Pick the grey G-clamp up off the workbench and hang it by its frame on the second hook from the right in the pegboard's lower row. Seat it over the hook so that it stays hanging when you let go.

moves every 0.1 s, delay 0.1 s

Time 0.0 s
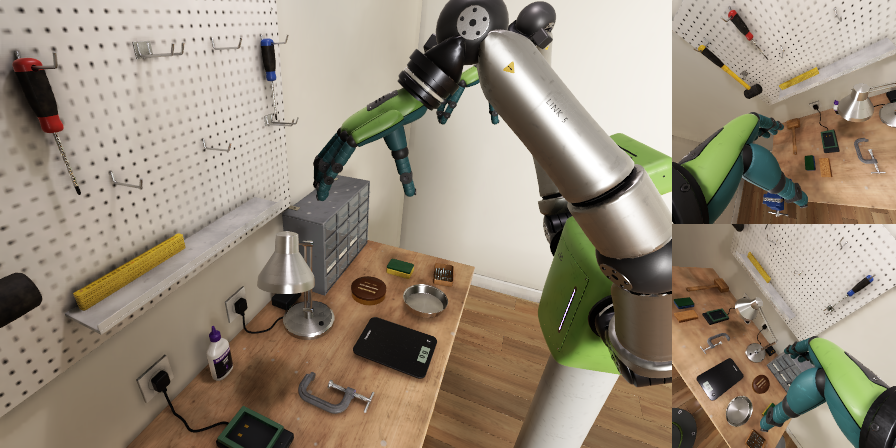C529 R577552465500600500400500507096t515488623i521606624m504606625r487607622l472604602e641557518 L511553368499600501600501493096t515512623i521394624m504394625r487393622l472396602e592563342

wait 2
Li501500500r500511501l500502501
Li502500500m501500500r500542494l502524507
Li502500500m502500500r502563467l506554496
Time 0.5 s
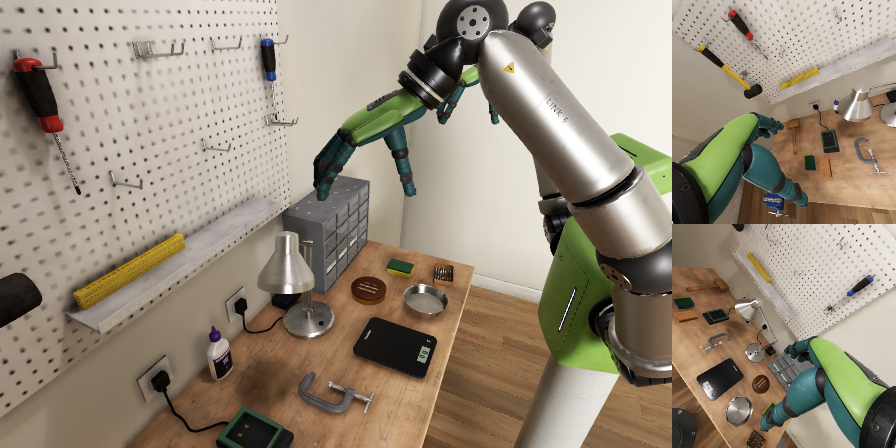C529 R577552465500600500400500507096t515488623i521606624m504606625r487607622l472604602e641557518 L511553368499600501600501493096t515512623i521394624m504394625r488396622l472396603e592563342

Lr503550448l507560468
Ll505537455
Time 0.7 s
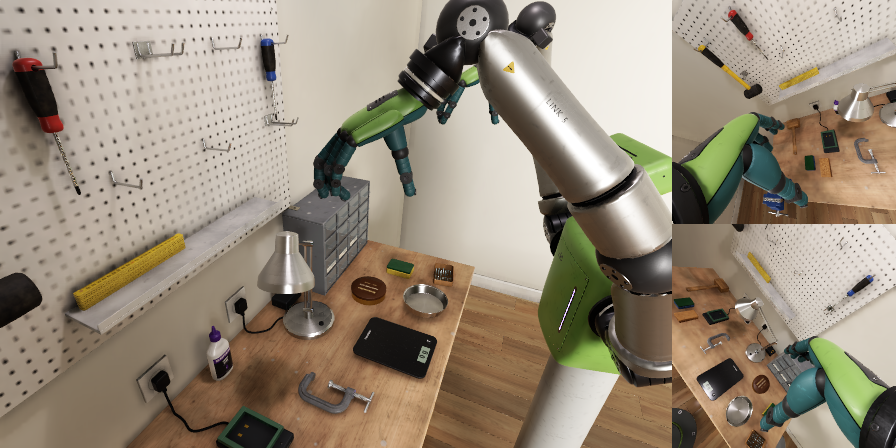C529 R577552465500600500400500507096t515488623i521606624m504606625r487607622l472604602e641557518 L511553368499600501600501493096t515512623i523395624m505394625r488439612l474425609e592563342

Ll501510466
Ll500500486
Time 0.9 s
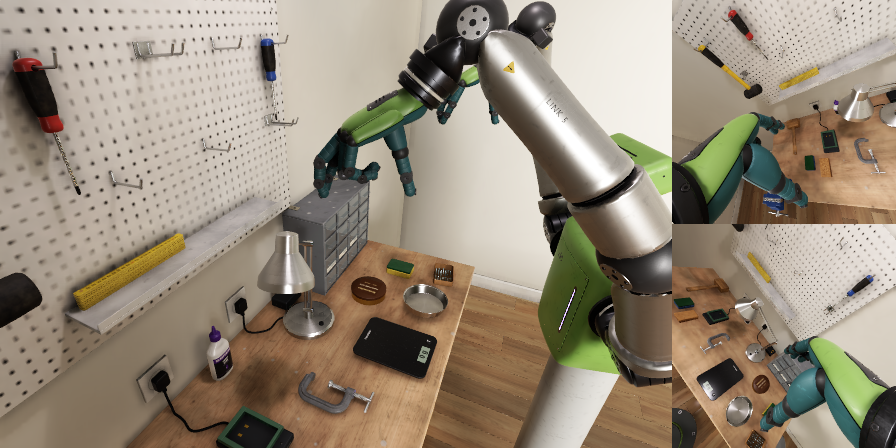C529 R577552465500600500400500507096t515488623i521606624m504606625r487607622l472604602e641557518 L511553368499600501600501493096t515512623i523394624m506394625r490461574l479462576e592563342

Li500502501r500499495l500499494
L499505502t500495501i500506501m500505500
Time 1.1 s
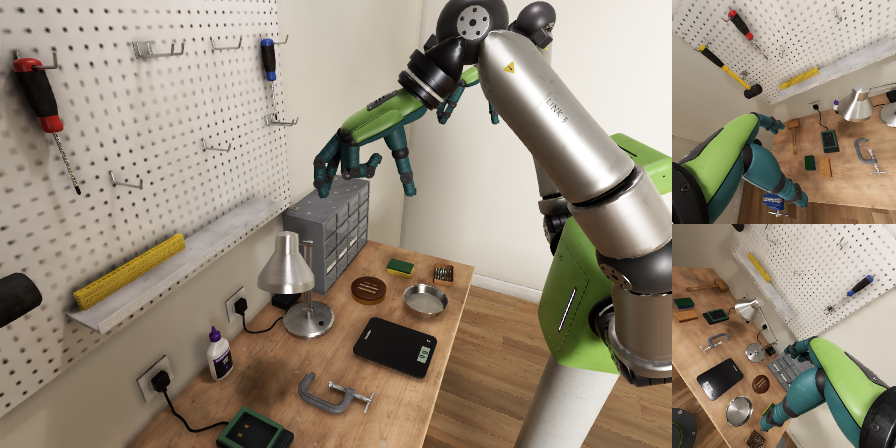C529 R577552465500600500400500507096t515488623i521606624m504606625r487607622l472604602e641557518 L511553368499600501600501493096t515512623i523395624m506394625r490461570l478462563e592563342

L498512504
L496522507t500496501m500505500
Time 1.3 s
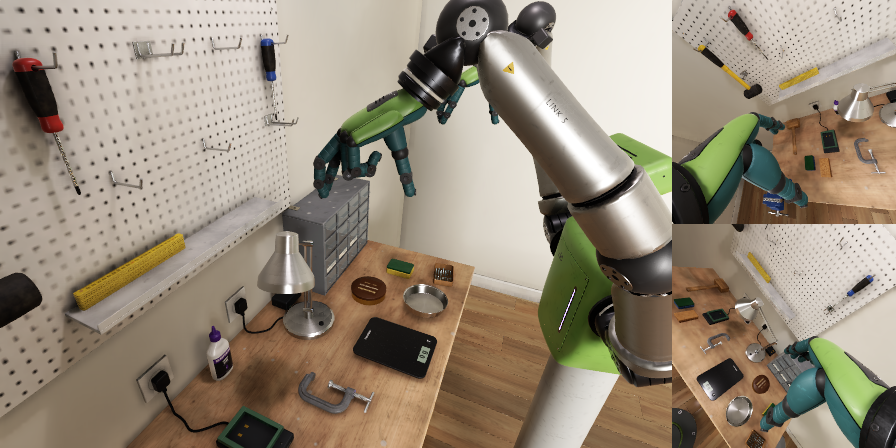C529 R577552465500600500400500507096t515488623i521606624m504606625r487607622l472604602e641557518 L511554369500600501600501493096t515509624i523399626m506397625r490460567l479461560e592563340

L495530511t500494501i500501500m500501500l500500499
L495539514t500499500i501500500m500501500e501511477
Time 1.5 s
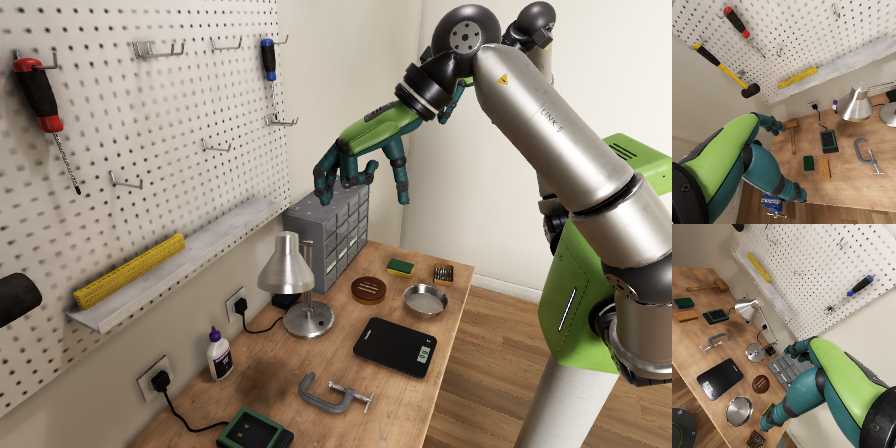C529 R577552465500600500400500507096t515488623i521606624m504606625r487607622l472604602e641557518 L510560370499600501600501493092t515507624i523401625m506399625r490460566l479461560e592566335

L496546516500501500500e502512476
L498551517e499516476
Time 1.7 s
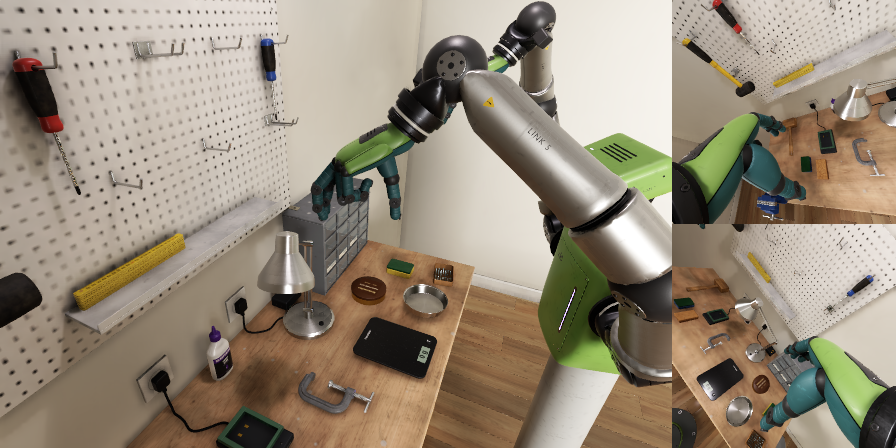C529 R577552465500600500400500507096t515488623i521606624m504606625r487607622l472604602e641557518 L509569374500600500600500493090t515505624i524401625m506399625r490460566l478461559e592568330

L500552517500501501500e493521476
L501551516500499501500
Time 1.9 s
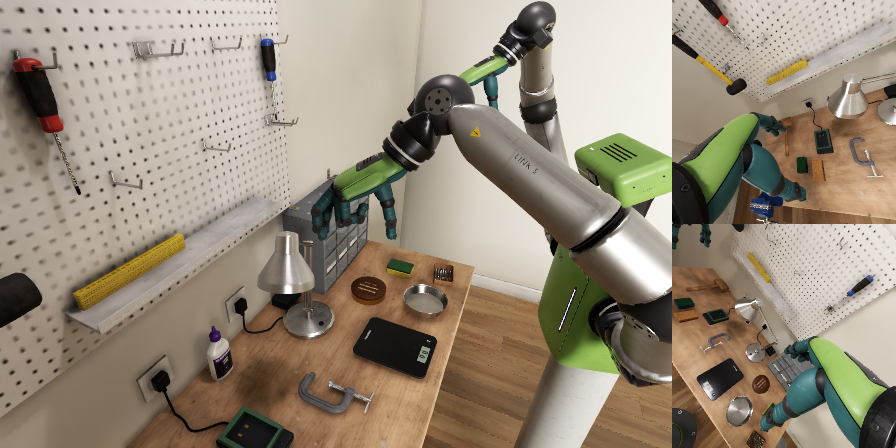C529 R577552465500600500400500507096t515488623i521606624m504606625r487607622l472604602e641557518 L509580378499600500600501492091t515506624i524401625m506400625r490460566l478461559e591572325

L503552516501495500500
L504552516501492500500
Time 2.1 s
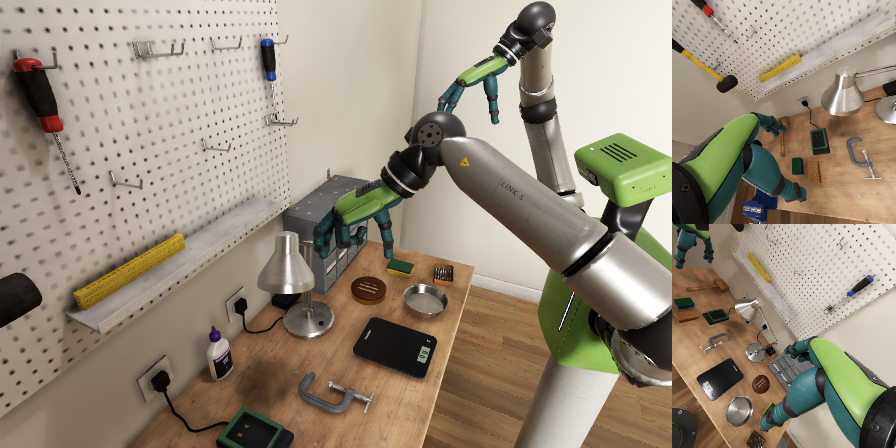C529 R577552465500600500400500507096t515488623i521606624m504606625r487607622l472604602e641557518 L509589380499600500600501493091t515506624i524401625m506400625r490460566l478461559e590575323

L505553515500489500500e497505497
L506552514500488500500e497501502
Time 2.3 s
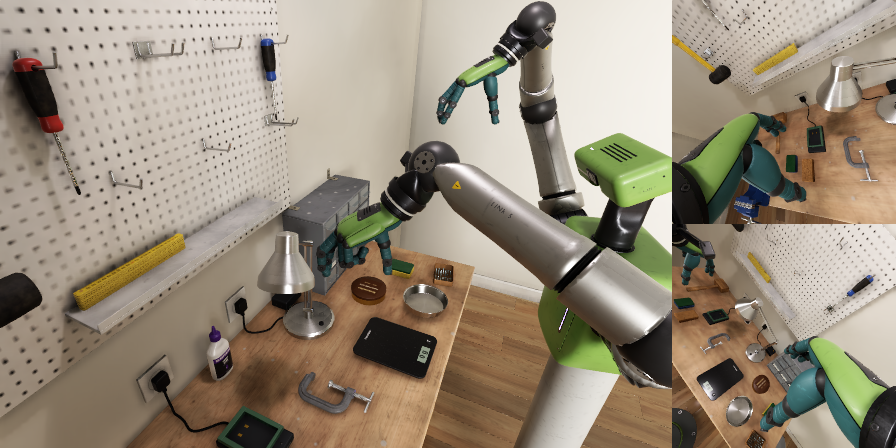C529 R577552465500600500400500507096t515488623i521606624m504606625r487607622l472604602e641557518 L510603385498600501600502501091t515506624i524401625m506400625r490460566l478461559e589577321

L507552515501487500500e492504505
L507552514501485499500e484511506
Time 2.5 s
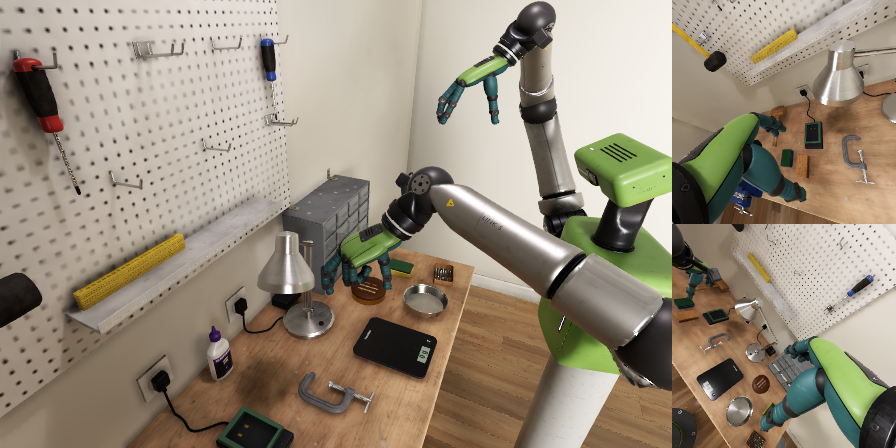C529 R577552465500600500400500507096t515488623i521606624m504606625r487607622l472604602e641557518 L512615388499600501599501510091t515506624i524401625m506400625r490460566l478461559e587578322

L507552514501484499500
L507552514501484500500
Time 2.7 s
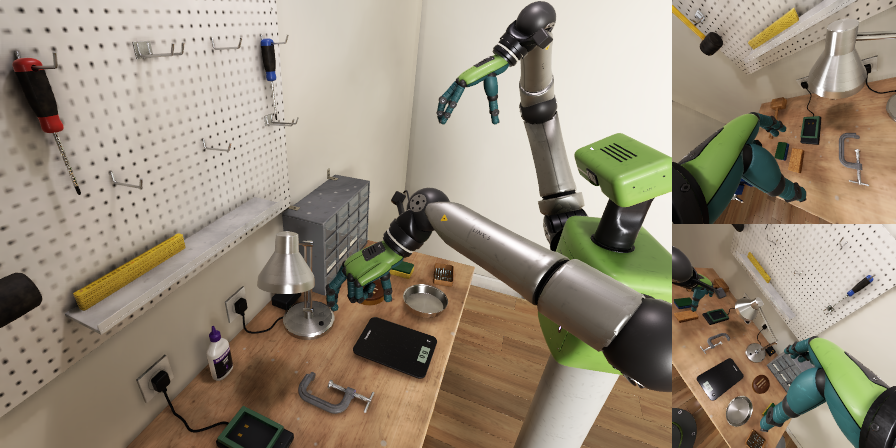C529 R577552465500600500400500507096t515488623i521606624m504606625r487607622l472604602e641557518 L513624390499600501598501519091t515506624i524401625m506400625r490460566l478461559e585580323

L507552514501483500500
L507552513501482499500
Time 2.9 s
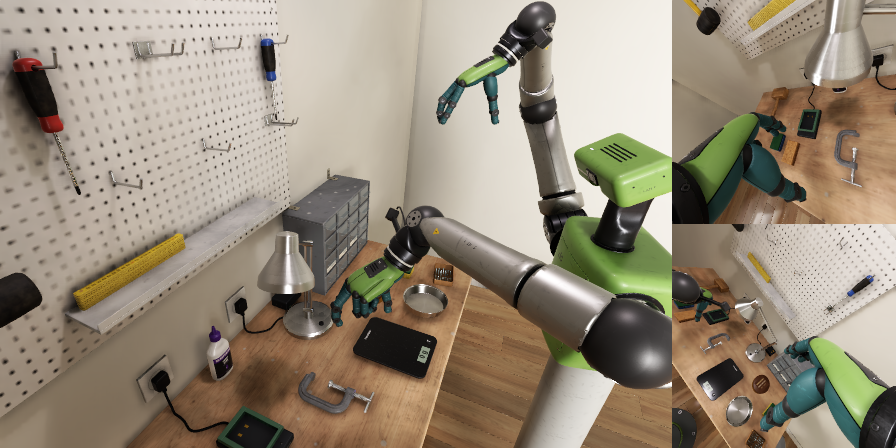C529 R577552465500600500400500507096t515488623i521606624m504606625r487607622l472604602e641557518 L515638394499600502594500534091t515506624i524401625m506400625r490460566l478461559e579582328

L506553512500482499500e474515524
L505553512500482499500
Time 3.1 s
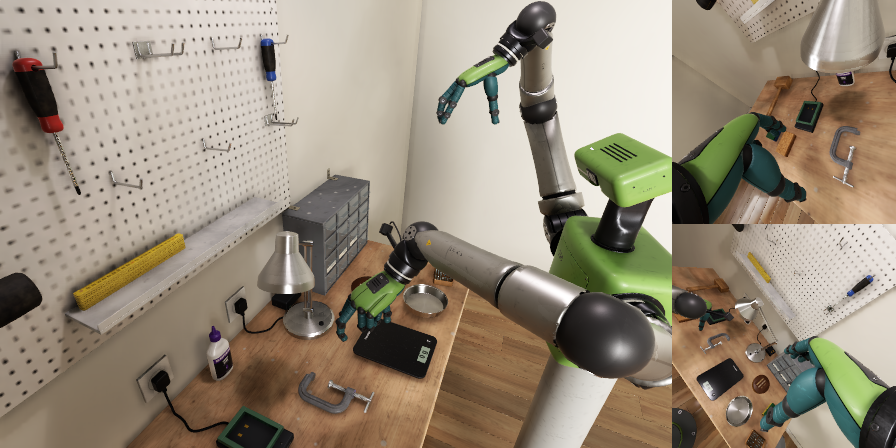C529 R577552465500600500400500507096t515488623i521606624m504606625r487607622l472604602e641557518 L517650397500600502588499547091t515506624i524401625m506400625r490460566l478461559e573585333

L504553512501481499500
L501553512501482499500
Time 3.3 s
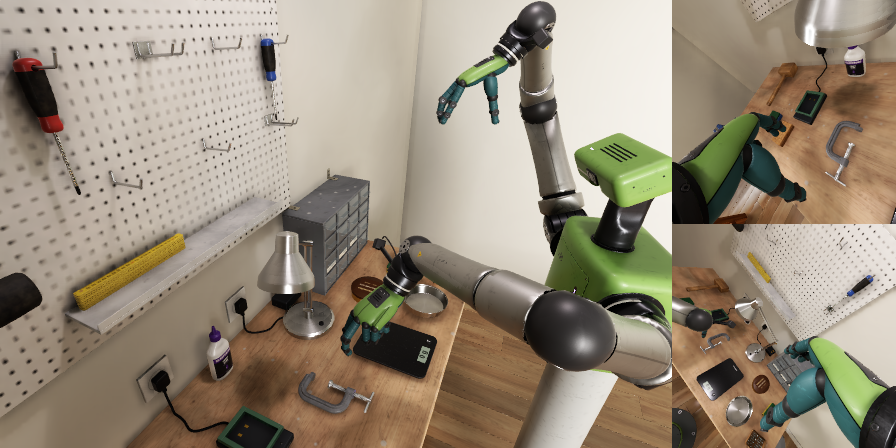C529 R577552465500600500400500507096t515488623i521606624m504606625r487607622l472604602e641557518 L517658399500600502583499555091t515506624i524401625m506400625r490460566l478461559e571587336

L499554512501482499500e477523532
L494553511501483499500e476533528
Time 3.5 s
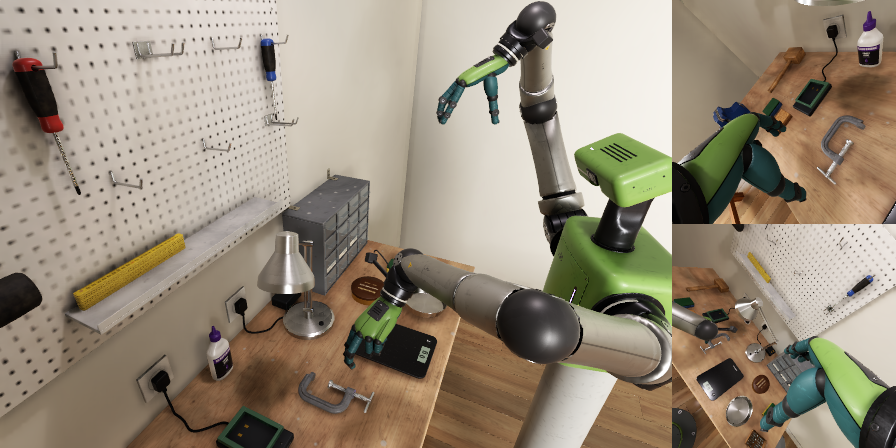C529 R577552465500600500400500507096t515488623i521606624m504606625r487607622l472604602e641557518 L518673402501600503572497569091t515506624i524401625m506400625r490460566l478461559e563594346

L489552510501484499500e477542524
L481550508500485499500
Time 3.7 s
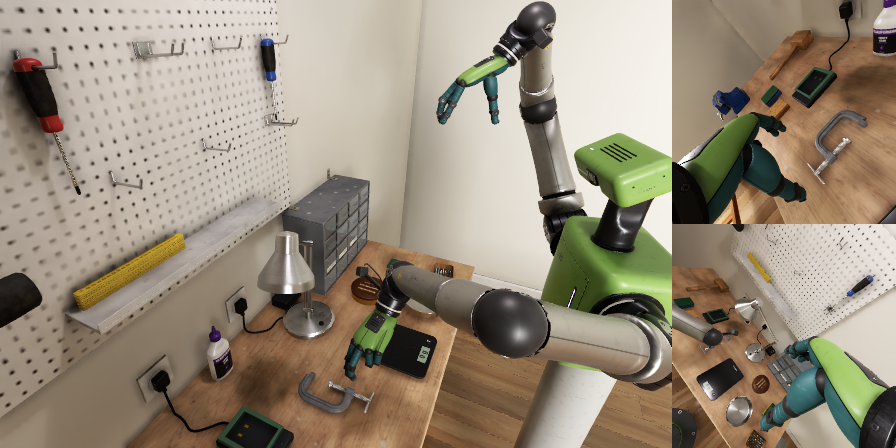C529 R577552465500600500400500507096t515488623i521606624m504606625r487607622l472604602e641557518 L516685404502600503563496578091t515506624i524401625m506400625r490460566l478461559e557603351

L473546507500487499500
L469536505501489500500
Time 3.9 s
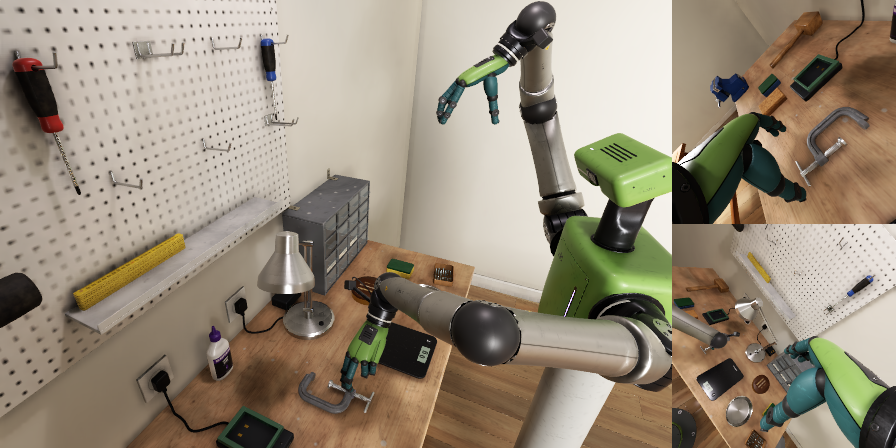C529 R577552465500600500400500507096t515488623i521606624m504606625r487607622l472604602e641557518 L511695406502600503554496584091t515506624i524401625m506400625r490460566l478461559e554612358

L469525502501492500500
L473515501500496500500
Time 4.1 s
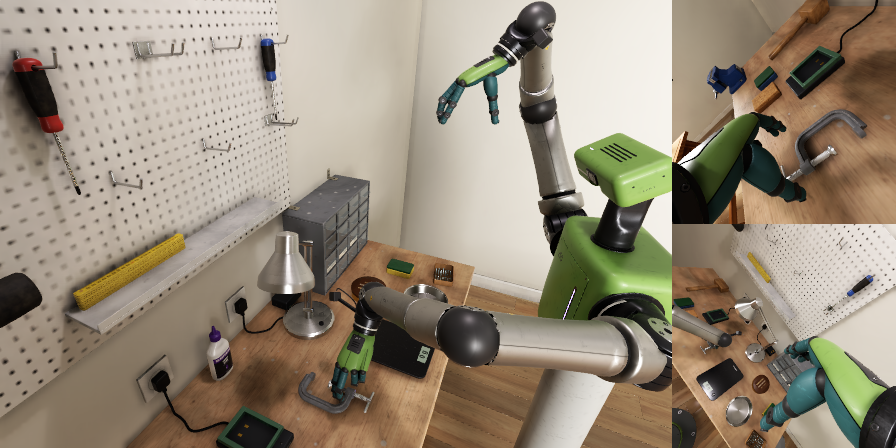C529 R576552465500600500400500507096t515488623i521606624m504606625r487607622l472604602e641557518 L504703407502600504547495588091t515506624i524401625m506400625r490460566l478461559e552618362

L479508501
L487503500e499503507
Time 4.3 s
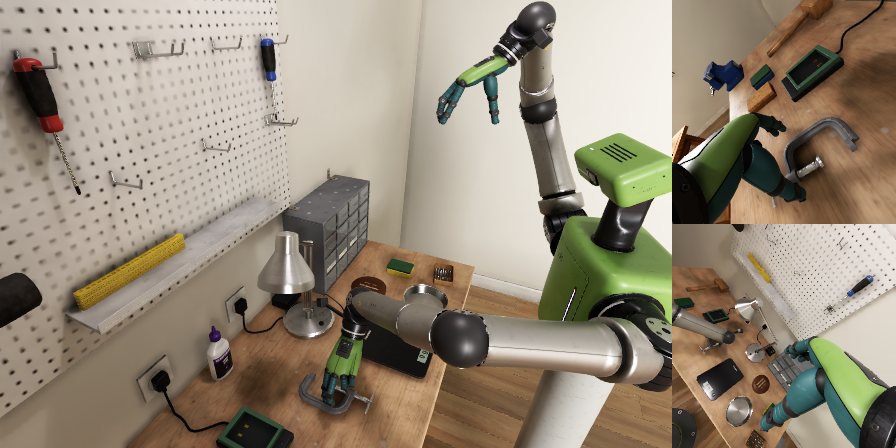C529 R577552465500600500400500507096t515488623i521606624m504606625r487607622l472604602e641557518 L500705407503600504545495589091t515506624i524401625m506400625r490460566l478461559e552620364

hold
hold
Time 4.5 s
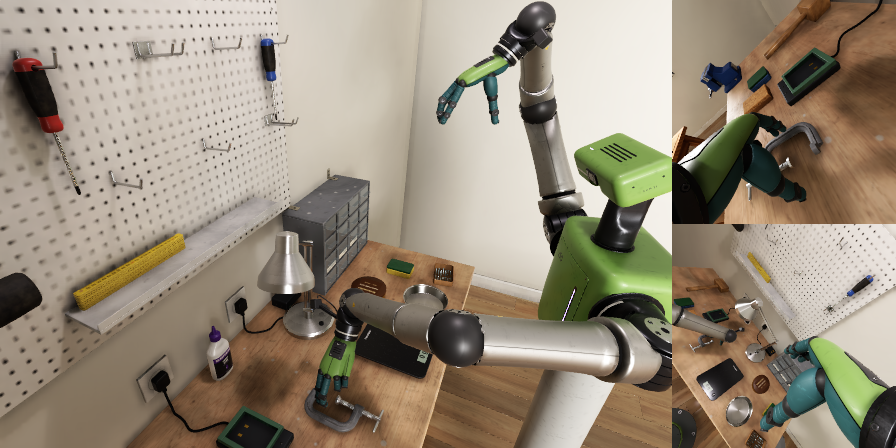C529 R577552465500600500400500507096t515488623i521606624m504606625r487607622l472604602e641557518 L496706407503600504545495589091t515506624i524401625m506400625r490460566l478461559e552621366

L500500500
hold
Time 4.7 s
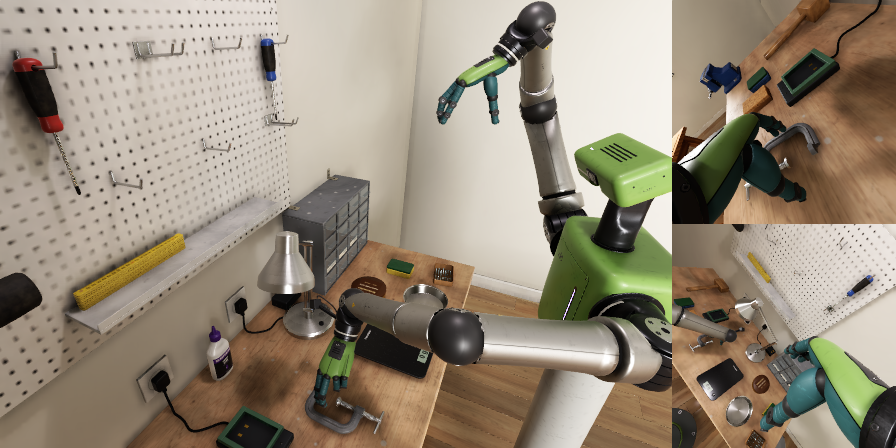C529 R577552465500600500400500507096t515488623i521606624m504606625r487607622l472604602e641557518 L496706407502600504545495589091t515506624i524401625m506400625r490460566l478461559e552621366

L501501496
L504501489500501500500
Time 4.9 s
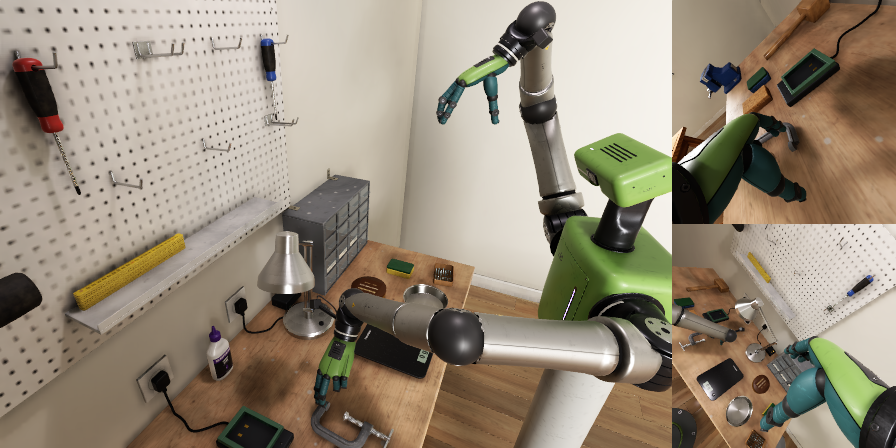C529 R577552465500600500400500507096t515488623i521606624m504606625r487607622l472604602e641557518 L496706407502600504545495589091t515506624i524401625m506400625r490460566l478461559e552621365

L506503482500502500500e501503476
L508505476500503500500e502506470
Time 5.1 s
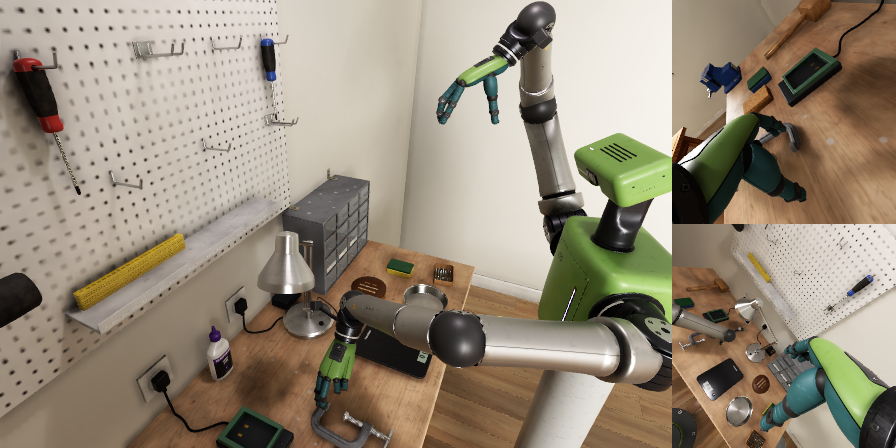C529 R577552465500600500400500507096t515488623i521606624m504606625r487607622l472604602e641557518 L497706404502600504546496589091t515506624i524401625m506400625r490460566l478461559e552621360

L508507475
L506507481500502500500
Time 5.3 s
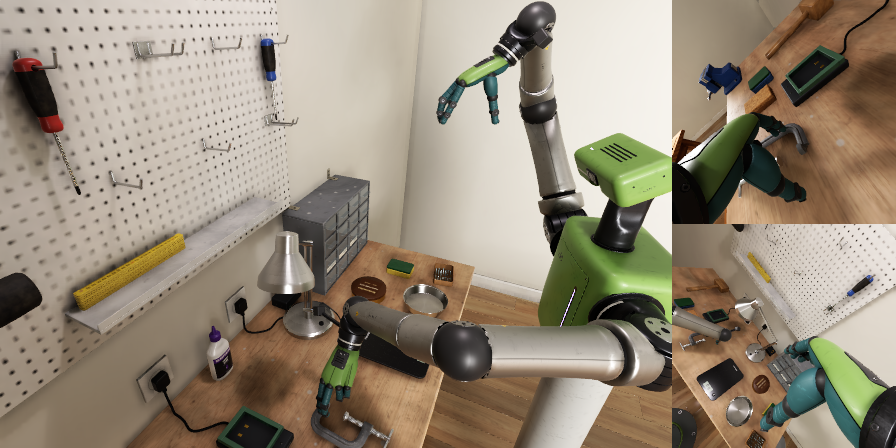C529 R577552465500600500400500507096t515488623i521606624m504606625r487607622l472604602e641557519 L499708398502600504548496588091t515506624i524401625m506400625r490460566l478461559e553622354

L504505488
L502503494
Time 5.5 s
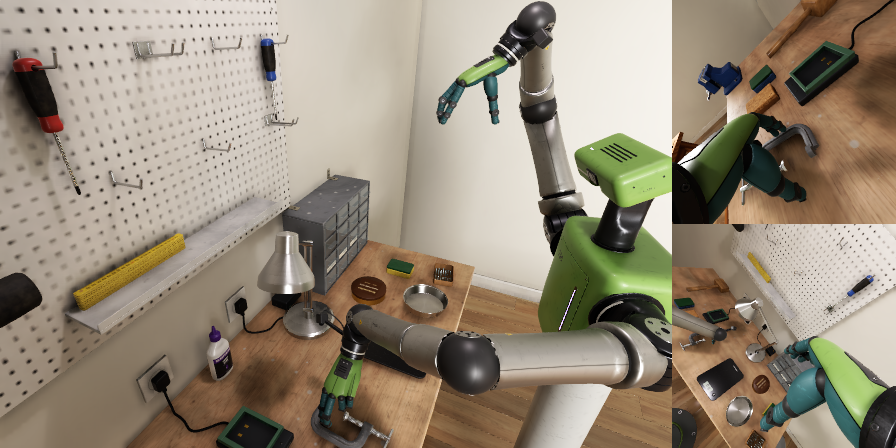C529 R577552465500600500400500507096t515488623i521606624m504606625r487607622l472604602e641557518 L500709395502600504549496587091t515506624i524401625m506400625r490460566l478461559e553622351

hold
hold
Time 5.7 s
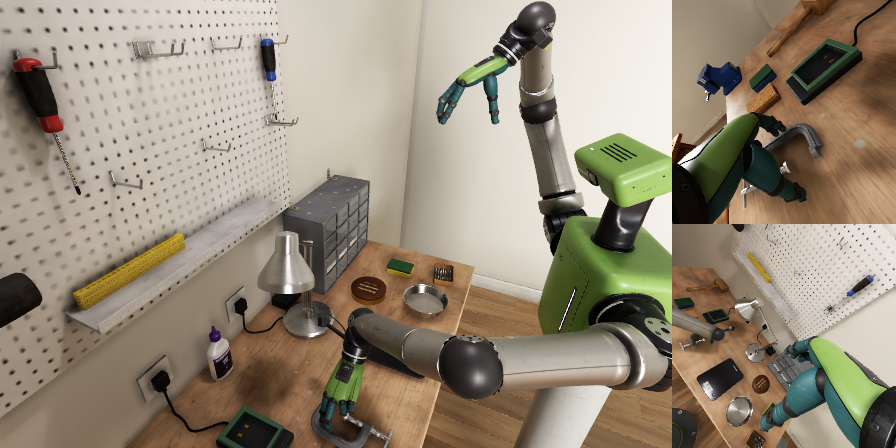C529 R577552465500600500400500507096t515488623i521606624m504606625r487607622l472604602e641557518 L501710394502600504549496587091t515506624i524401625m506400625r490460566l478461559e553622351

hold
L505499490500501500500
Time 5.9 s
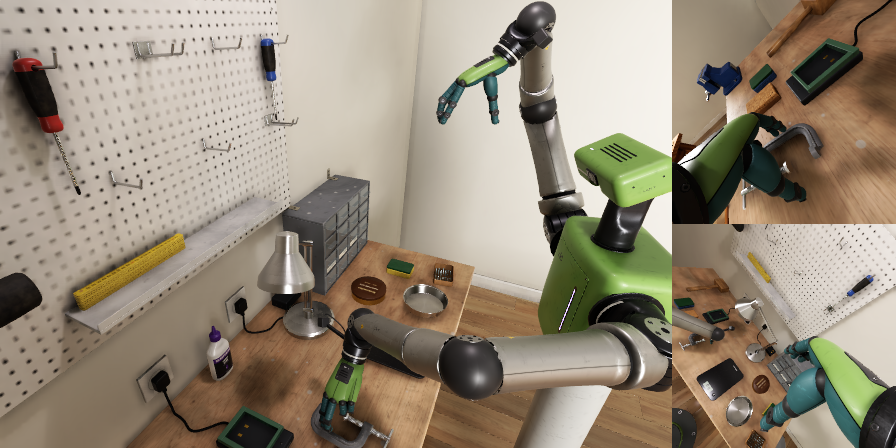C529 R577552465500600500400500507096t515488623i521606624m504606625r487607622l472604602e641557518 L501710394502600504549496587091t515506624i524401625m506400625r490460566l478461559e553622351

L509498480
L510499476
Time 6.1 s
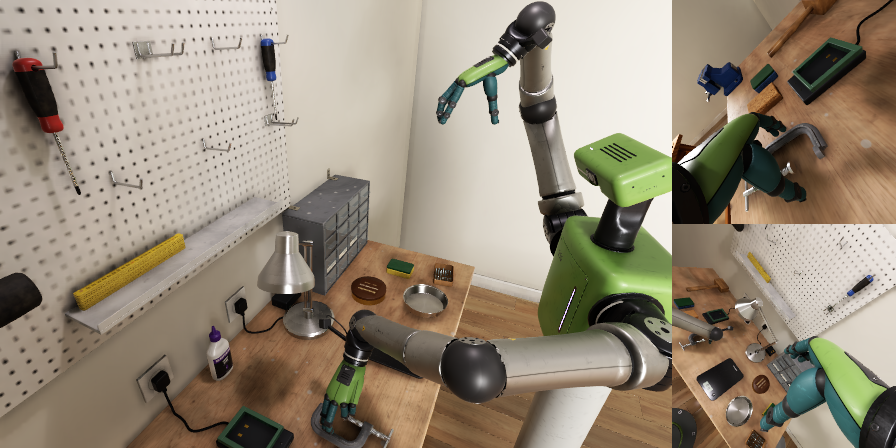C529 R577552465500600500400500507096t515488623i521606624m504606625r487607622l472604602e641557518 L502710391502600504550496587091t515506624i524401625m506400625r490460566l478461559e554622349

L508501481500501500500e507506475
L504501489
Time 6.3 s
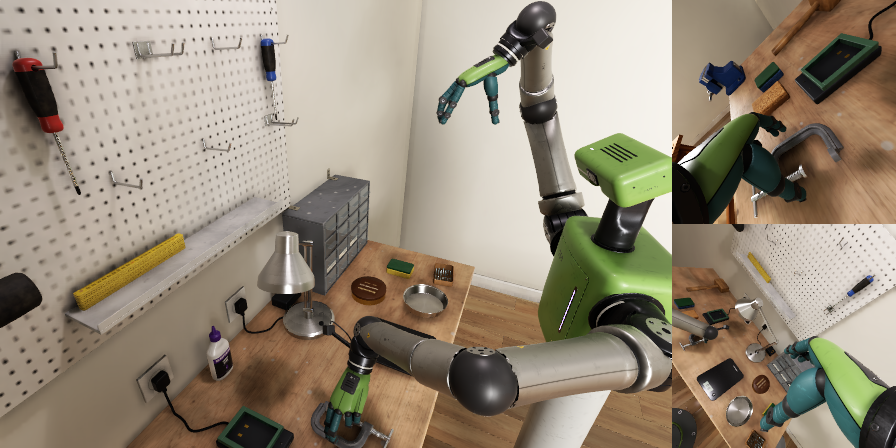C529 R577552465500600500400500507096t515488623i521606624m504606625r487607622l472604602e641557518 L505709385502600504550496586091t515506624i524401625m506400625r490460566l478461559e556622341

hold
hold
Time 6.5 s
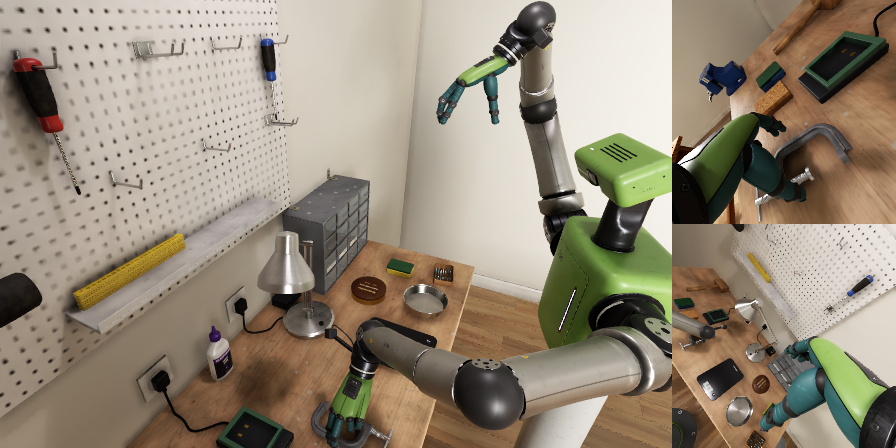C529 R577552465500600500400500507096t515488623i521606624m504606625r487607622l472604602e641557519 L505710384502600504551496586091t515506624i524401625m506400625r490460566l478461559e556623339

hold
hold
L500502500
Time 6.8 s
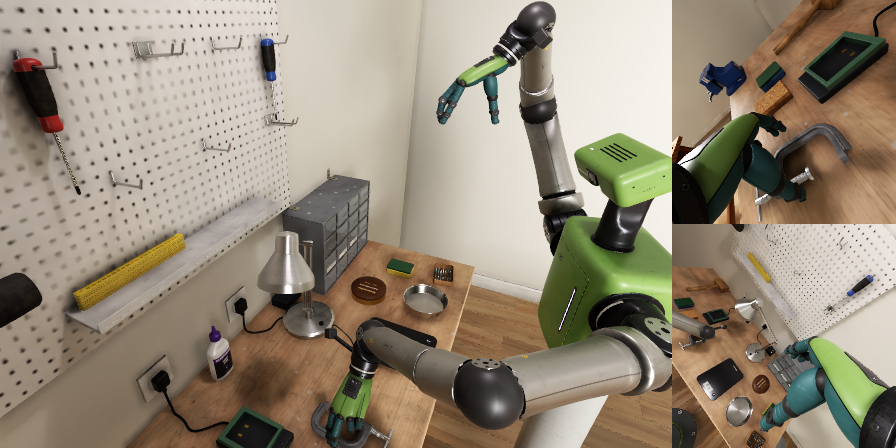C529 R577552465500600500400500507096t515488623i521606624m504606625r487607622l472604602e641557518 L505710384502600504551496586091t515506624i524401625m506400625r490460566l478461559e556623339

L500505501
L500506501
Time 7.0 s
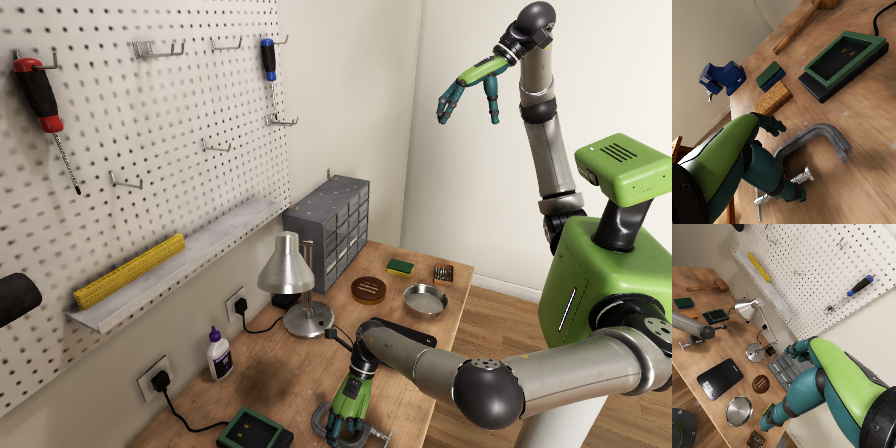C529 R577552465500600500400500507096t515488623i521606624m504606625r487607622l472604602e641557518 L505710384502600504551496586091t515506624i524401625m506400625r490460566l478461559e556623340

L500506500
L500506500500501500500
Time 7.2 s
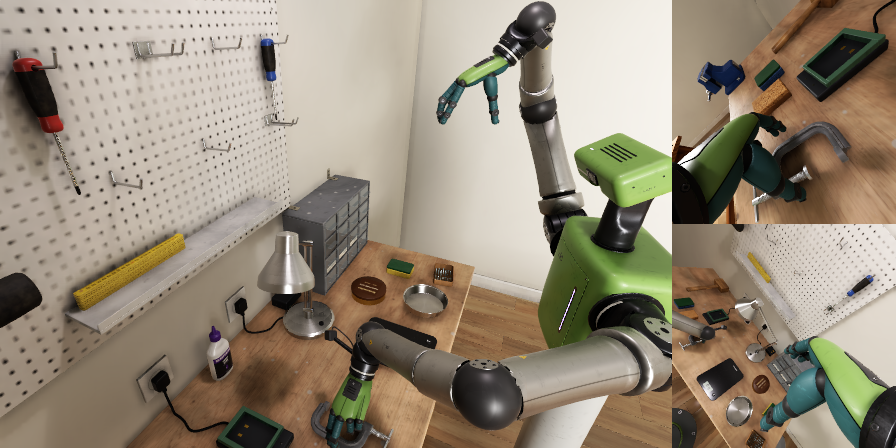C529 R577552465500600500400500507096t515488623i521606624m504606625r487607622l472604602e641557518 L505712385502600504551496586091t515506624i524401625m506400625r490460566l478461559e556624340

L500506500
L500505500
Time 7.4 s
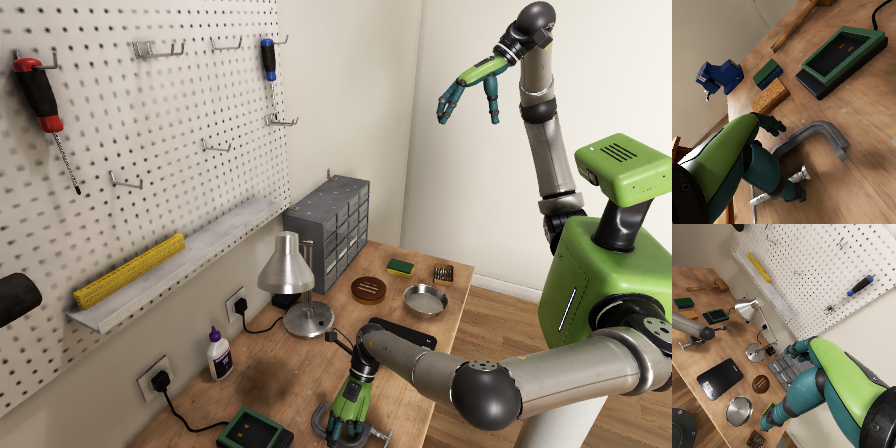C529 R577552465500600500400500507096t515488623i521606624m504606625r487607622l472604602e641557518 L505713384502600504551496586091t515506624i524401625m506400625r490460566l478461559e556625340

L500505500
L500506500
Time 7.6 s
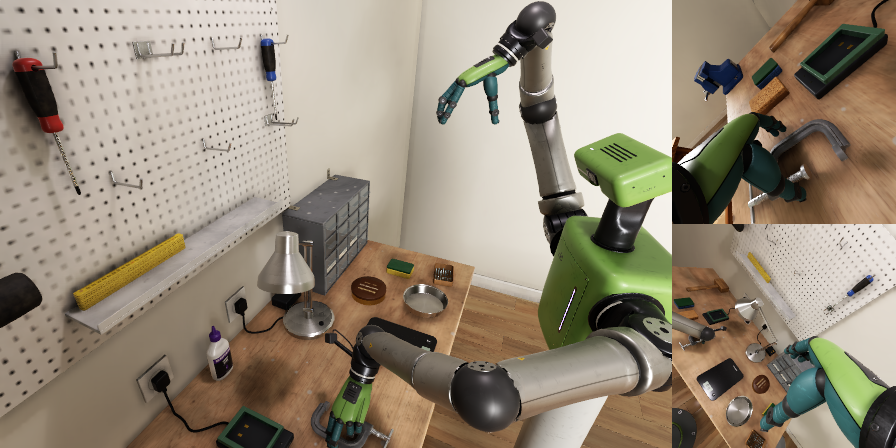C529 R577552465500600500400500507096t515488623i521606624m504606625r487607622l472604602e641557518 L505714384502600504551496586091t515506624i524401625m506400625r490460566l478461559e556625340

L500506500
L500505500
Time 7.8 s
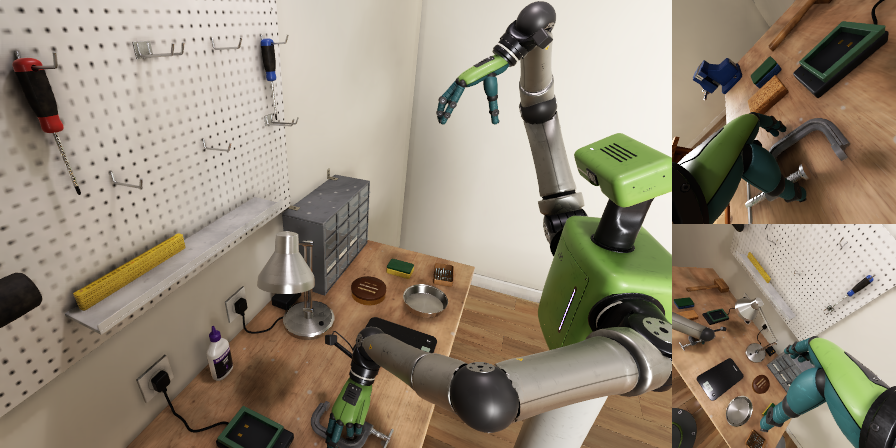C529 R577552465500600500400500507096t515488623i521606624m504606625r487607622l472604602e641557518 L505716384502600504551496586091t515506624i524401625m506400625r490460566l478461559e556626341

L500505500
L500506500
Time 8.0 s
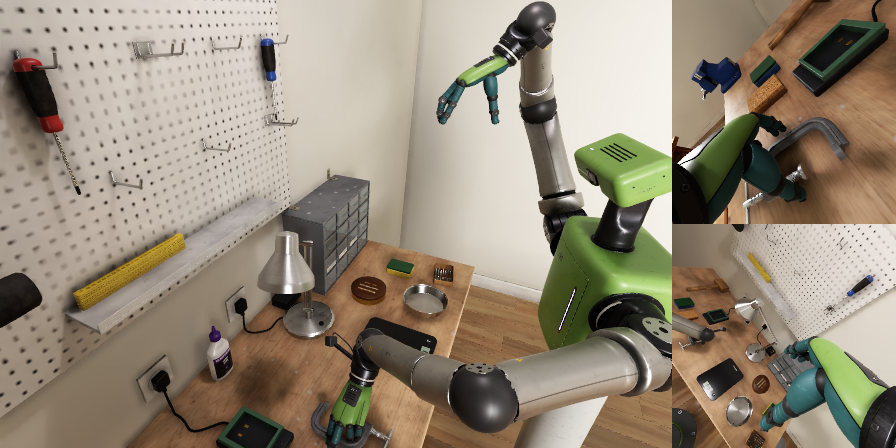C529 R577552465500600500400500507096t515488623i521606624m504606625r487607622l472604602e641557518 L505717384502600504551496586091t515506624i524401625m506400625r490460566l478461559e555627341

L500506500
L500506500
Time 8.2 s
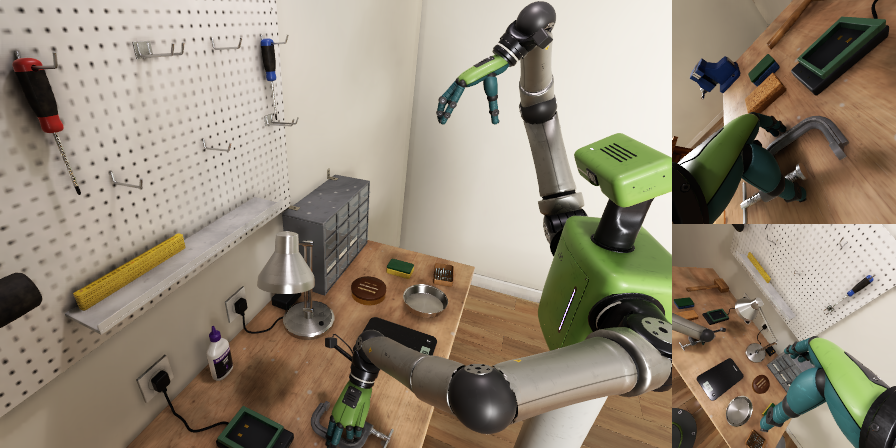C529 R577552465500600500400500507096t515488623i521606624m504606625r487607622l472604602e641557518 L505718384502600503551496586091t515506624i524401625m506400625r490460566l478461559e555628341

L500500500
Lm501501501
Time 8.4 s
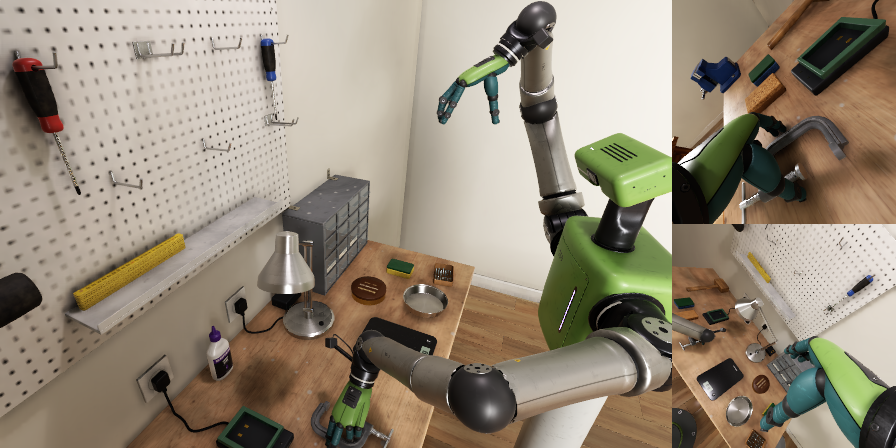C529 R577552465500600500400500507096t515488623i521606624m504606625r487607622l472604602e641557518 L505718384502600503551496586091t515506624i524401625m506399625r490460566l478461559e555628341

hold
hold
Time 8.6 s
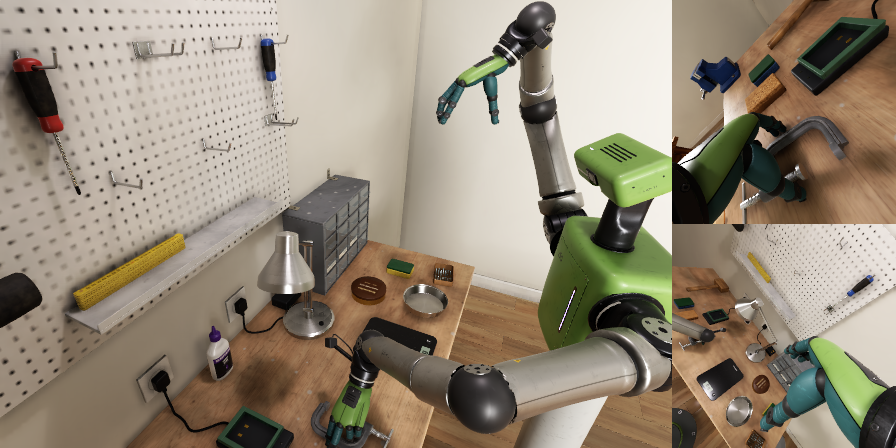C529 R577552465500600500400500507096t515488623i521606624m504606625r487607622l472604602e641557518 L505718384502600503551496586091t515506624i524401625m506400625r490460566l478461559e555628341

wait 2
Lt500494500i500505500m500505500
Lt500488500i500511500m500511500
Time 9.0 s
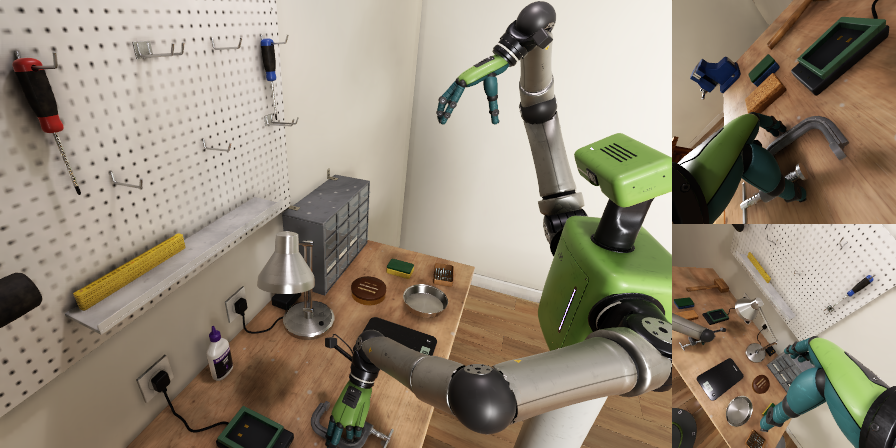C529 R577552465500600500400500507096t515488623i521606624m504606625r487607622l472604602e641557518 L505718384502600503551496586091t515506624i524401625m506400625r490460566l478461559e555628341

Lt500487500i500511500m500512500
Lt500488500i500511500m500512500
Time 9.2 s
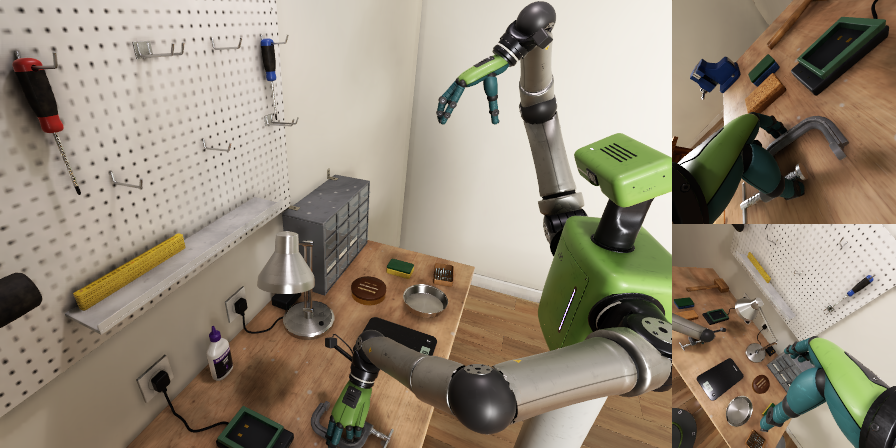C529 R577552465500600500400500507096t515488623i521606624m504606625r487607622l472604602e641557518 L505718384502600503551496586073t515497624i524409625m506408625r490460566l478461559e555628341

Lt500493500i499503500m500503500
Lt501473498i499512500m500511499r500500498l501500499
Lt503455492i498521499m500520497r500500497l501500497
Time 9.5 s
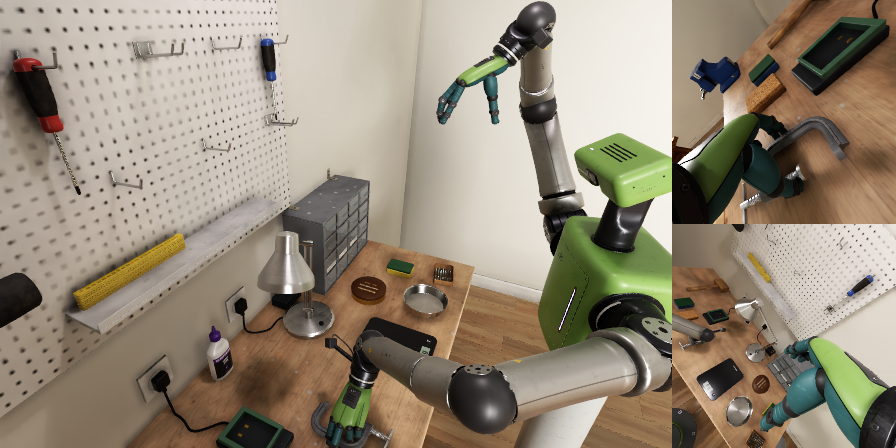C529 R577552465500600500400500507096t515488623i521606624m504606625r487607622l472604602e641557518 L505718384502600503551496586071t515496624i524409625m506409625r490460566l479461559e555628341

Lt504448487i498527498m499525495r500500497
Lt504448486i498529497m499527495r500500497l501500497
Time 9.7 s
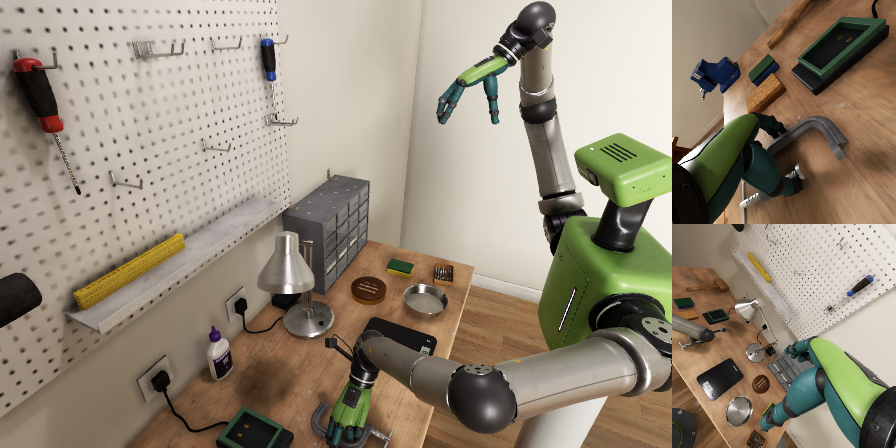C529 R577552465500600500400500507096t515488623i521606624m504606625r487607622l472604602e641557518 L505718384502600503551496586069t515494624i524409625m506409625r490460563l479461557e555628341

Lt504449486r500500497
Lr500500497l500500498
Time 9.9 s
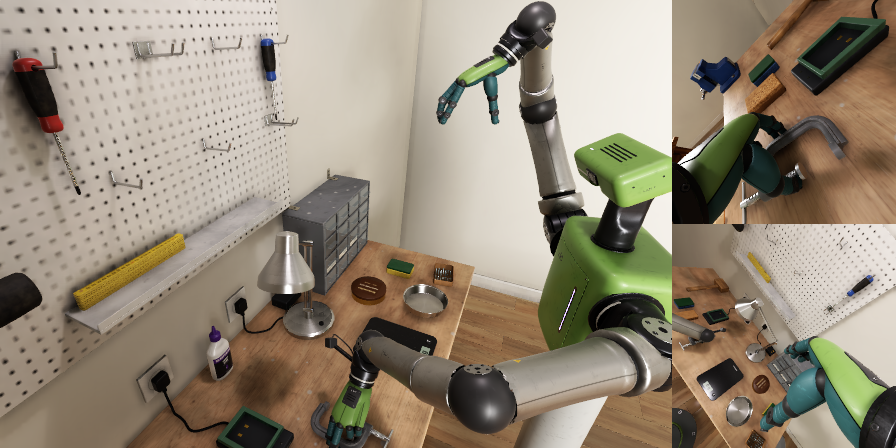C529 R577552465500600500400500507096t515488623i521606624m504606625r487607622l472604602e641557518 L505718384502600503551496586069t515493625i524409625m506409625r490460562l479461555e555628341

Lr500500497l500500498
hold
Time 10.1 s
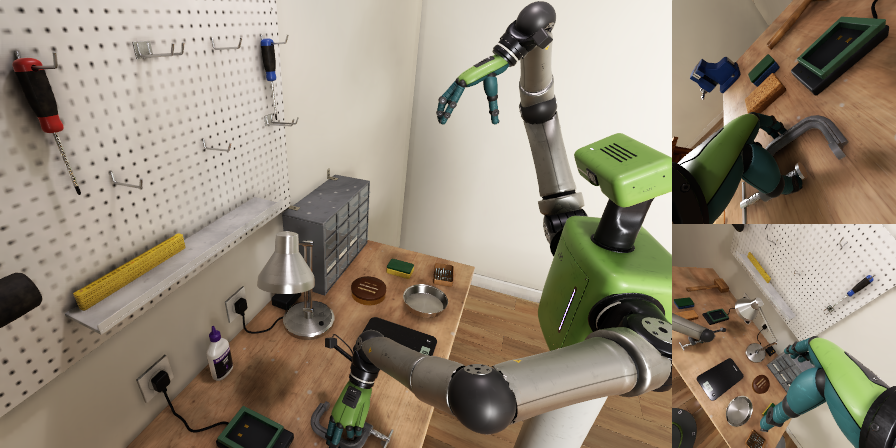C529 R577552465500600500400500507096t515488623i521606624m504606625r487607622l472604602e641557518 L505718384502600503551496586069t515493625i524409625m506409625r490460560l479461554e555628341

L501498500r500499497l500499498
L502494501501500501500
L502486501502500502500
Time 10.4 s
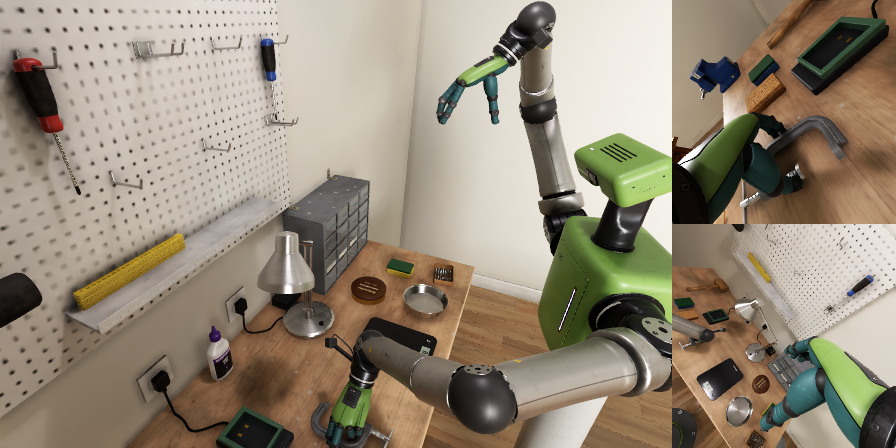C529 R576552465500600500400500507096t515488623i521606624m504606625r487607622l472604602e641557518 L505718384502600504551496586069t515493625i524409625m506409625r491460558l479460553e556627340

L502477500502500503500r499499499l500499499
L504467500502500504500
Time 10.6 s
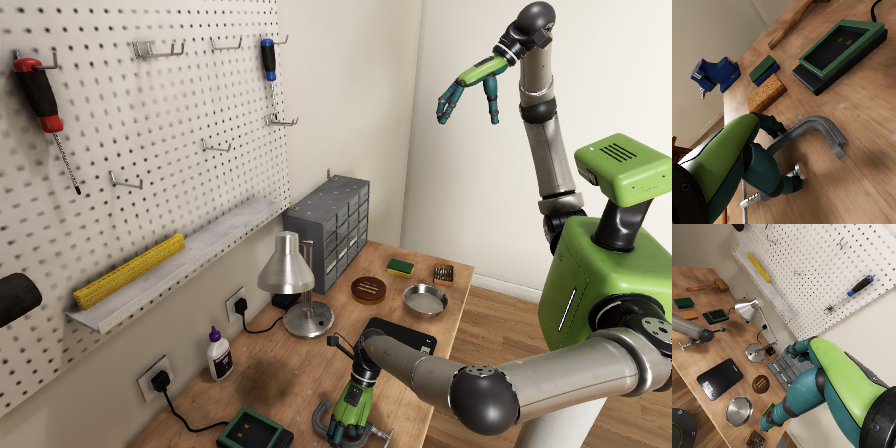C529 R576552465500600500400500507096t515488623i521606624m504606625r487607622l472604602e641557518 L505715385501600505552495586069t515493625i524409625m506409625r491459557l479460552e556626339

L505459501503501505500e509478484
L506453502504502506500r500498499l500499499e511475482
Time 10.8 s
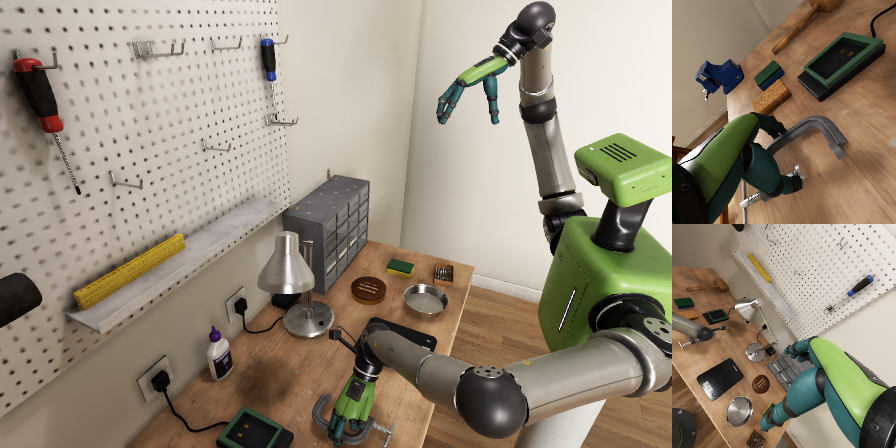C529 R576552465500600500400500507096t515488623i521606624m504606625r487607622l472604602e641557518 L506707385497600507552496585069t515493625i524409625m506409625r490459557l478459551e558621335

L507449502505502507500e514475480
L507445502506502508500e516476479
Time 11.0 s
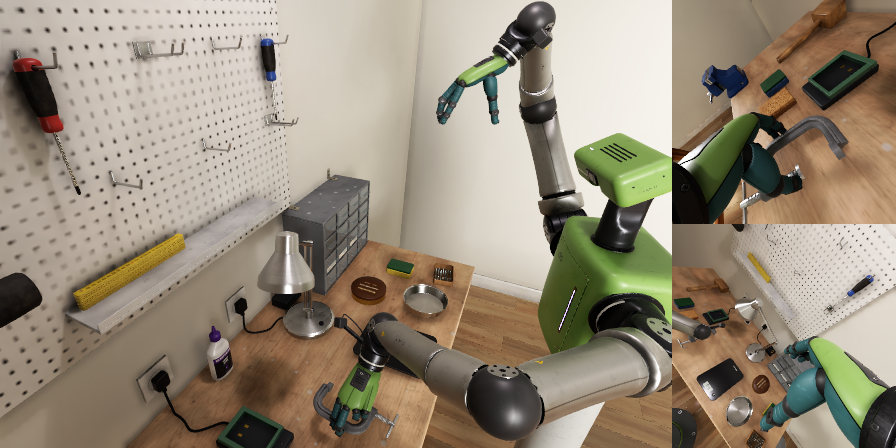C529 R576552465500600500400500507096t515488623i521606624m504606625r487607622l472604602e641557518 L507699385494599509553496585069t515493625i524409625m506409625r490458556l478459551e560618333

L506445503506502509500e516478480
L505444504506502510500e516480482
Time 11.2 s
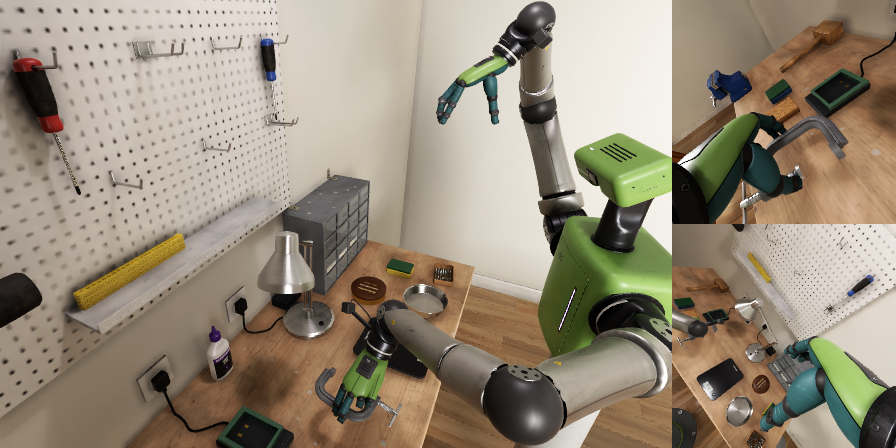C529 R576552465500600500400500507096t515488623i521606624m504606625r487607622l472604602e641557518 L509684386486598515555495583069t515493625i524409625m506409625r490457556l478458551e565610326

L504445505507502510500e516482484
L502444507507502510500e515483486
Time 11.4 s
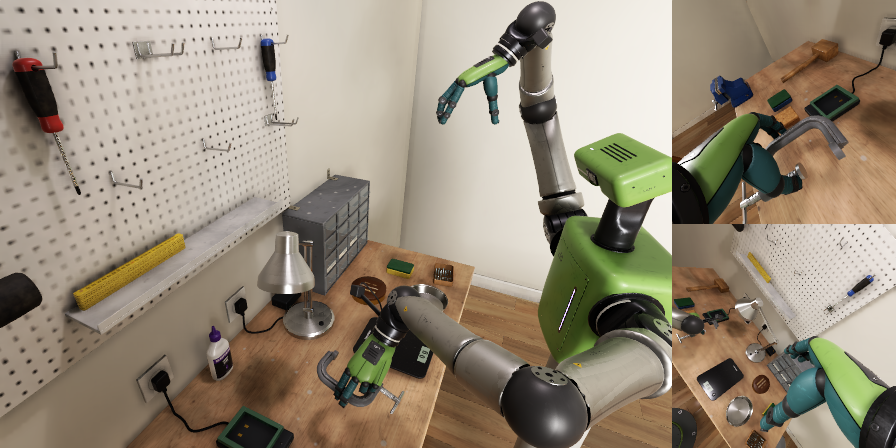C529 R576552465500600500400500507096t515488623i521606624m504606625r487607622l472604602e641557518 L510675387480596518556496582069t515493625i524409625m506409625r490457556l478458551e567608324

L501445508507502510500e514484489
L499445509508502511500e513485491
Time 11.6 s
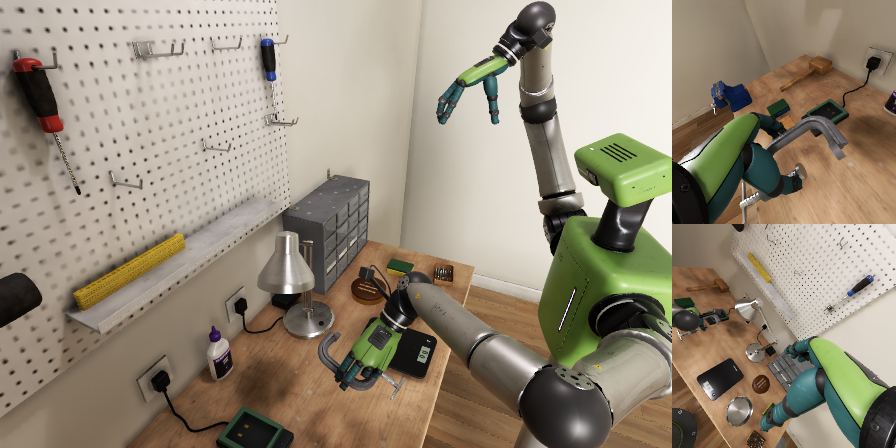C529 R577552465500600500400500507096t515488623i521606624m504606625r487607622l472604602e641557518 L510660389472593525558496581069t515493625i524409625m506409625r490457556l478458551e571603320

L498446510508503512500e512487493
L497447511507503512500e510488495
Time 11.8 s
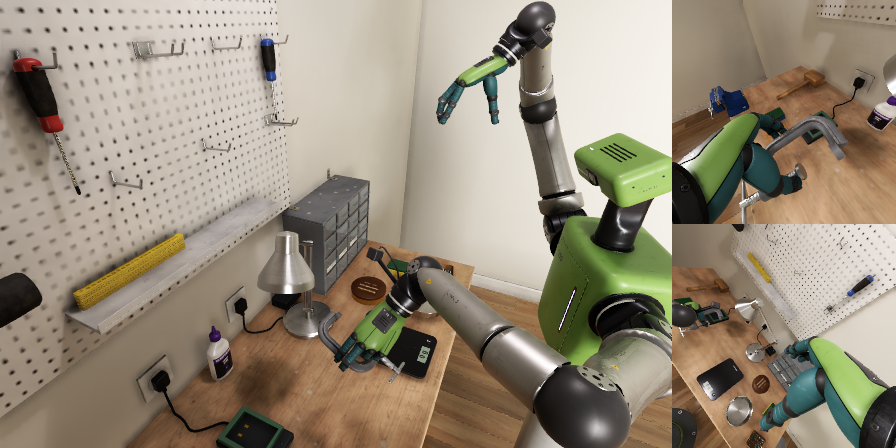C529 R577552465500600500400500507096t515488623i521606624m504606625r487607622l472604602e641557518 L509648391464588531560496580069t514493625i524409625m506409625r490457556l478458551e574600318

L495448512508503512500e508488498
L493448513508502512500e506488500
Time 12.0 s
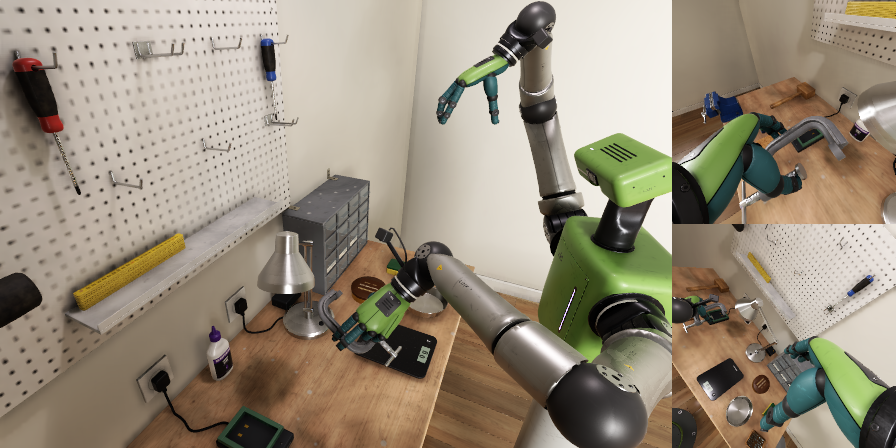C529 R577552465500600500400500507096t515488623i521606624m504606625r487607622l472604602e641557518 L508637394457583537562497578069t514493625i524409625m506409625r490457556l478458551e576597318

L492449514508502512500e504489503
L491449516508503513500e502490505
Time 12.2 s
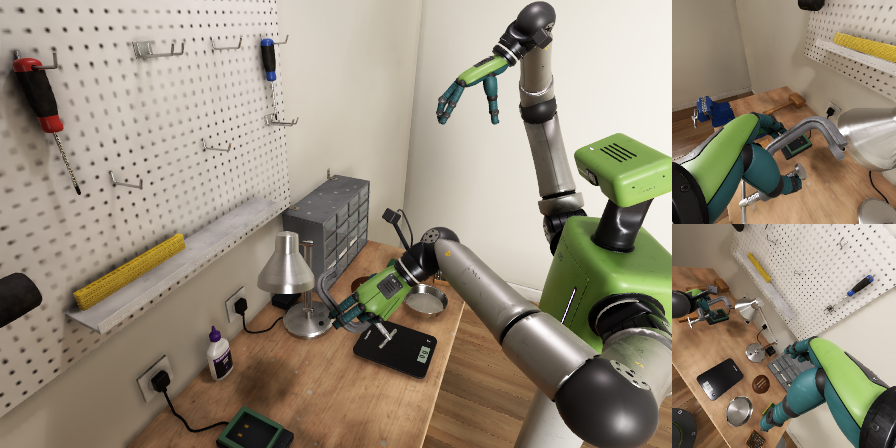C529 R577552465500600500400500507096t515488623i521606624m504606625r487607622l472604602e641557518 L507629396452578541563498577069t514493625i524409625m506409625r490457556l478458551e576596318

L489450517508503513500e501490507
L487451518508503512500e499490510
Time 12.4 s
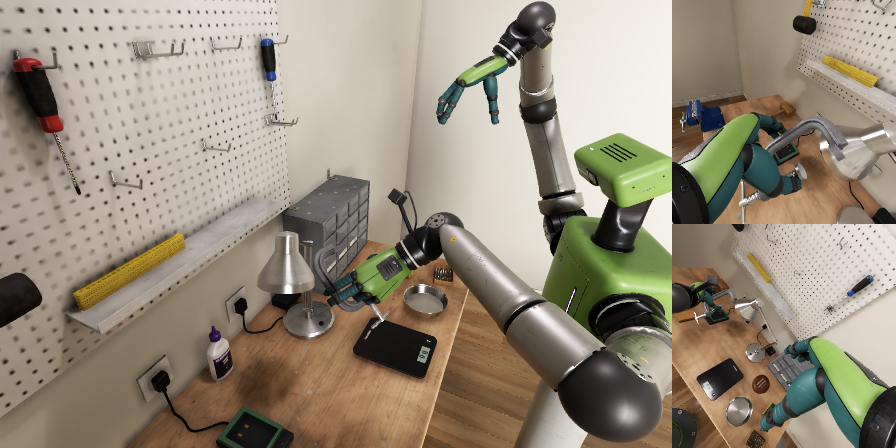C529 R576552465500600500400500507096t515488623i521606624m504606625r487607622l472604602e641557518 L504614401445568548566500576069t514493625i524410625m506409625r490457556l478458551e577593320

L485453520508503512500e497490512
L483454521508502513500e495491515
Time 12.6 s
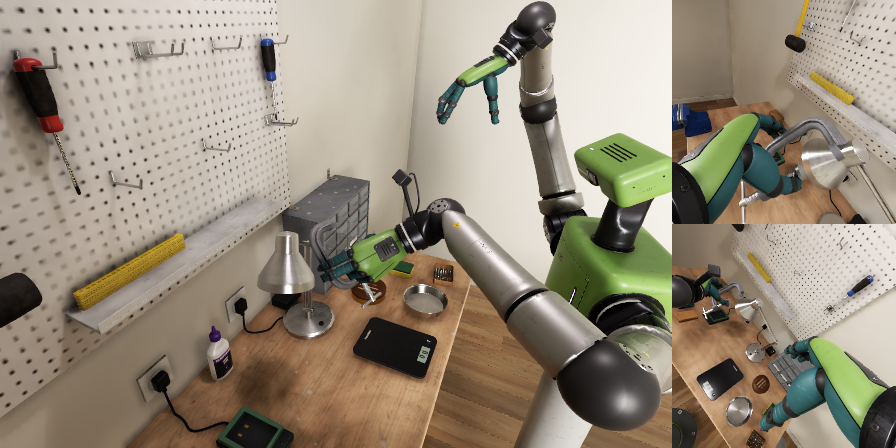C529 R577552465500600500400500507096t515488623i521606624m504606625r487607622l472604602e641557518 L500604405440561553567501574069t513493625i524410625m506409625r490457556l478458551e576591322

L481455522508502512500t507449486e494491518
L479459523507503511500e492492520
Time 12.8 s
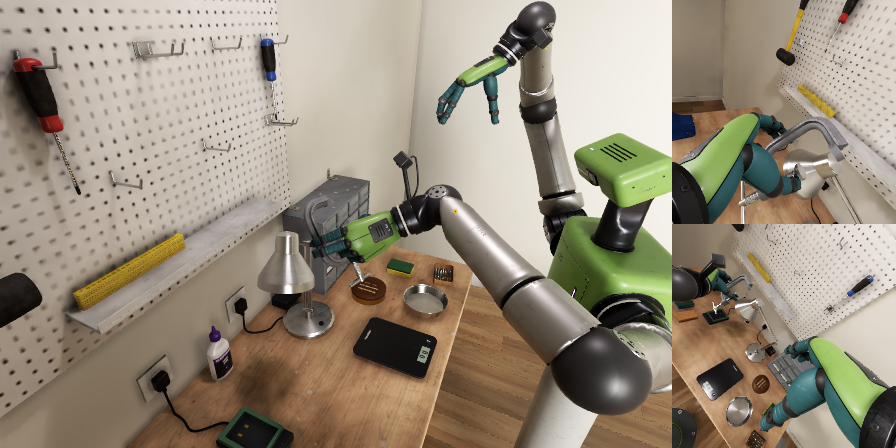C529 R577552465500600500400500507096t515488623i521606624m504606625r487607622l472604602e641557518 L496593410436551557568504573069t513493625i524410625m506409625r490457556l478458551e575589326

L476460525507503512500e490494523
L473464526507502512500e489496527
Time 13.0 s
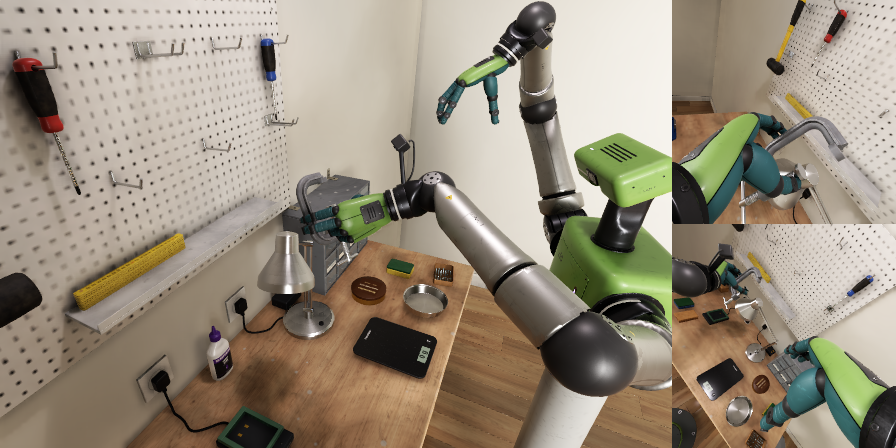C529 R577552465500600500400500507096t515488623i521606624m504606625r487607622l472604602e641557518 L492586414434545560569505572069t514493625i524410625m506409625r490457556l478458551e574588329

L468467528507502511500e487497531
L464475529507502510500e485501534
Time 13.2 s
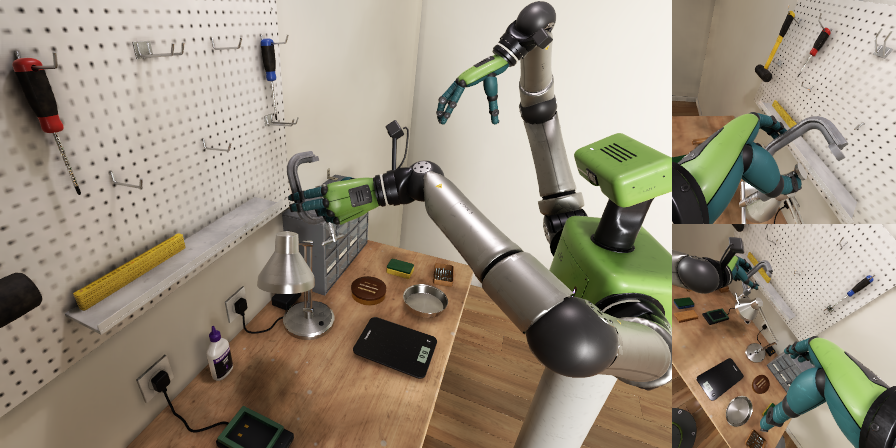C529 R577552465500600500400500507096t515488623i521606624m504606625r487607622l472604602e641557518 L485576422431534564570508571069t514493625i524410625m506409625r490457556l478458551e570586338

L461483529507502510500e484505537
L459492529506502509500e483510538
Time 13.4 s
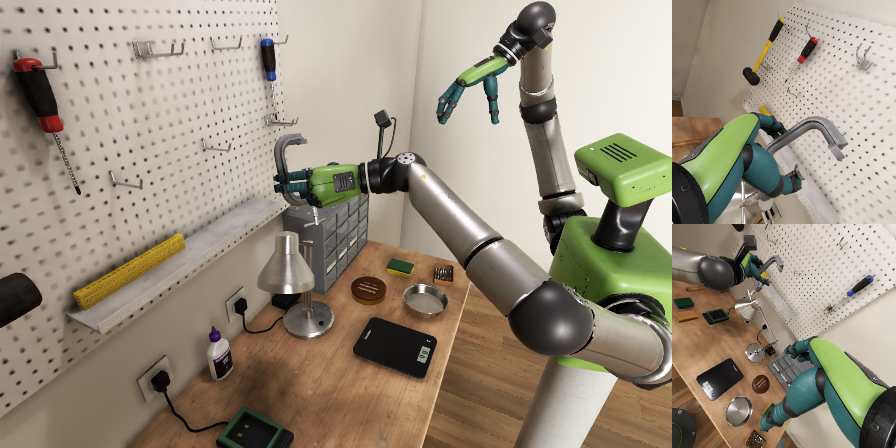C529 R577552465500600500400500507096t515488623i521606624m504606625r487607622l472604602e641557518 L476570429430526567571509570069t514493625i524410625m506409625r490457556l478458551e566587346

L458502527505501509500e483514539
L462510523505501507500e485517535
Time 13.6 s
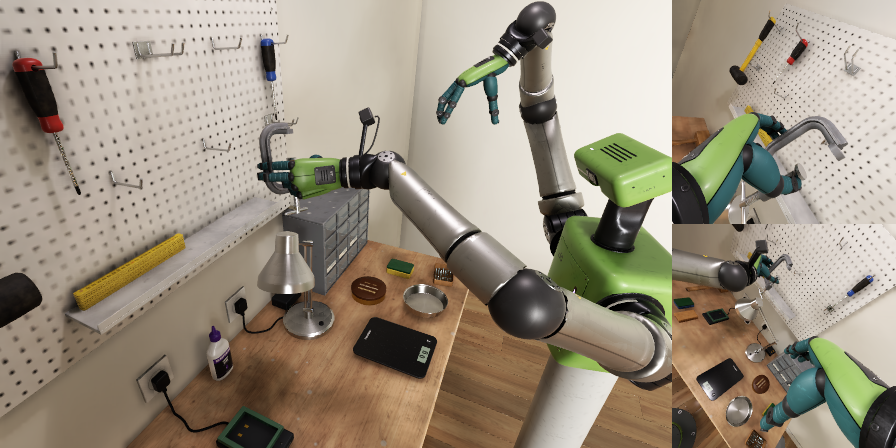C529 R577552465500600500400500507096t515488623i521606624m504606625r487607622l472604602e641557518 L467569435430518569571511570069t514493625i524410625m506409625r490457556l478458551e563590355

L468514518504501506500t508449485e488517529
L475514512503501505500
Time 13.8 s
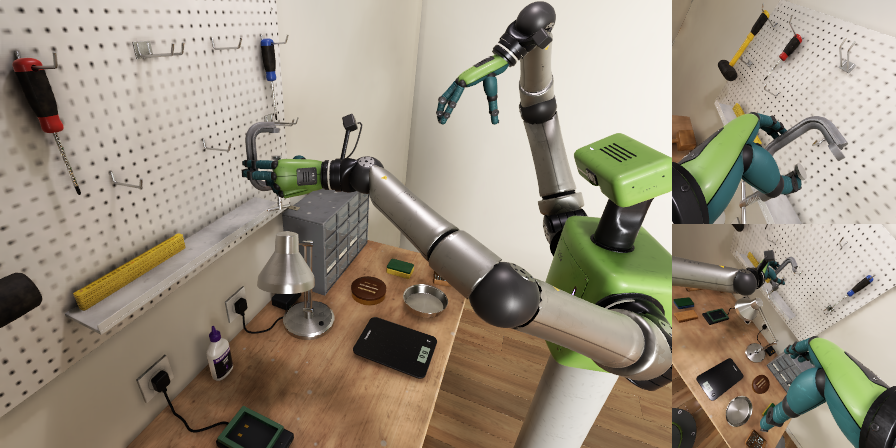C529 R576552465500600500400500507096t515488623i521606624m504606625r487607622l472604602e641557518 L459571440430512570571512569069t514493625i524410625m506409625r490457556l478458551e560594362

L482513509502500503500
L489509505
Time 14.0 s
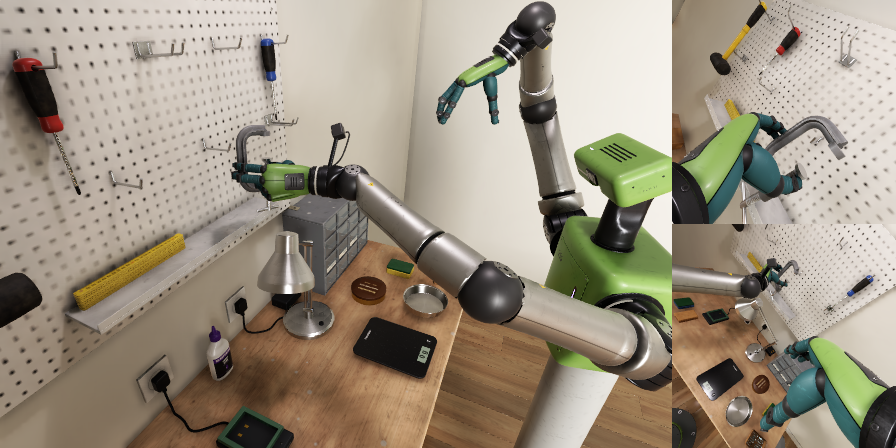C529 R576552465500600500400500507096t515488623i521606624m504606625r487607622l472604602e641557518 L455573442430509571571513569069t515493625i524409625m506410625r490457556l478458551e559595364

L496504502501500501500
hold
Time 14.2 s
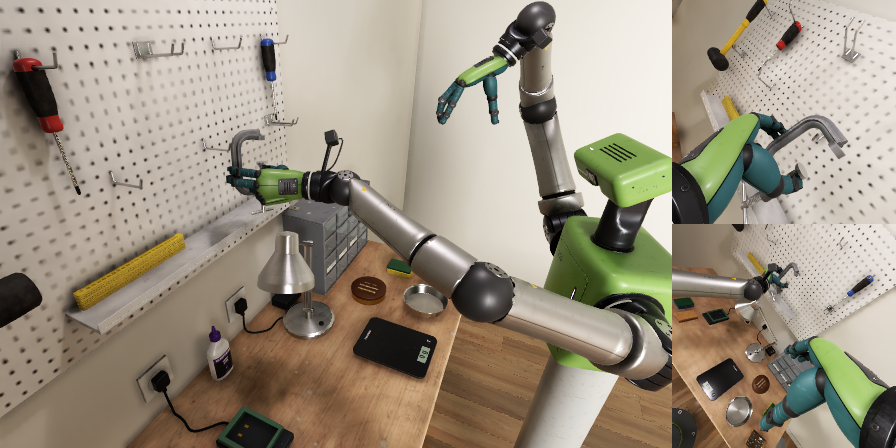C529 R576552465500600500400500507096t515488623i521606624m504606625r487607622l472604602e641557518 L452576443429508570571514569069t516493624i524409625m506410625r490457556l478458551e558598367

hold
hold
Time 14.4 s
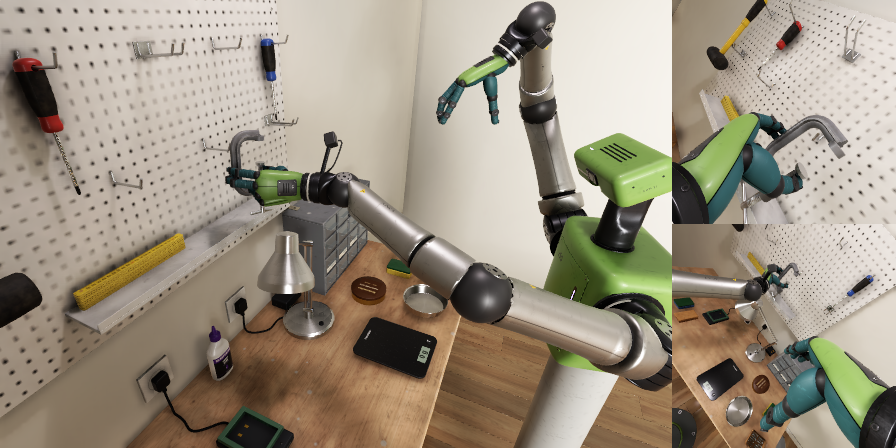C529 R576552465500600500400500507096t515488623i521606624m504606625r487607622l472604602e641557518 L452576443430507571571514569069t516493624i524409625m506410625r490457556l478458551e558598367

L497498502500500499500
L493497504501499499500
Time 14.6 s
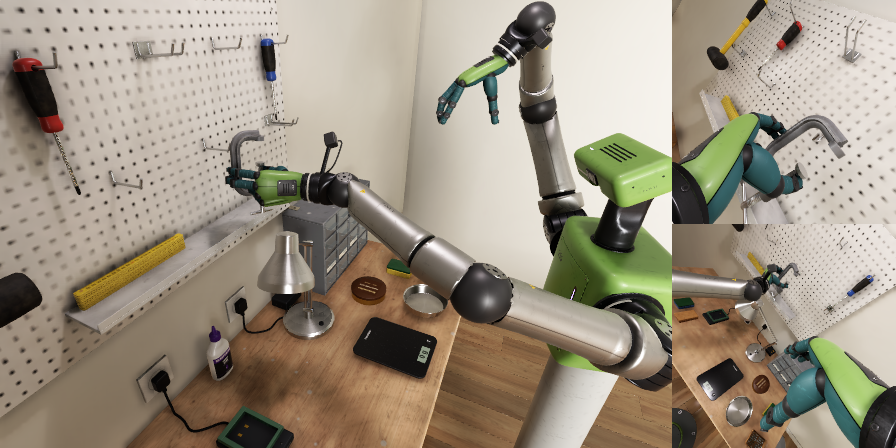C529 R576552465500600500400500507096t515488623i521606624m504606625r487607622l472604602e641557518 L452576443430507571571514569069t516493624i524409625m506410625r490457556l478458551e558598368

L488498507501499499500t505449486
L485499509501499498500
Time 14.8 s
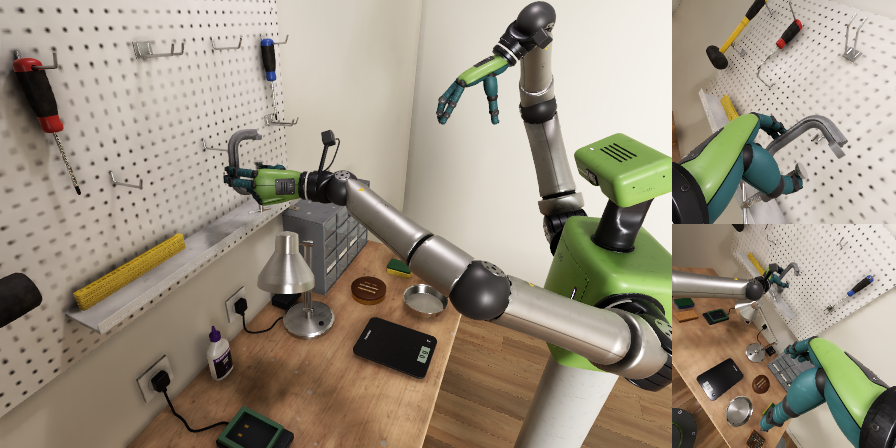C529 R576552465500600500400500507096t515488623i521606624m504606625r487607622l472604602e641557518 L450575444429507570570512570069t516493624i524409625m506410625r490457556l478458551e558599372

L483499509
L484499509
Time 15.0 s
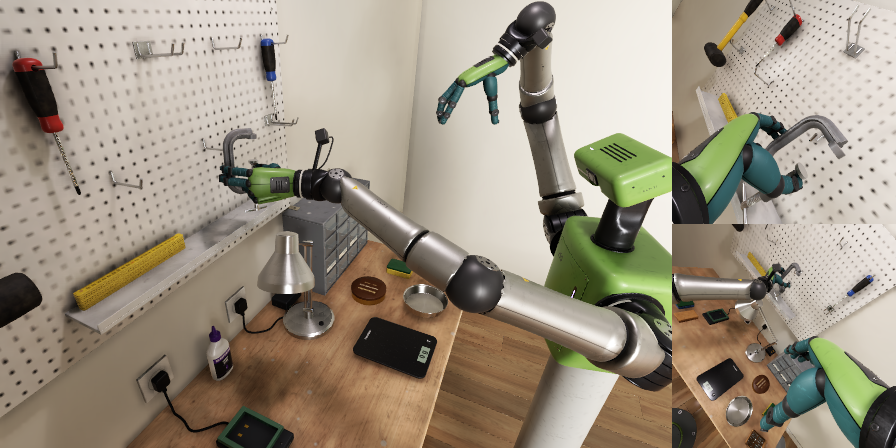C529 R576552465500600500400500507096t515488623i521606624m504606625r487607622l472604602e641557518 L447575446429508570570511570069t515493624i524410625m506410625r490457556l478458551e558599375

L486501507
L489501506
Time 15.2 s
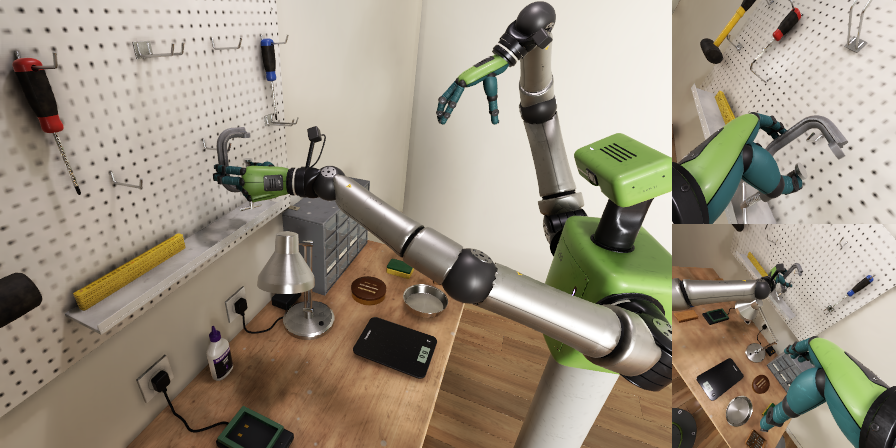C529 R576552465500600500400500507096t515488623i521606624m504606625r487607622l472604602e641557518 L442575448429508570570511570069t515493624i524410625m506410625r490457556l478458551e559602387

L492503504
L494506503
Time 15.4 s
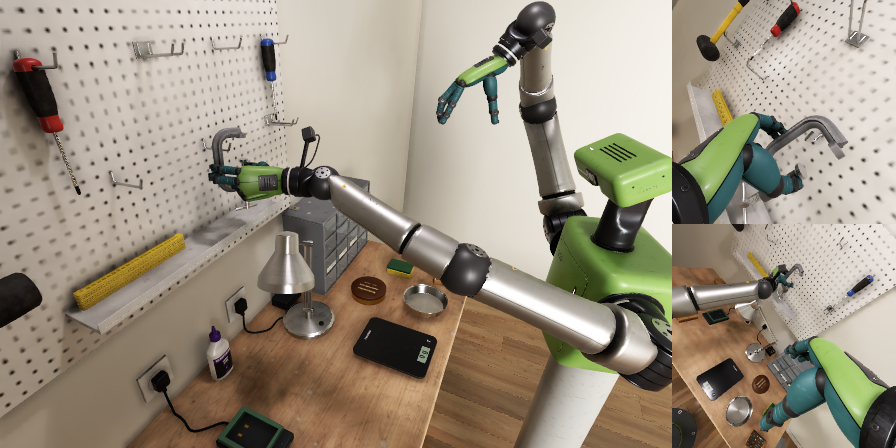C529 R576552465500600500400500507096t515488623i521606624m504606625r487607622l472604602e641557518 L440576450429508570570511570069t515493624i524410625m506410625r490457556l478458551e560604392

L496507502
L497508501
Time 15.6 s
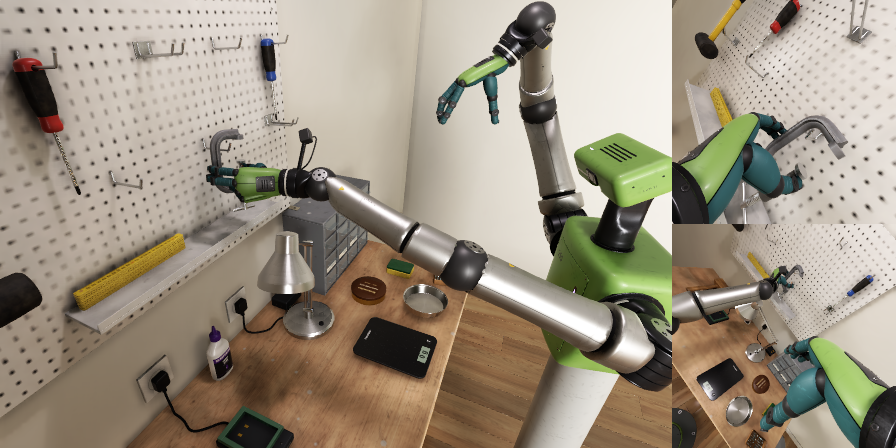C529 R576552465500600500400500507096t515488623i521606624m504606625r487607622l472604602e641557518 L438578450429508570570511570069t515493624i524410625m506410625r490457556l478458551e560605395

L498507501
L499506501
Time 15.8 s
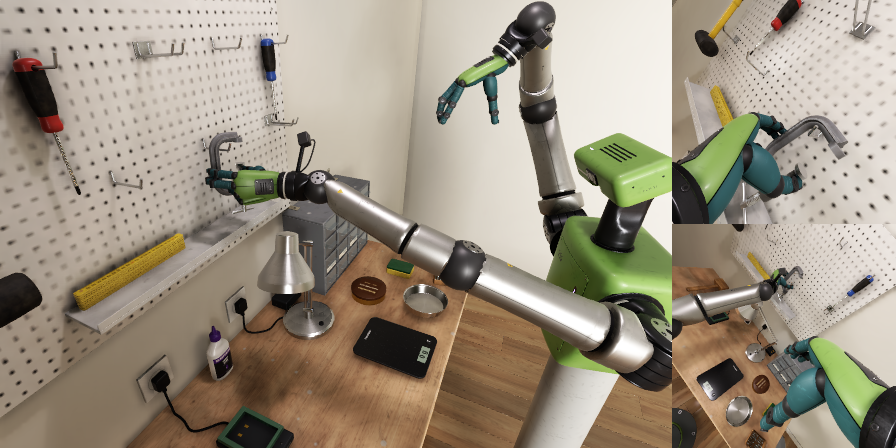C529 R576552465500600500400500507096t515488623i521606624m504606625r487607622l472604602e641557518 L438579450429508570570511570069t515493624i524410625m506410625r490457556l478458551e560606396

L500503500
L500500499
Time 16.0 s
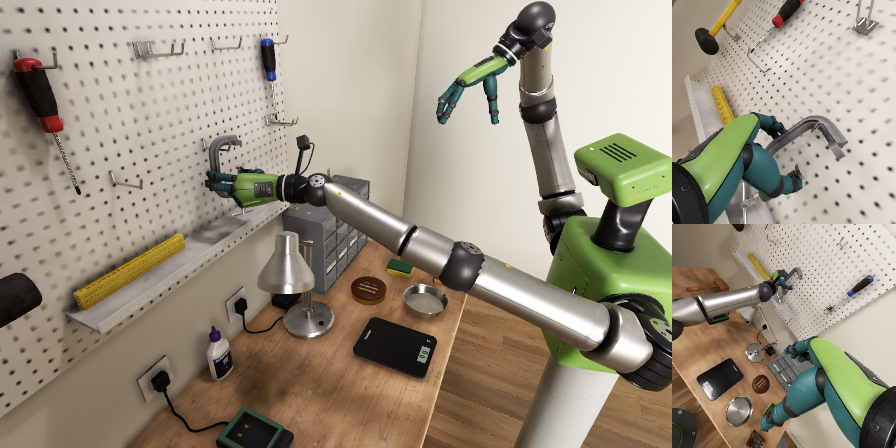C529 R576552465500600500400500507096t515488623i521606624m504606625r487607622l472604602e641557518 L438581451429508570570511570069t515493624i524410625m506410625r490457556l478458551e560606395

hold
hold
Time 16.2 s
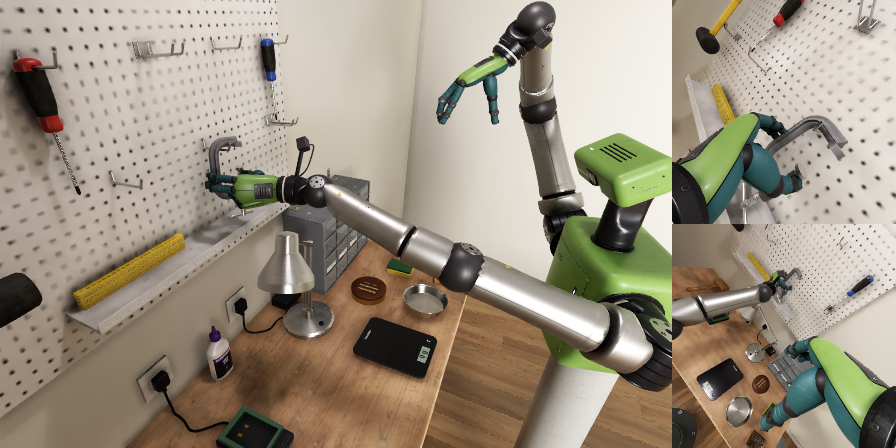C529 R576552465500600500400500507096t515488623i521606624m504606625r487607622l472604602e641557518 L437581450429508570570511570069t515493624i524410625m506410625r490457556l478458551e560606396

hold
hold
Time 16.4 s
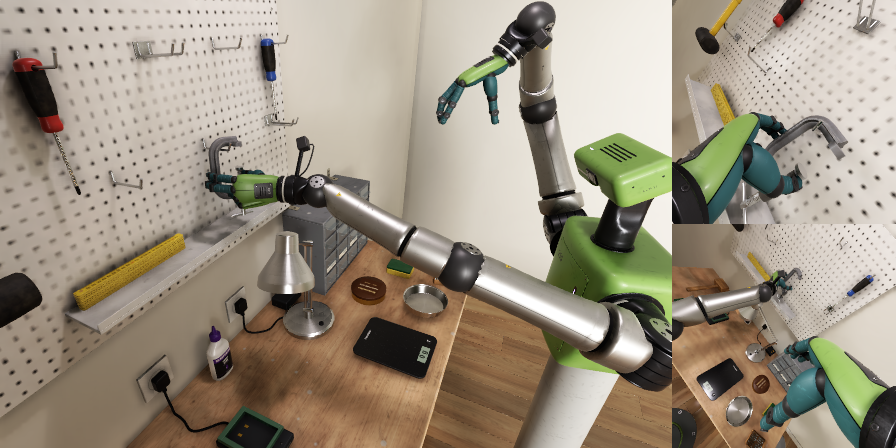C529 R576552465500600500400500507096t515488623i521606624m504606625r487607622l472604602e641557518 L437581451429508570570511570069t515493624i524410625m506410625r490457556l478458551e560606396

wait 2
L501498499
hold
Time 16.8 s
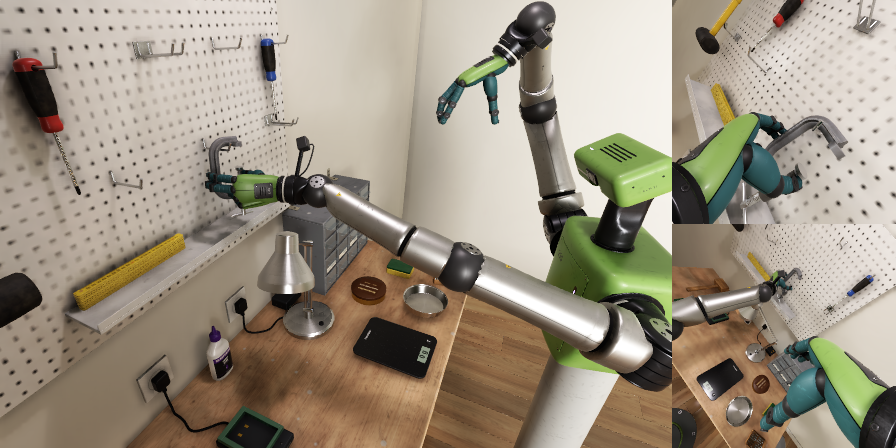C529 R576552465500600500400500507096t515488623i521606624m504606625r487607622l472604602e641557518 L438581451429508570570511570069t515493624i524410625m506410625r490457556l478458551e560606396

hold
hold
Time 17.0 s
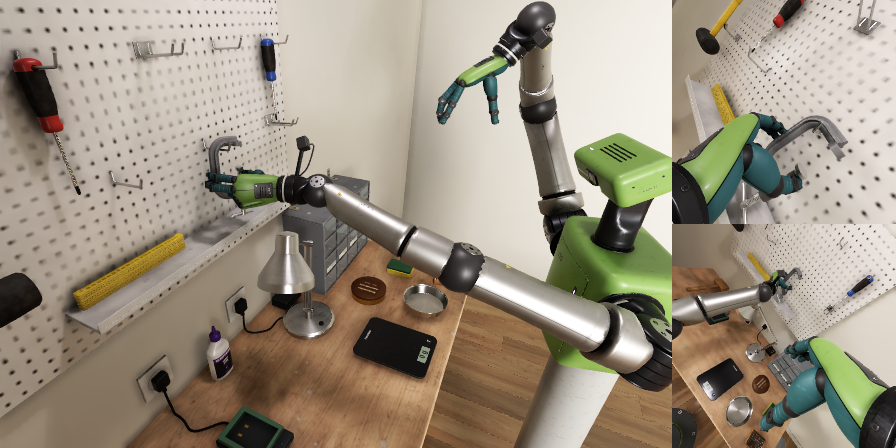C529 R576552465500600500400500507096t515488623i521606624m504606625r487607622l472604602e641557518 L438581450429508570570511570069t515493624i524410625m506410625r490457556l478458551e560606395

L501501500
L500503500
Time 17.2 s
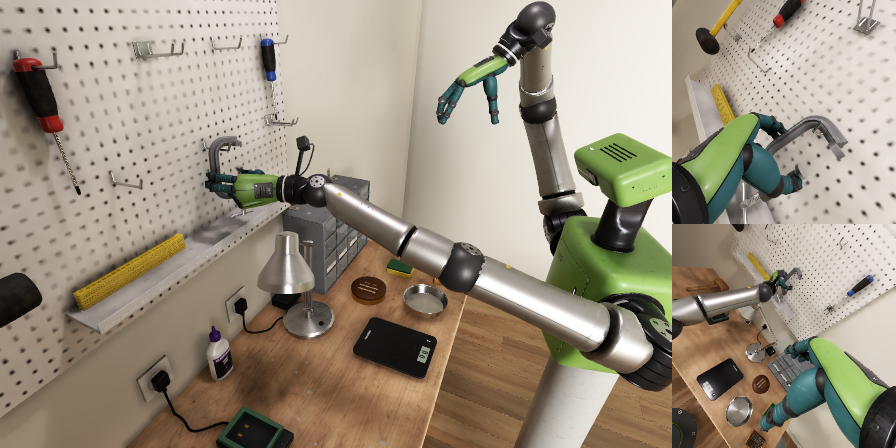C529 R576552465500600500400500507096t515488623i521606624m504606625r487607622l472604602e641557518 L438581450429508570570511570069t515493624i524410625m506410625r490457556l478458551e560606395

L500504500t505449486
L500505501
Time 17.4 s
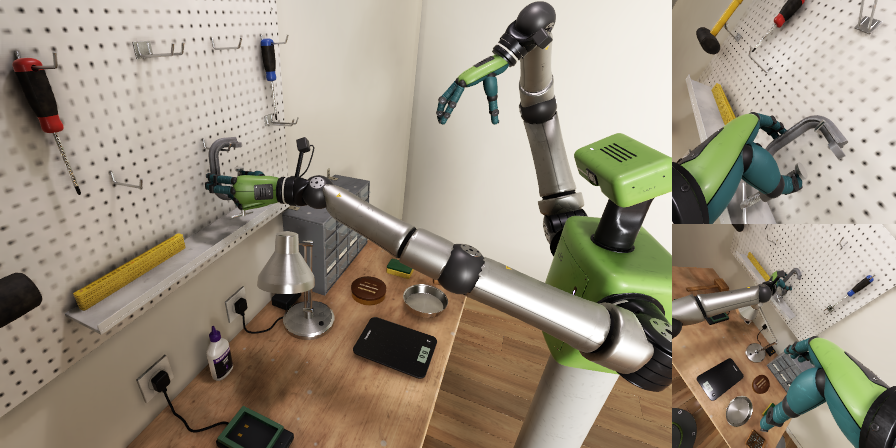C529 R577552465500600500400500507096t515488623i521606624m504606625r487607622l472604602e641557518 L438582450429508570570511570069t516493625i524409625m506410625r490457556l478458551e559607394

L500499500
hold
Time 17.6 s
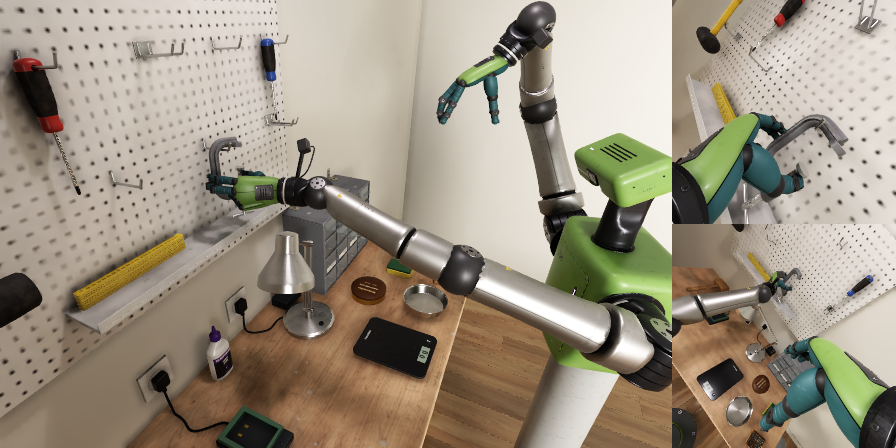C529 R577552465500600500400500507096t515488623i521606624m504606625r487607622l472604602e641557518 L438582450429508570570511570069t518493625i524409625m506410625r490457556l478458551e559607394

Lt502449486
L501499500
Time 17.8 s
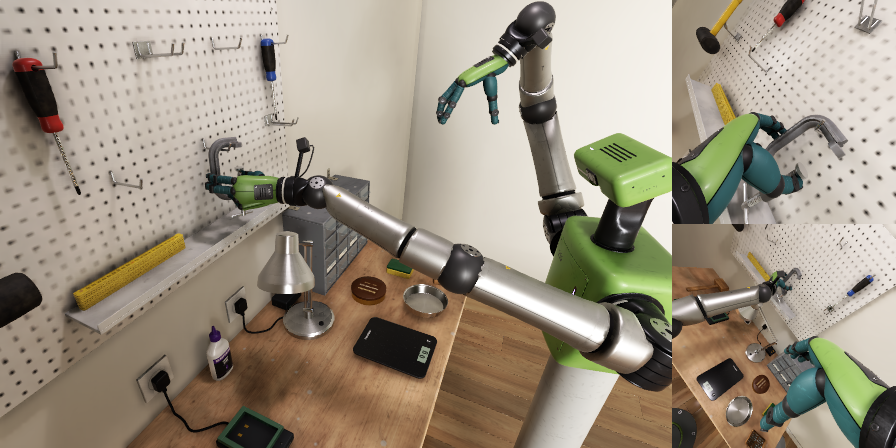C529 R576552465500600500400500507096t515488623i521606624m504606625r487607622l472604602e641557518 L437581450429508570570511570069t516493625i524410625m506410625r490457556l478458551e559607395

hold
hold
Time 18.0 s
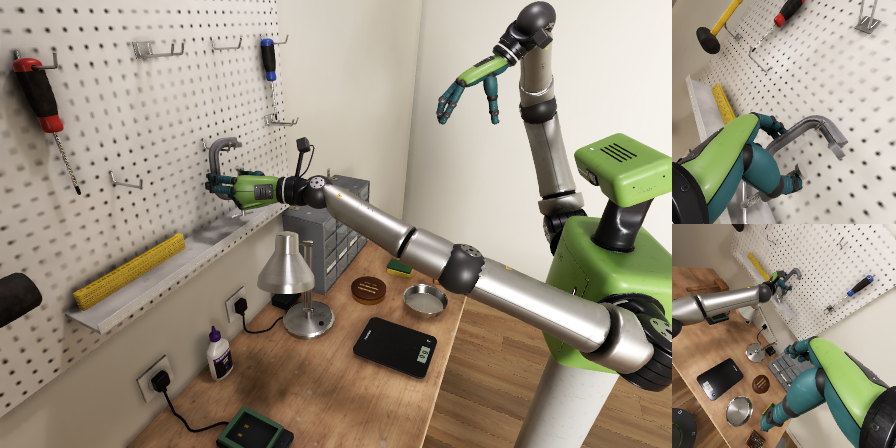C529 R577552465500600500400500507096t515488623i521606624m504606625r487607622l472604602e641557518 L438581450429508570570511570069t515493624i524410625m506410625r490457556l478458551e559606394

Lt502463493i499521499m500519497
Lt501489500i500506501m500506500
L500500501t500501500i500499500m500499500
Lt500501500i500499500m500499500
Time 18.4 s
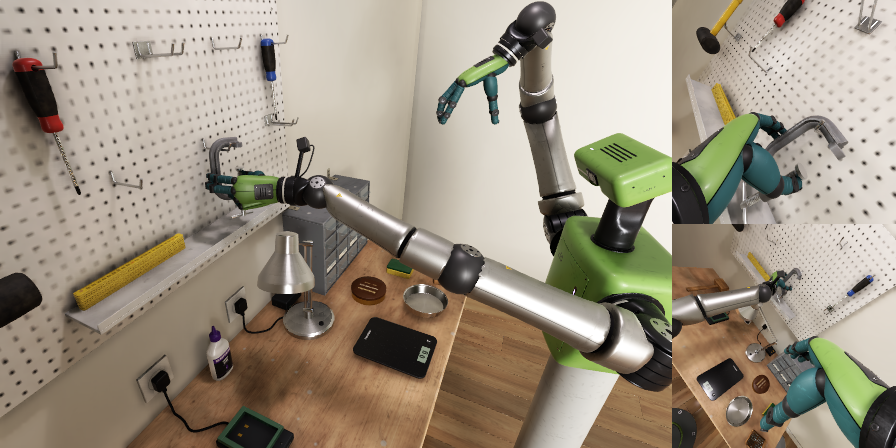C529 R577552465500600500400500507096t515488623i521606624m504606625r487607622l472604602e641557518 L438581450429508570570511570071t515495624i524409625m506409625r490457556l478458551e559607395

Lt500501500i500498500m500498500
Lt500501500i500498500m500498500
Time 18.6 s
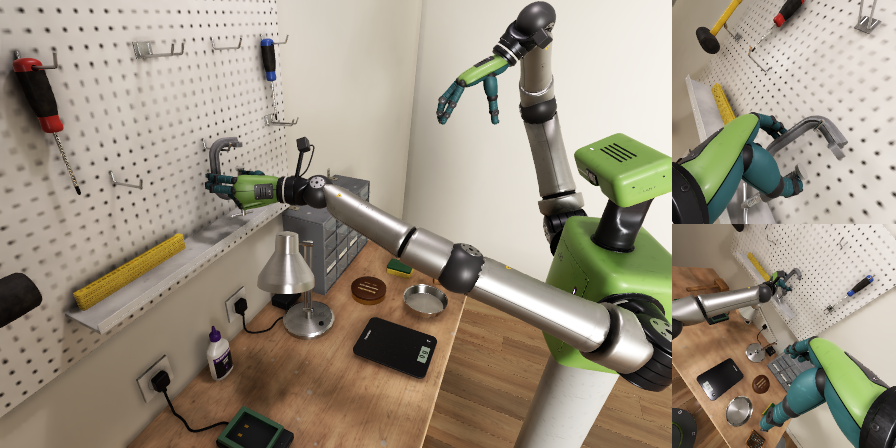C529 R577552465500600500400500507096t515488623i521606624m504606625r487607622l472604602e641557518 L438581451429508570570511570074t515496624i524408625m506408625r490457556l478458551e559607395

Lt500505499i500494500m500494500r500501502l500501501
Lt501511499i500492500m500489500r500502504l500502504
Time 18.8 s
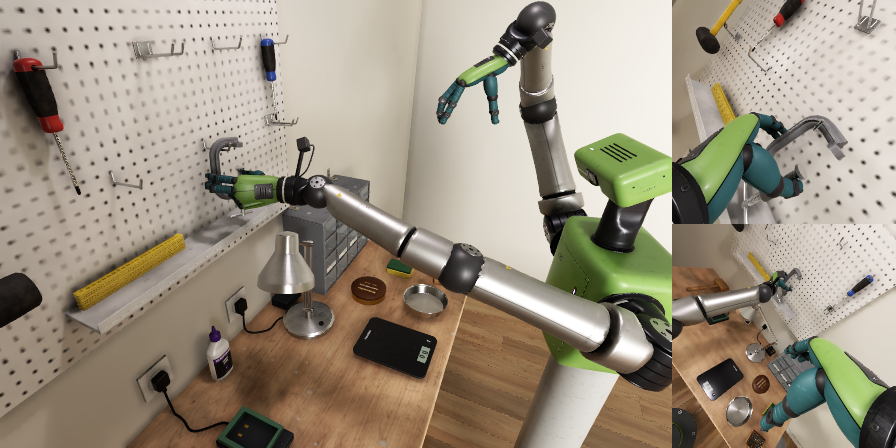C529 R577552465500600500400500507096t515488623i521606624m504606625r487607622l472604602e641557518 L438581451429508570570511570076t515497624i524406625m506406625r490457556l478458551e559607395

Lt500508500m500492500r500501503l501503504
Lt500503501m500497500r500501506l501501505
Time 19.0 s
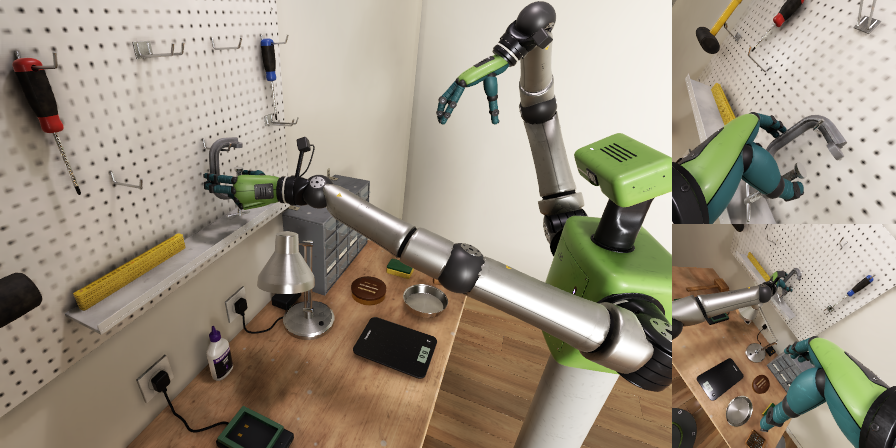C529 R577552465500600500400500507096t515488623i521606624m504606625r487607622l472604602e641557518 L438581451429508570570511570090t515504624i524399625m506399626r490459559l478460553e559607395

L501500499t500503501i500497500m500497500
L503499497t500505500i500496499m500496500r500501505l500500502
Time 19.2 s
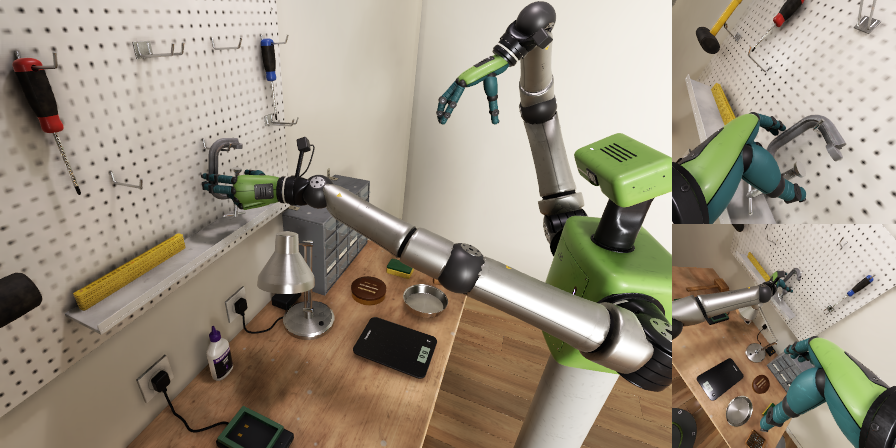C529 R577552465500600500400500507096t515488623i521606624m504606625r487607622l472604602e641557518 L438581451429508570570511570093t515506624i524398625m506397625r490459562l479461556e559606394

L506499493t500504499r500500502l500500502
L510498489i500501500m500500499r500500502
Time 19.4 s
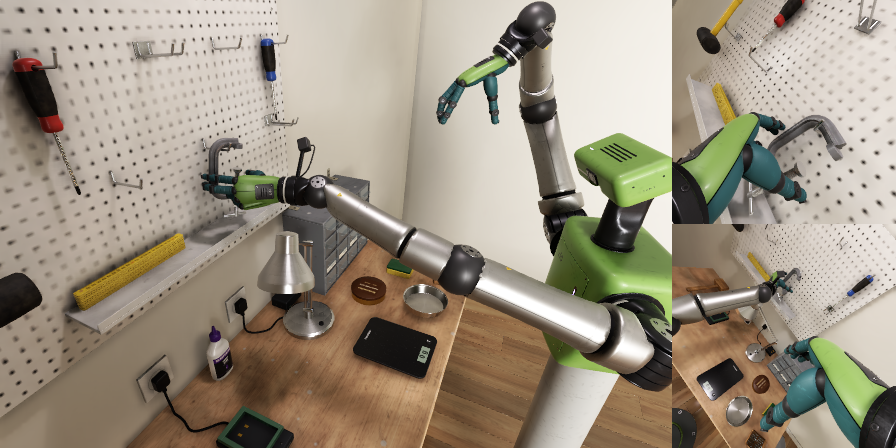C529 R577552465500600500400500507096t515488623i521606624m504606625r487607622l472604602e641557518 L439581450429508570570511571096t515509624i524395624m506394626r490460565l478461557e558605389

L515497485i500501501m500502500l500500502
L520497481
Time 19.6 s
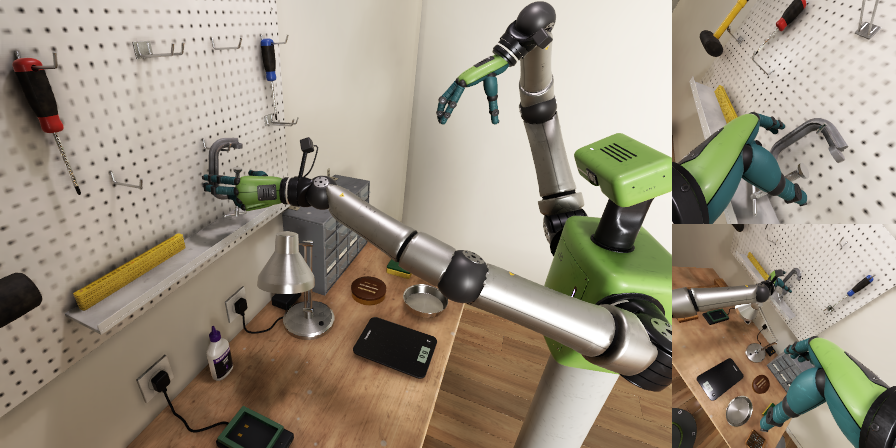C529 R577552465500600500400500507096t515488623i521606624m504606625r487607622l472604602e641557519 L441581447429508570570511571096t515511623i524396625m506394625r490460565l478461558e557604379

L523496477l501500501e498497451
L524494476e500499454
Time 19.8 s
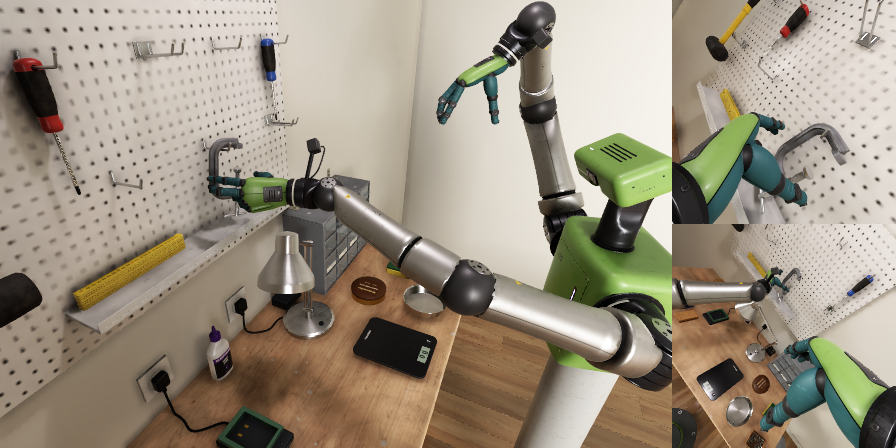C529 R577552465500600500400500507096t515488623i521606624m504606625r487607622l472604602e641557519 L445580444428508569570511571096t515511623i524396625m506395625r490460566l478461559e556603374

L524493476e503498458
L523494478e505496464
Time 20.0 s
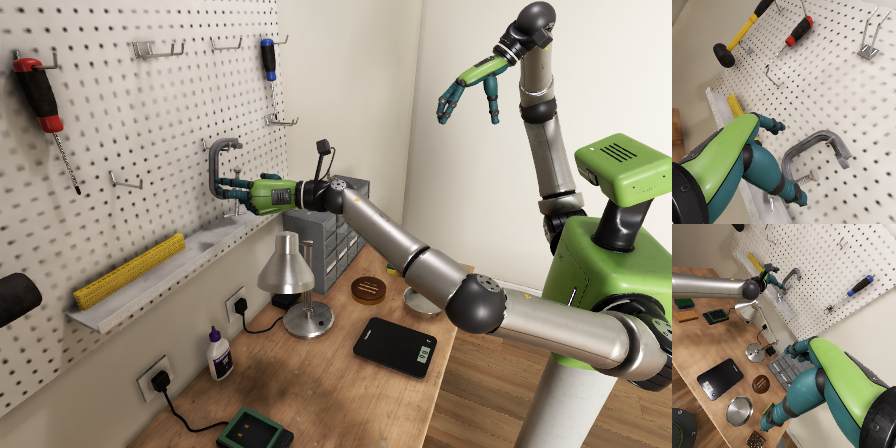C529 R577552465500600500400500507096t515488623i521606624m504606625r487607622l472604602e641557519 L451579437428508569570511571096t515511623i524397625m506396625r490460566l479461560e557602359

L519494482
L514495486
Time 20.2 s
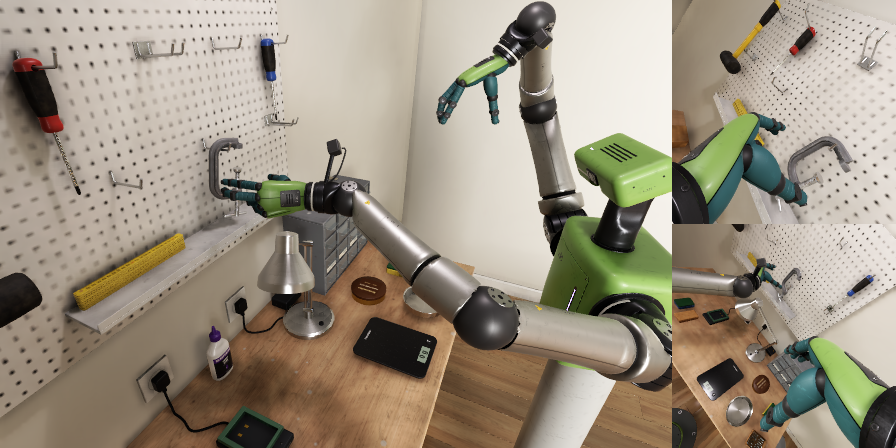C529 R577552465500600500400500507096t515488623i521606624m504606625r487607622l472604602e641557518 L456577432429508569570511571096t515511623i524397625m506396625r490460566l479461560e558601352

L510497490
L506499495
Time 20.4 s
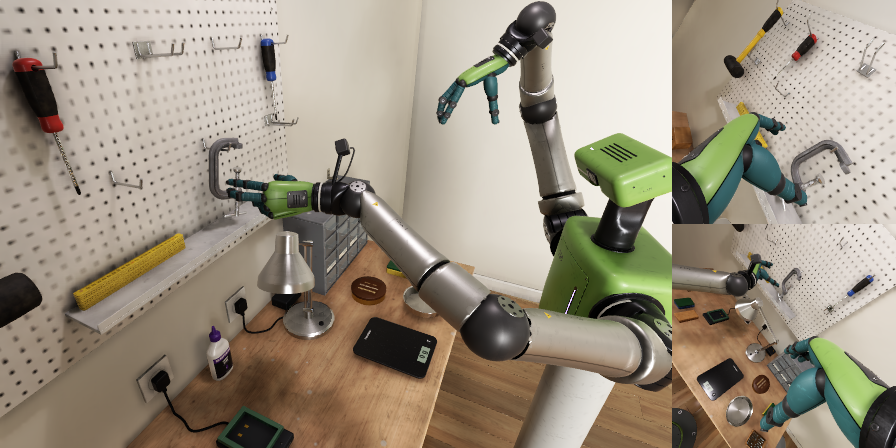C529 R577552465500600500400500507096t515488623i521606624m504606625r487607622l472604602e641557518 L459576429429508570570511571096t515511623i524397625m506396625r490460566l479461560e559601349

hold
hold
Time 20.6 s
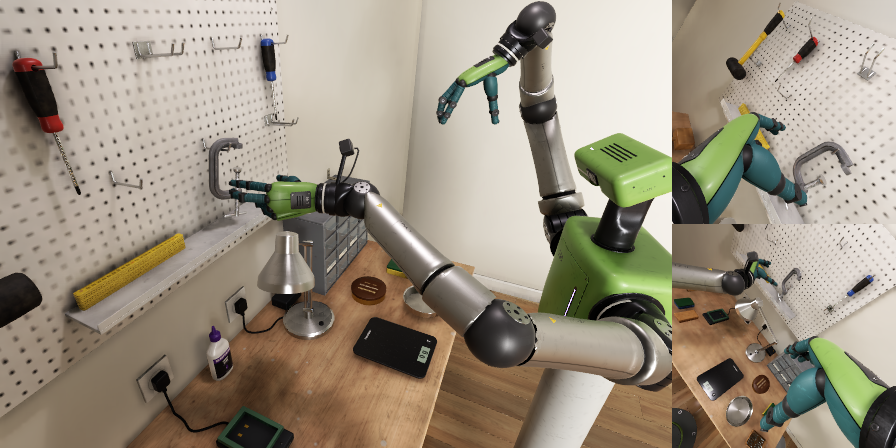C529 R577552465500600500400500507096t515488623i521606624m504606625r487607622l472604602e641557518 L460576429429508570570511570096t515511623i524397625m506396625r490460566l479461560e559601348

hold
hold
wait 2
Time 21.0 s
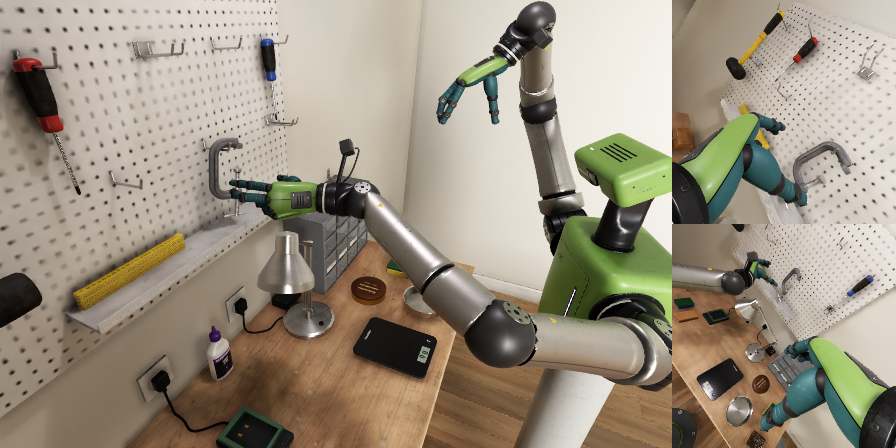C529 R577552465500600500400500507096t515488623i521606624m504606625r487607622l472604602e641557518 L460576429429508570570511570096t515511623i524397625m506396625r490460566l479461560e559601348

L499501501
hold
hold
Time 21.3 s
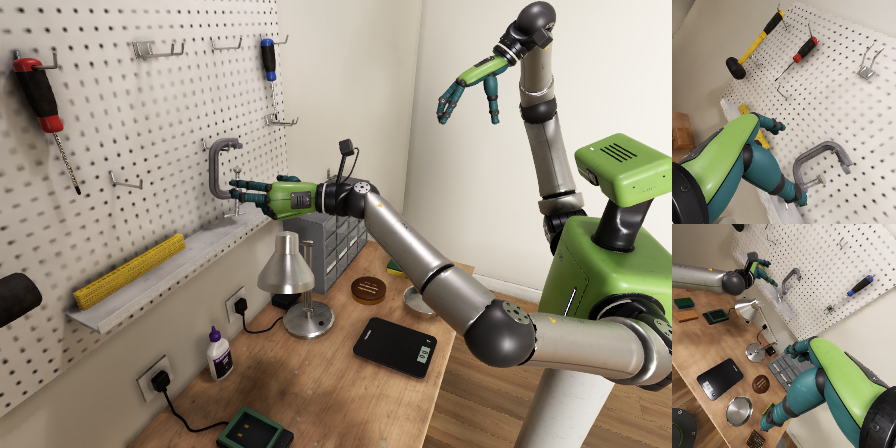C529 R577552465500600500400500507096t515488623i521606624m504606625r487607622l472604602e641557518 L460577429429508570570511570096t515511623i524397625m506396625r490460566l479461560e559601349

hold
hold
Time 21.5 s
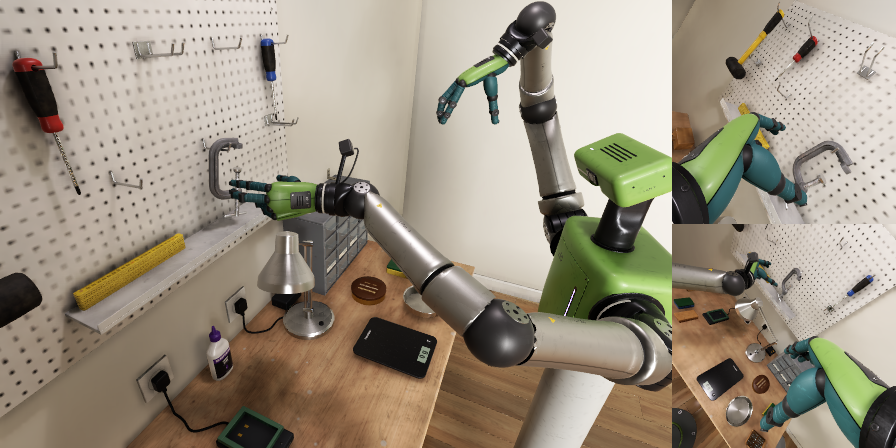C529 R577552465500600500400500507096t515488623i521606624m504606625r487607622l472604602e641557518 L460577429429508570570511570096t515511623i524397625m506396625r490460566l479461560e559602349

hold
hold
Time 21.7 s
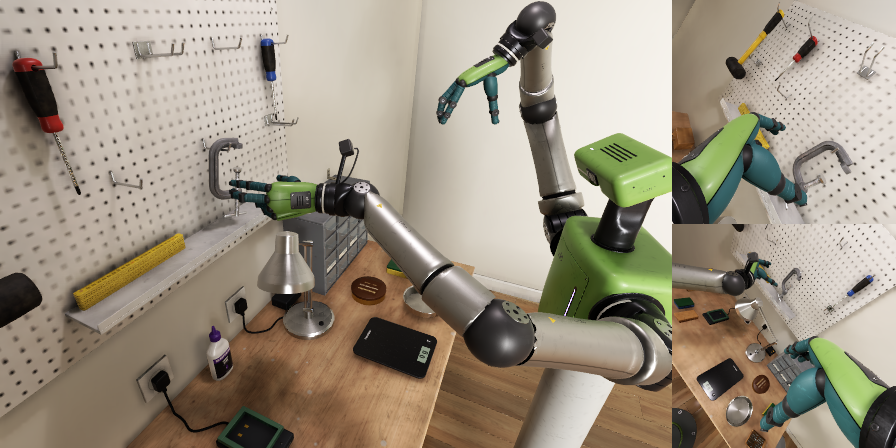C529 R577552465500600500400500507096t515488623i521606624m504606625r487607622l472604602e641557518 L460577429429508570570511570096t515511623i524397625m506396625r490460566l479461560e559602349

hold
hold
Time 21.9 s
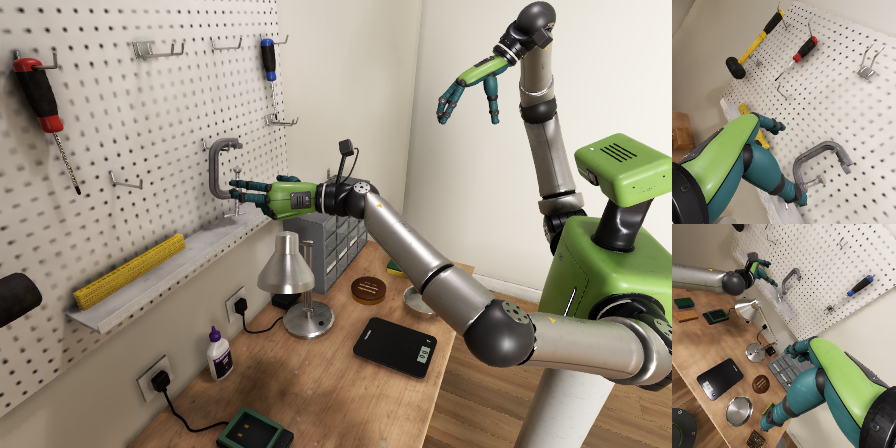C529 R577552465500600500400500507096t515488623i521606624m504606625r487607622l472604602e641557518 L460577429429508570570511570096t515511623i524397625m506396625r490460566l479461560e559602349

hold
hold
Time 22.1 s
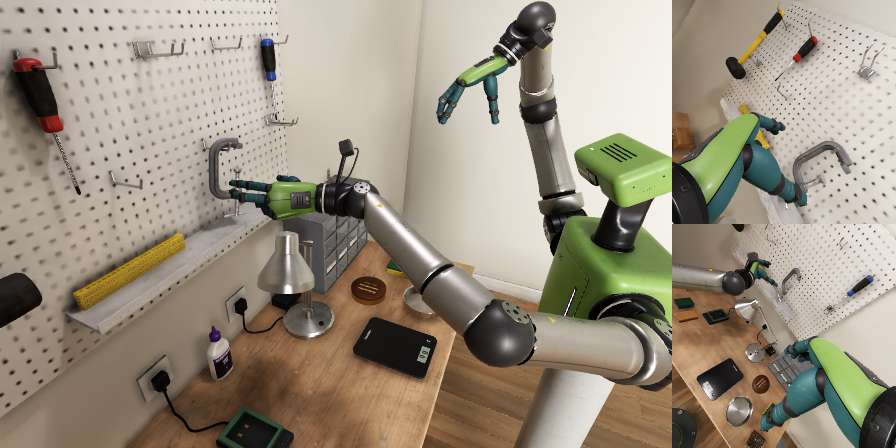C529 R577552465500600500400500507096t515488623i521606624m504606625r487607622l472604602e641557518 L460577429429508570570511570096t515511623i524397625m506396625r490460566l479461560e559602349

done
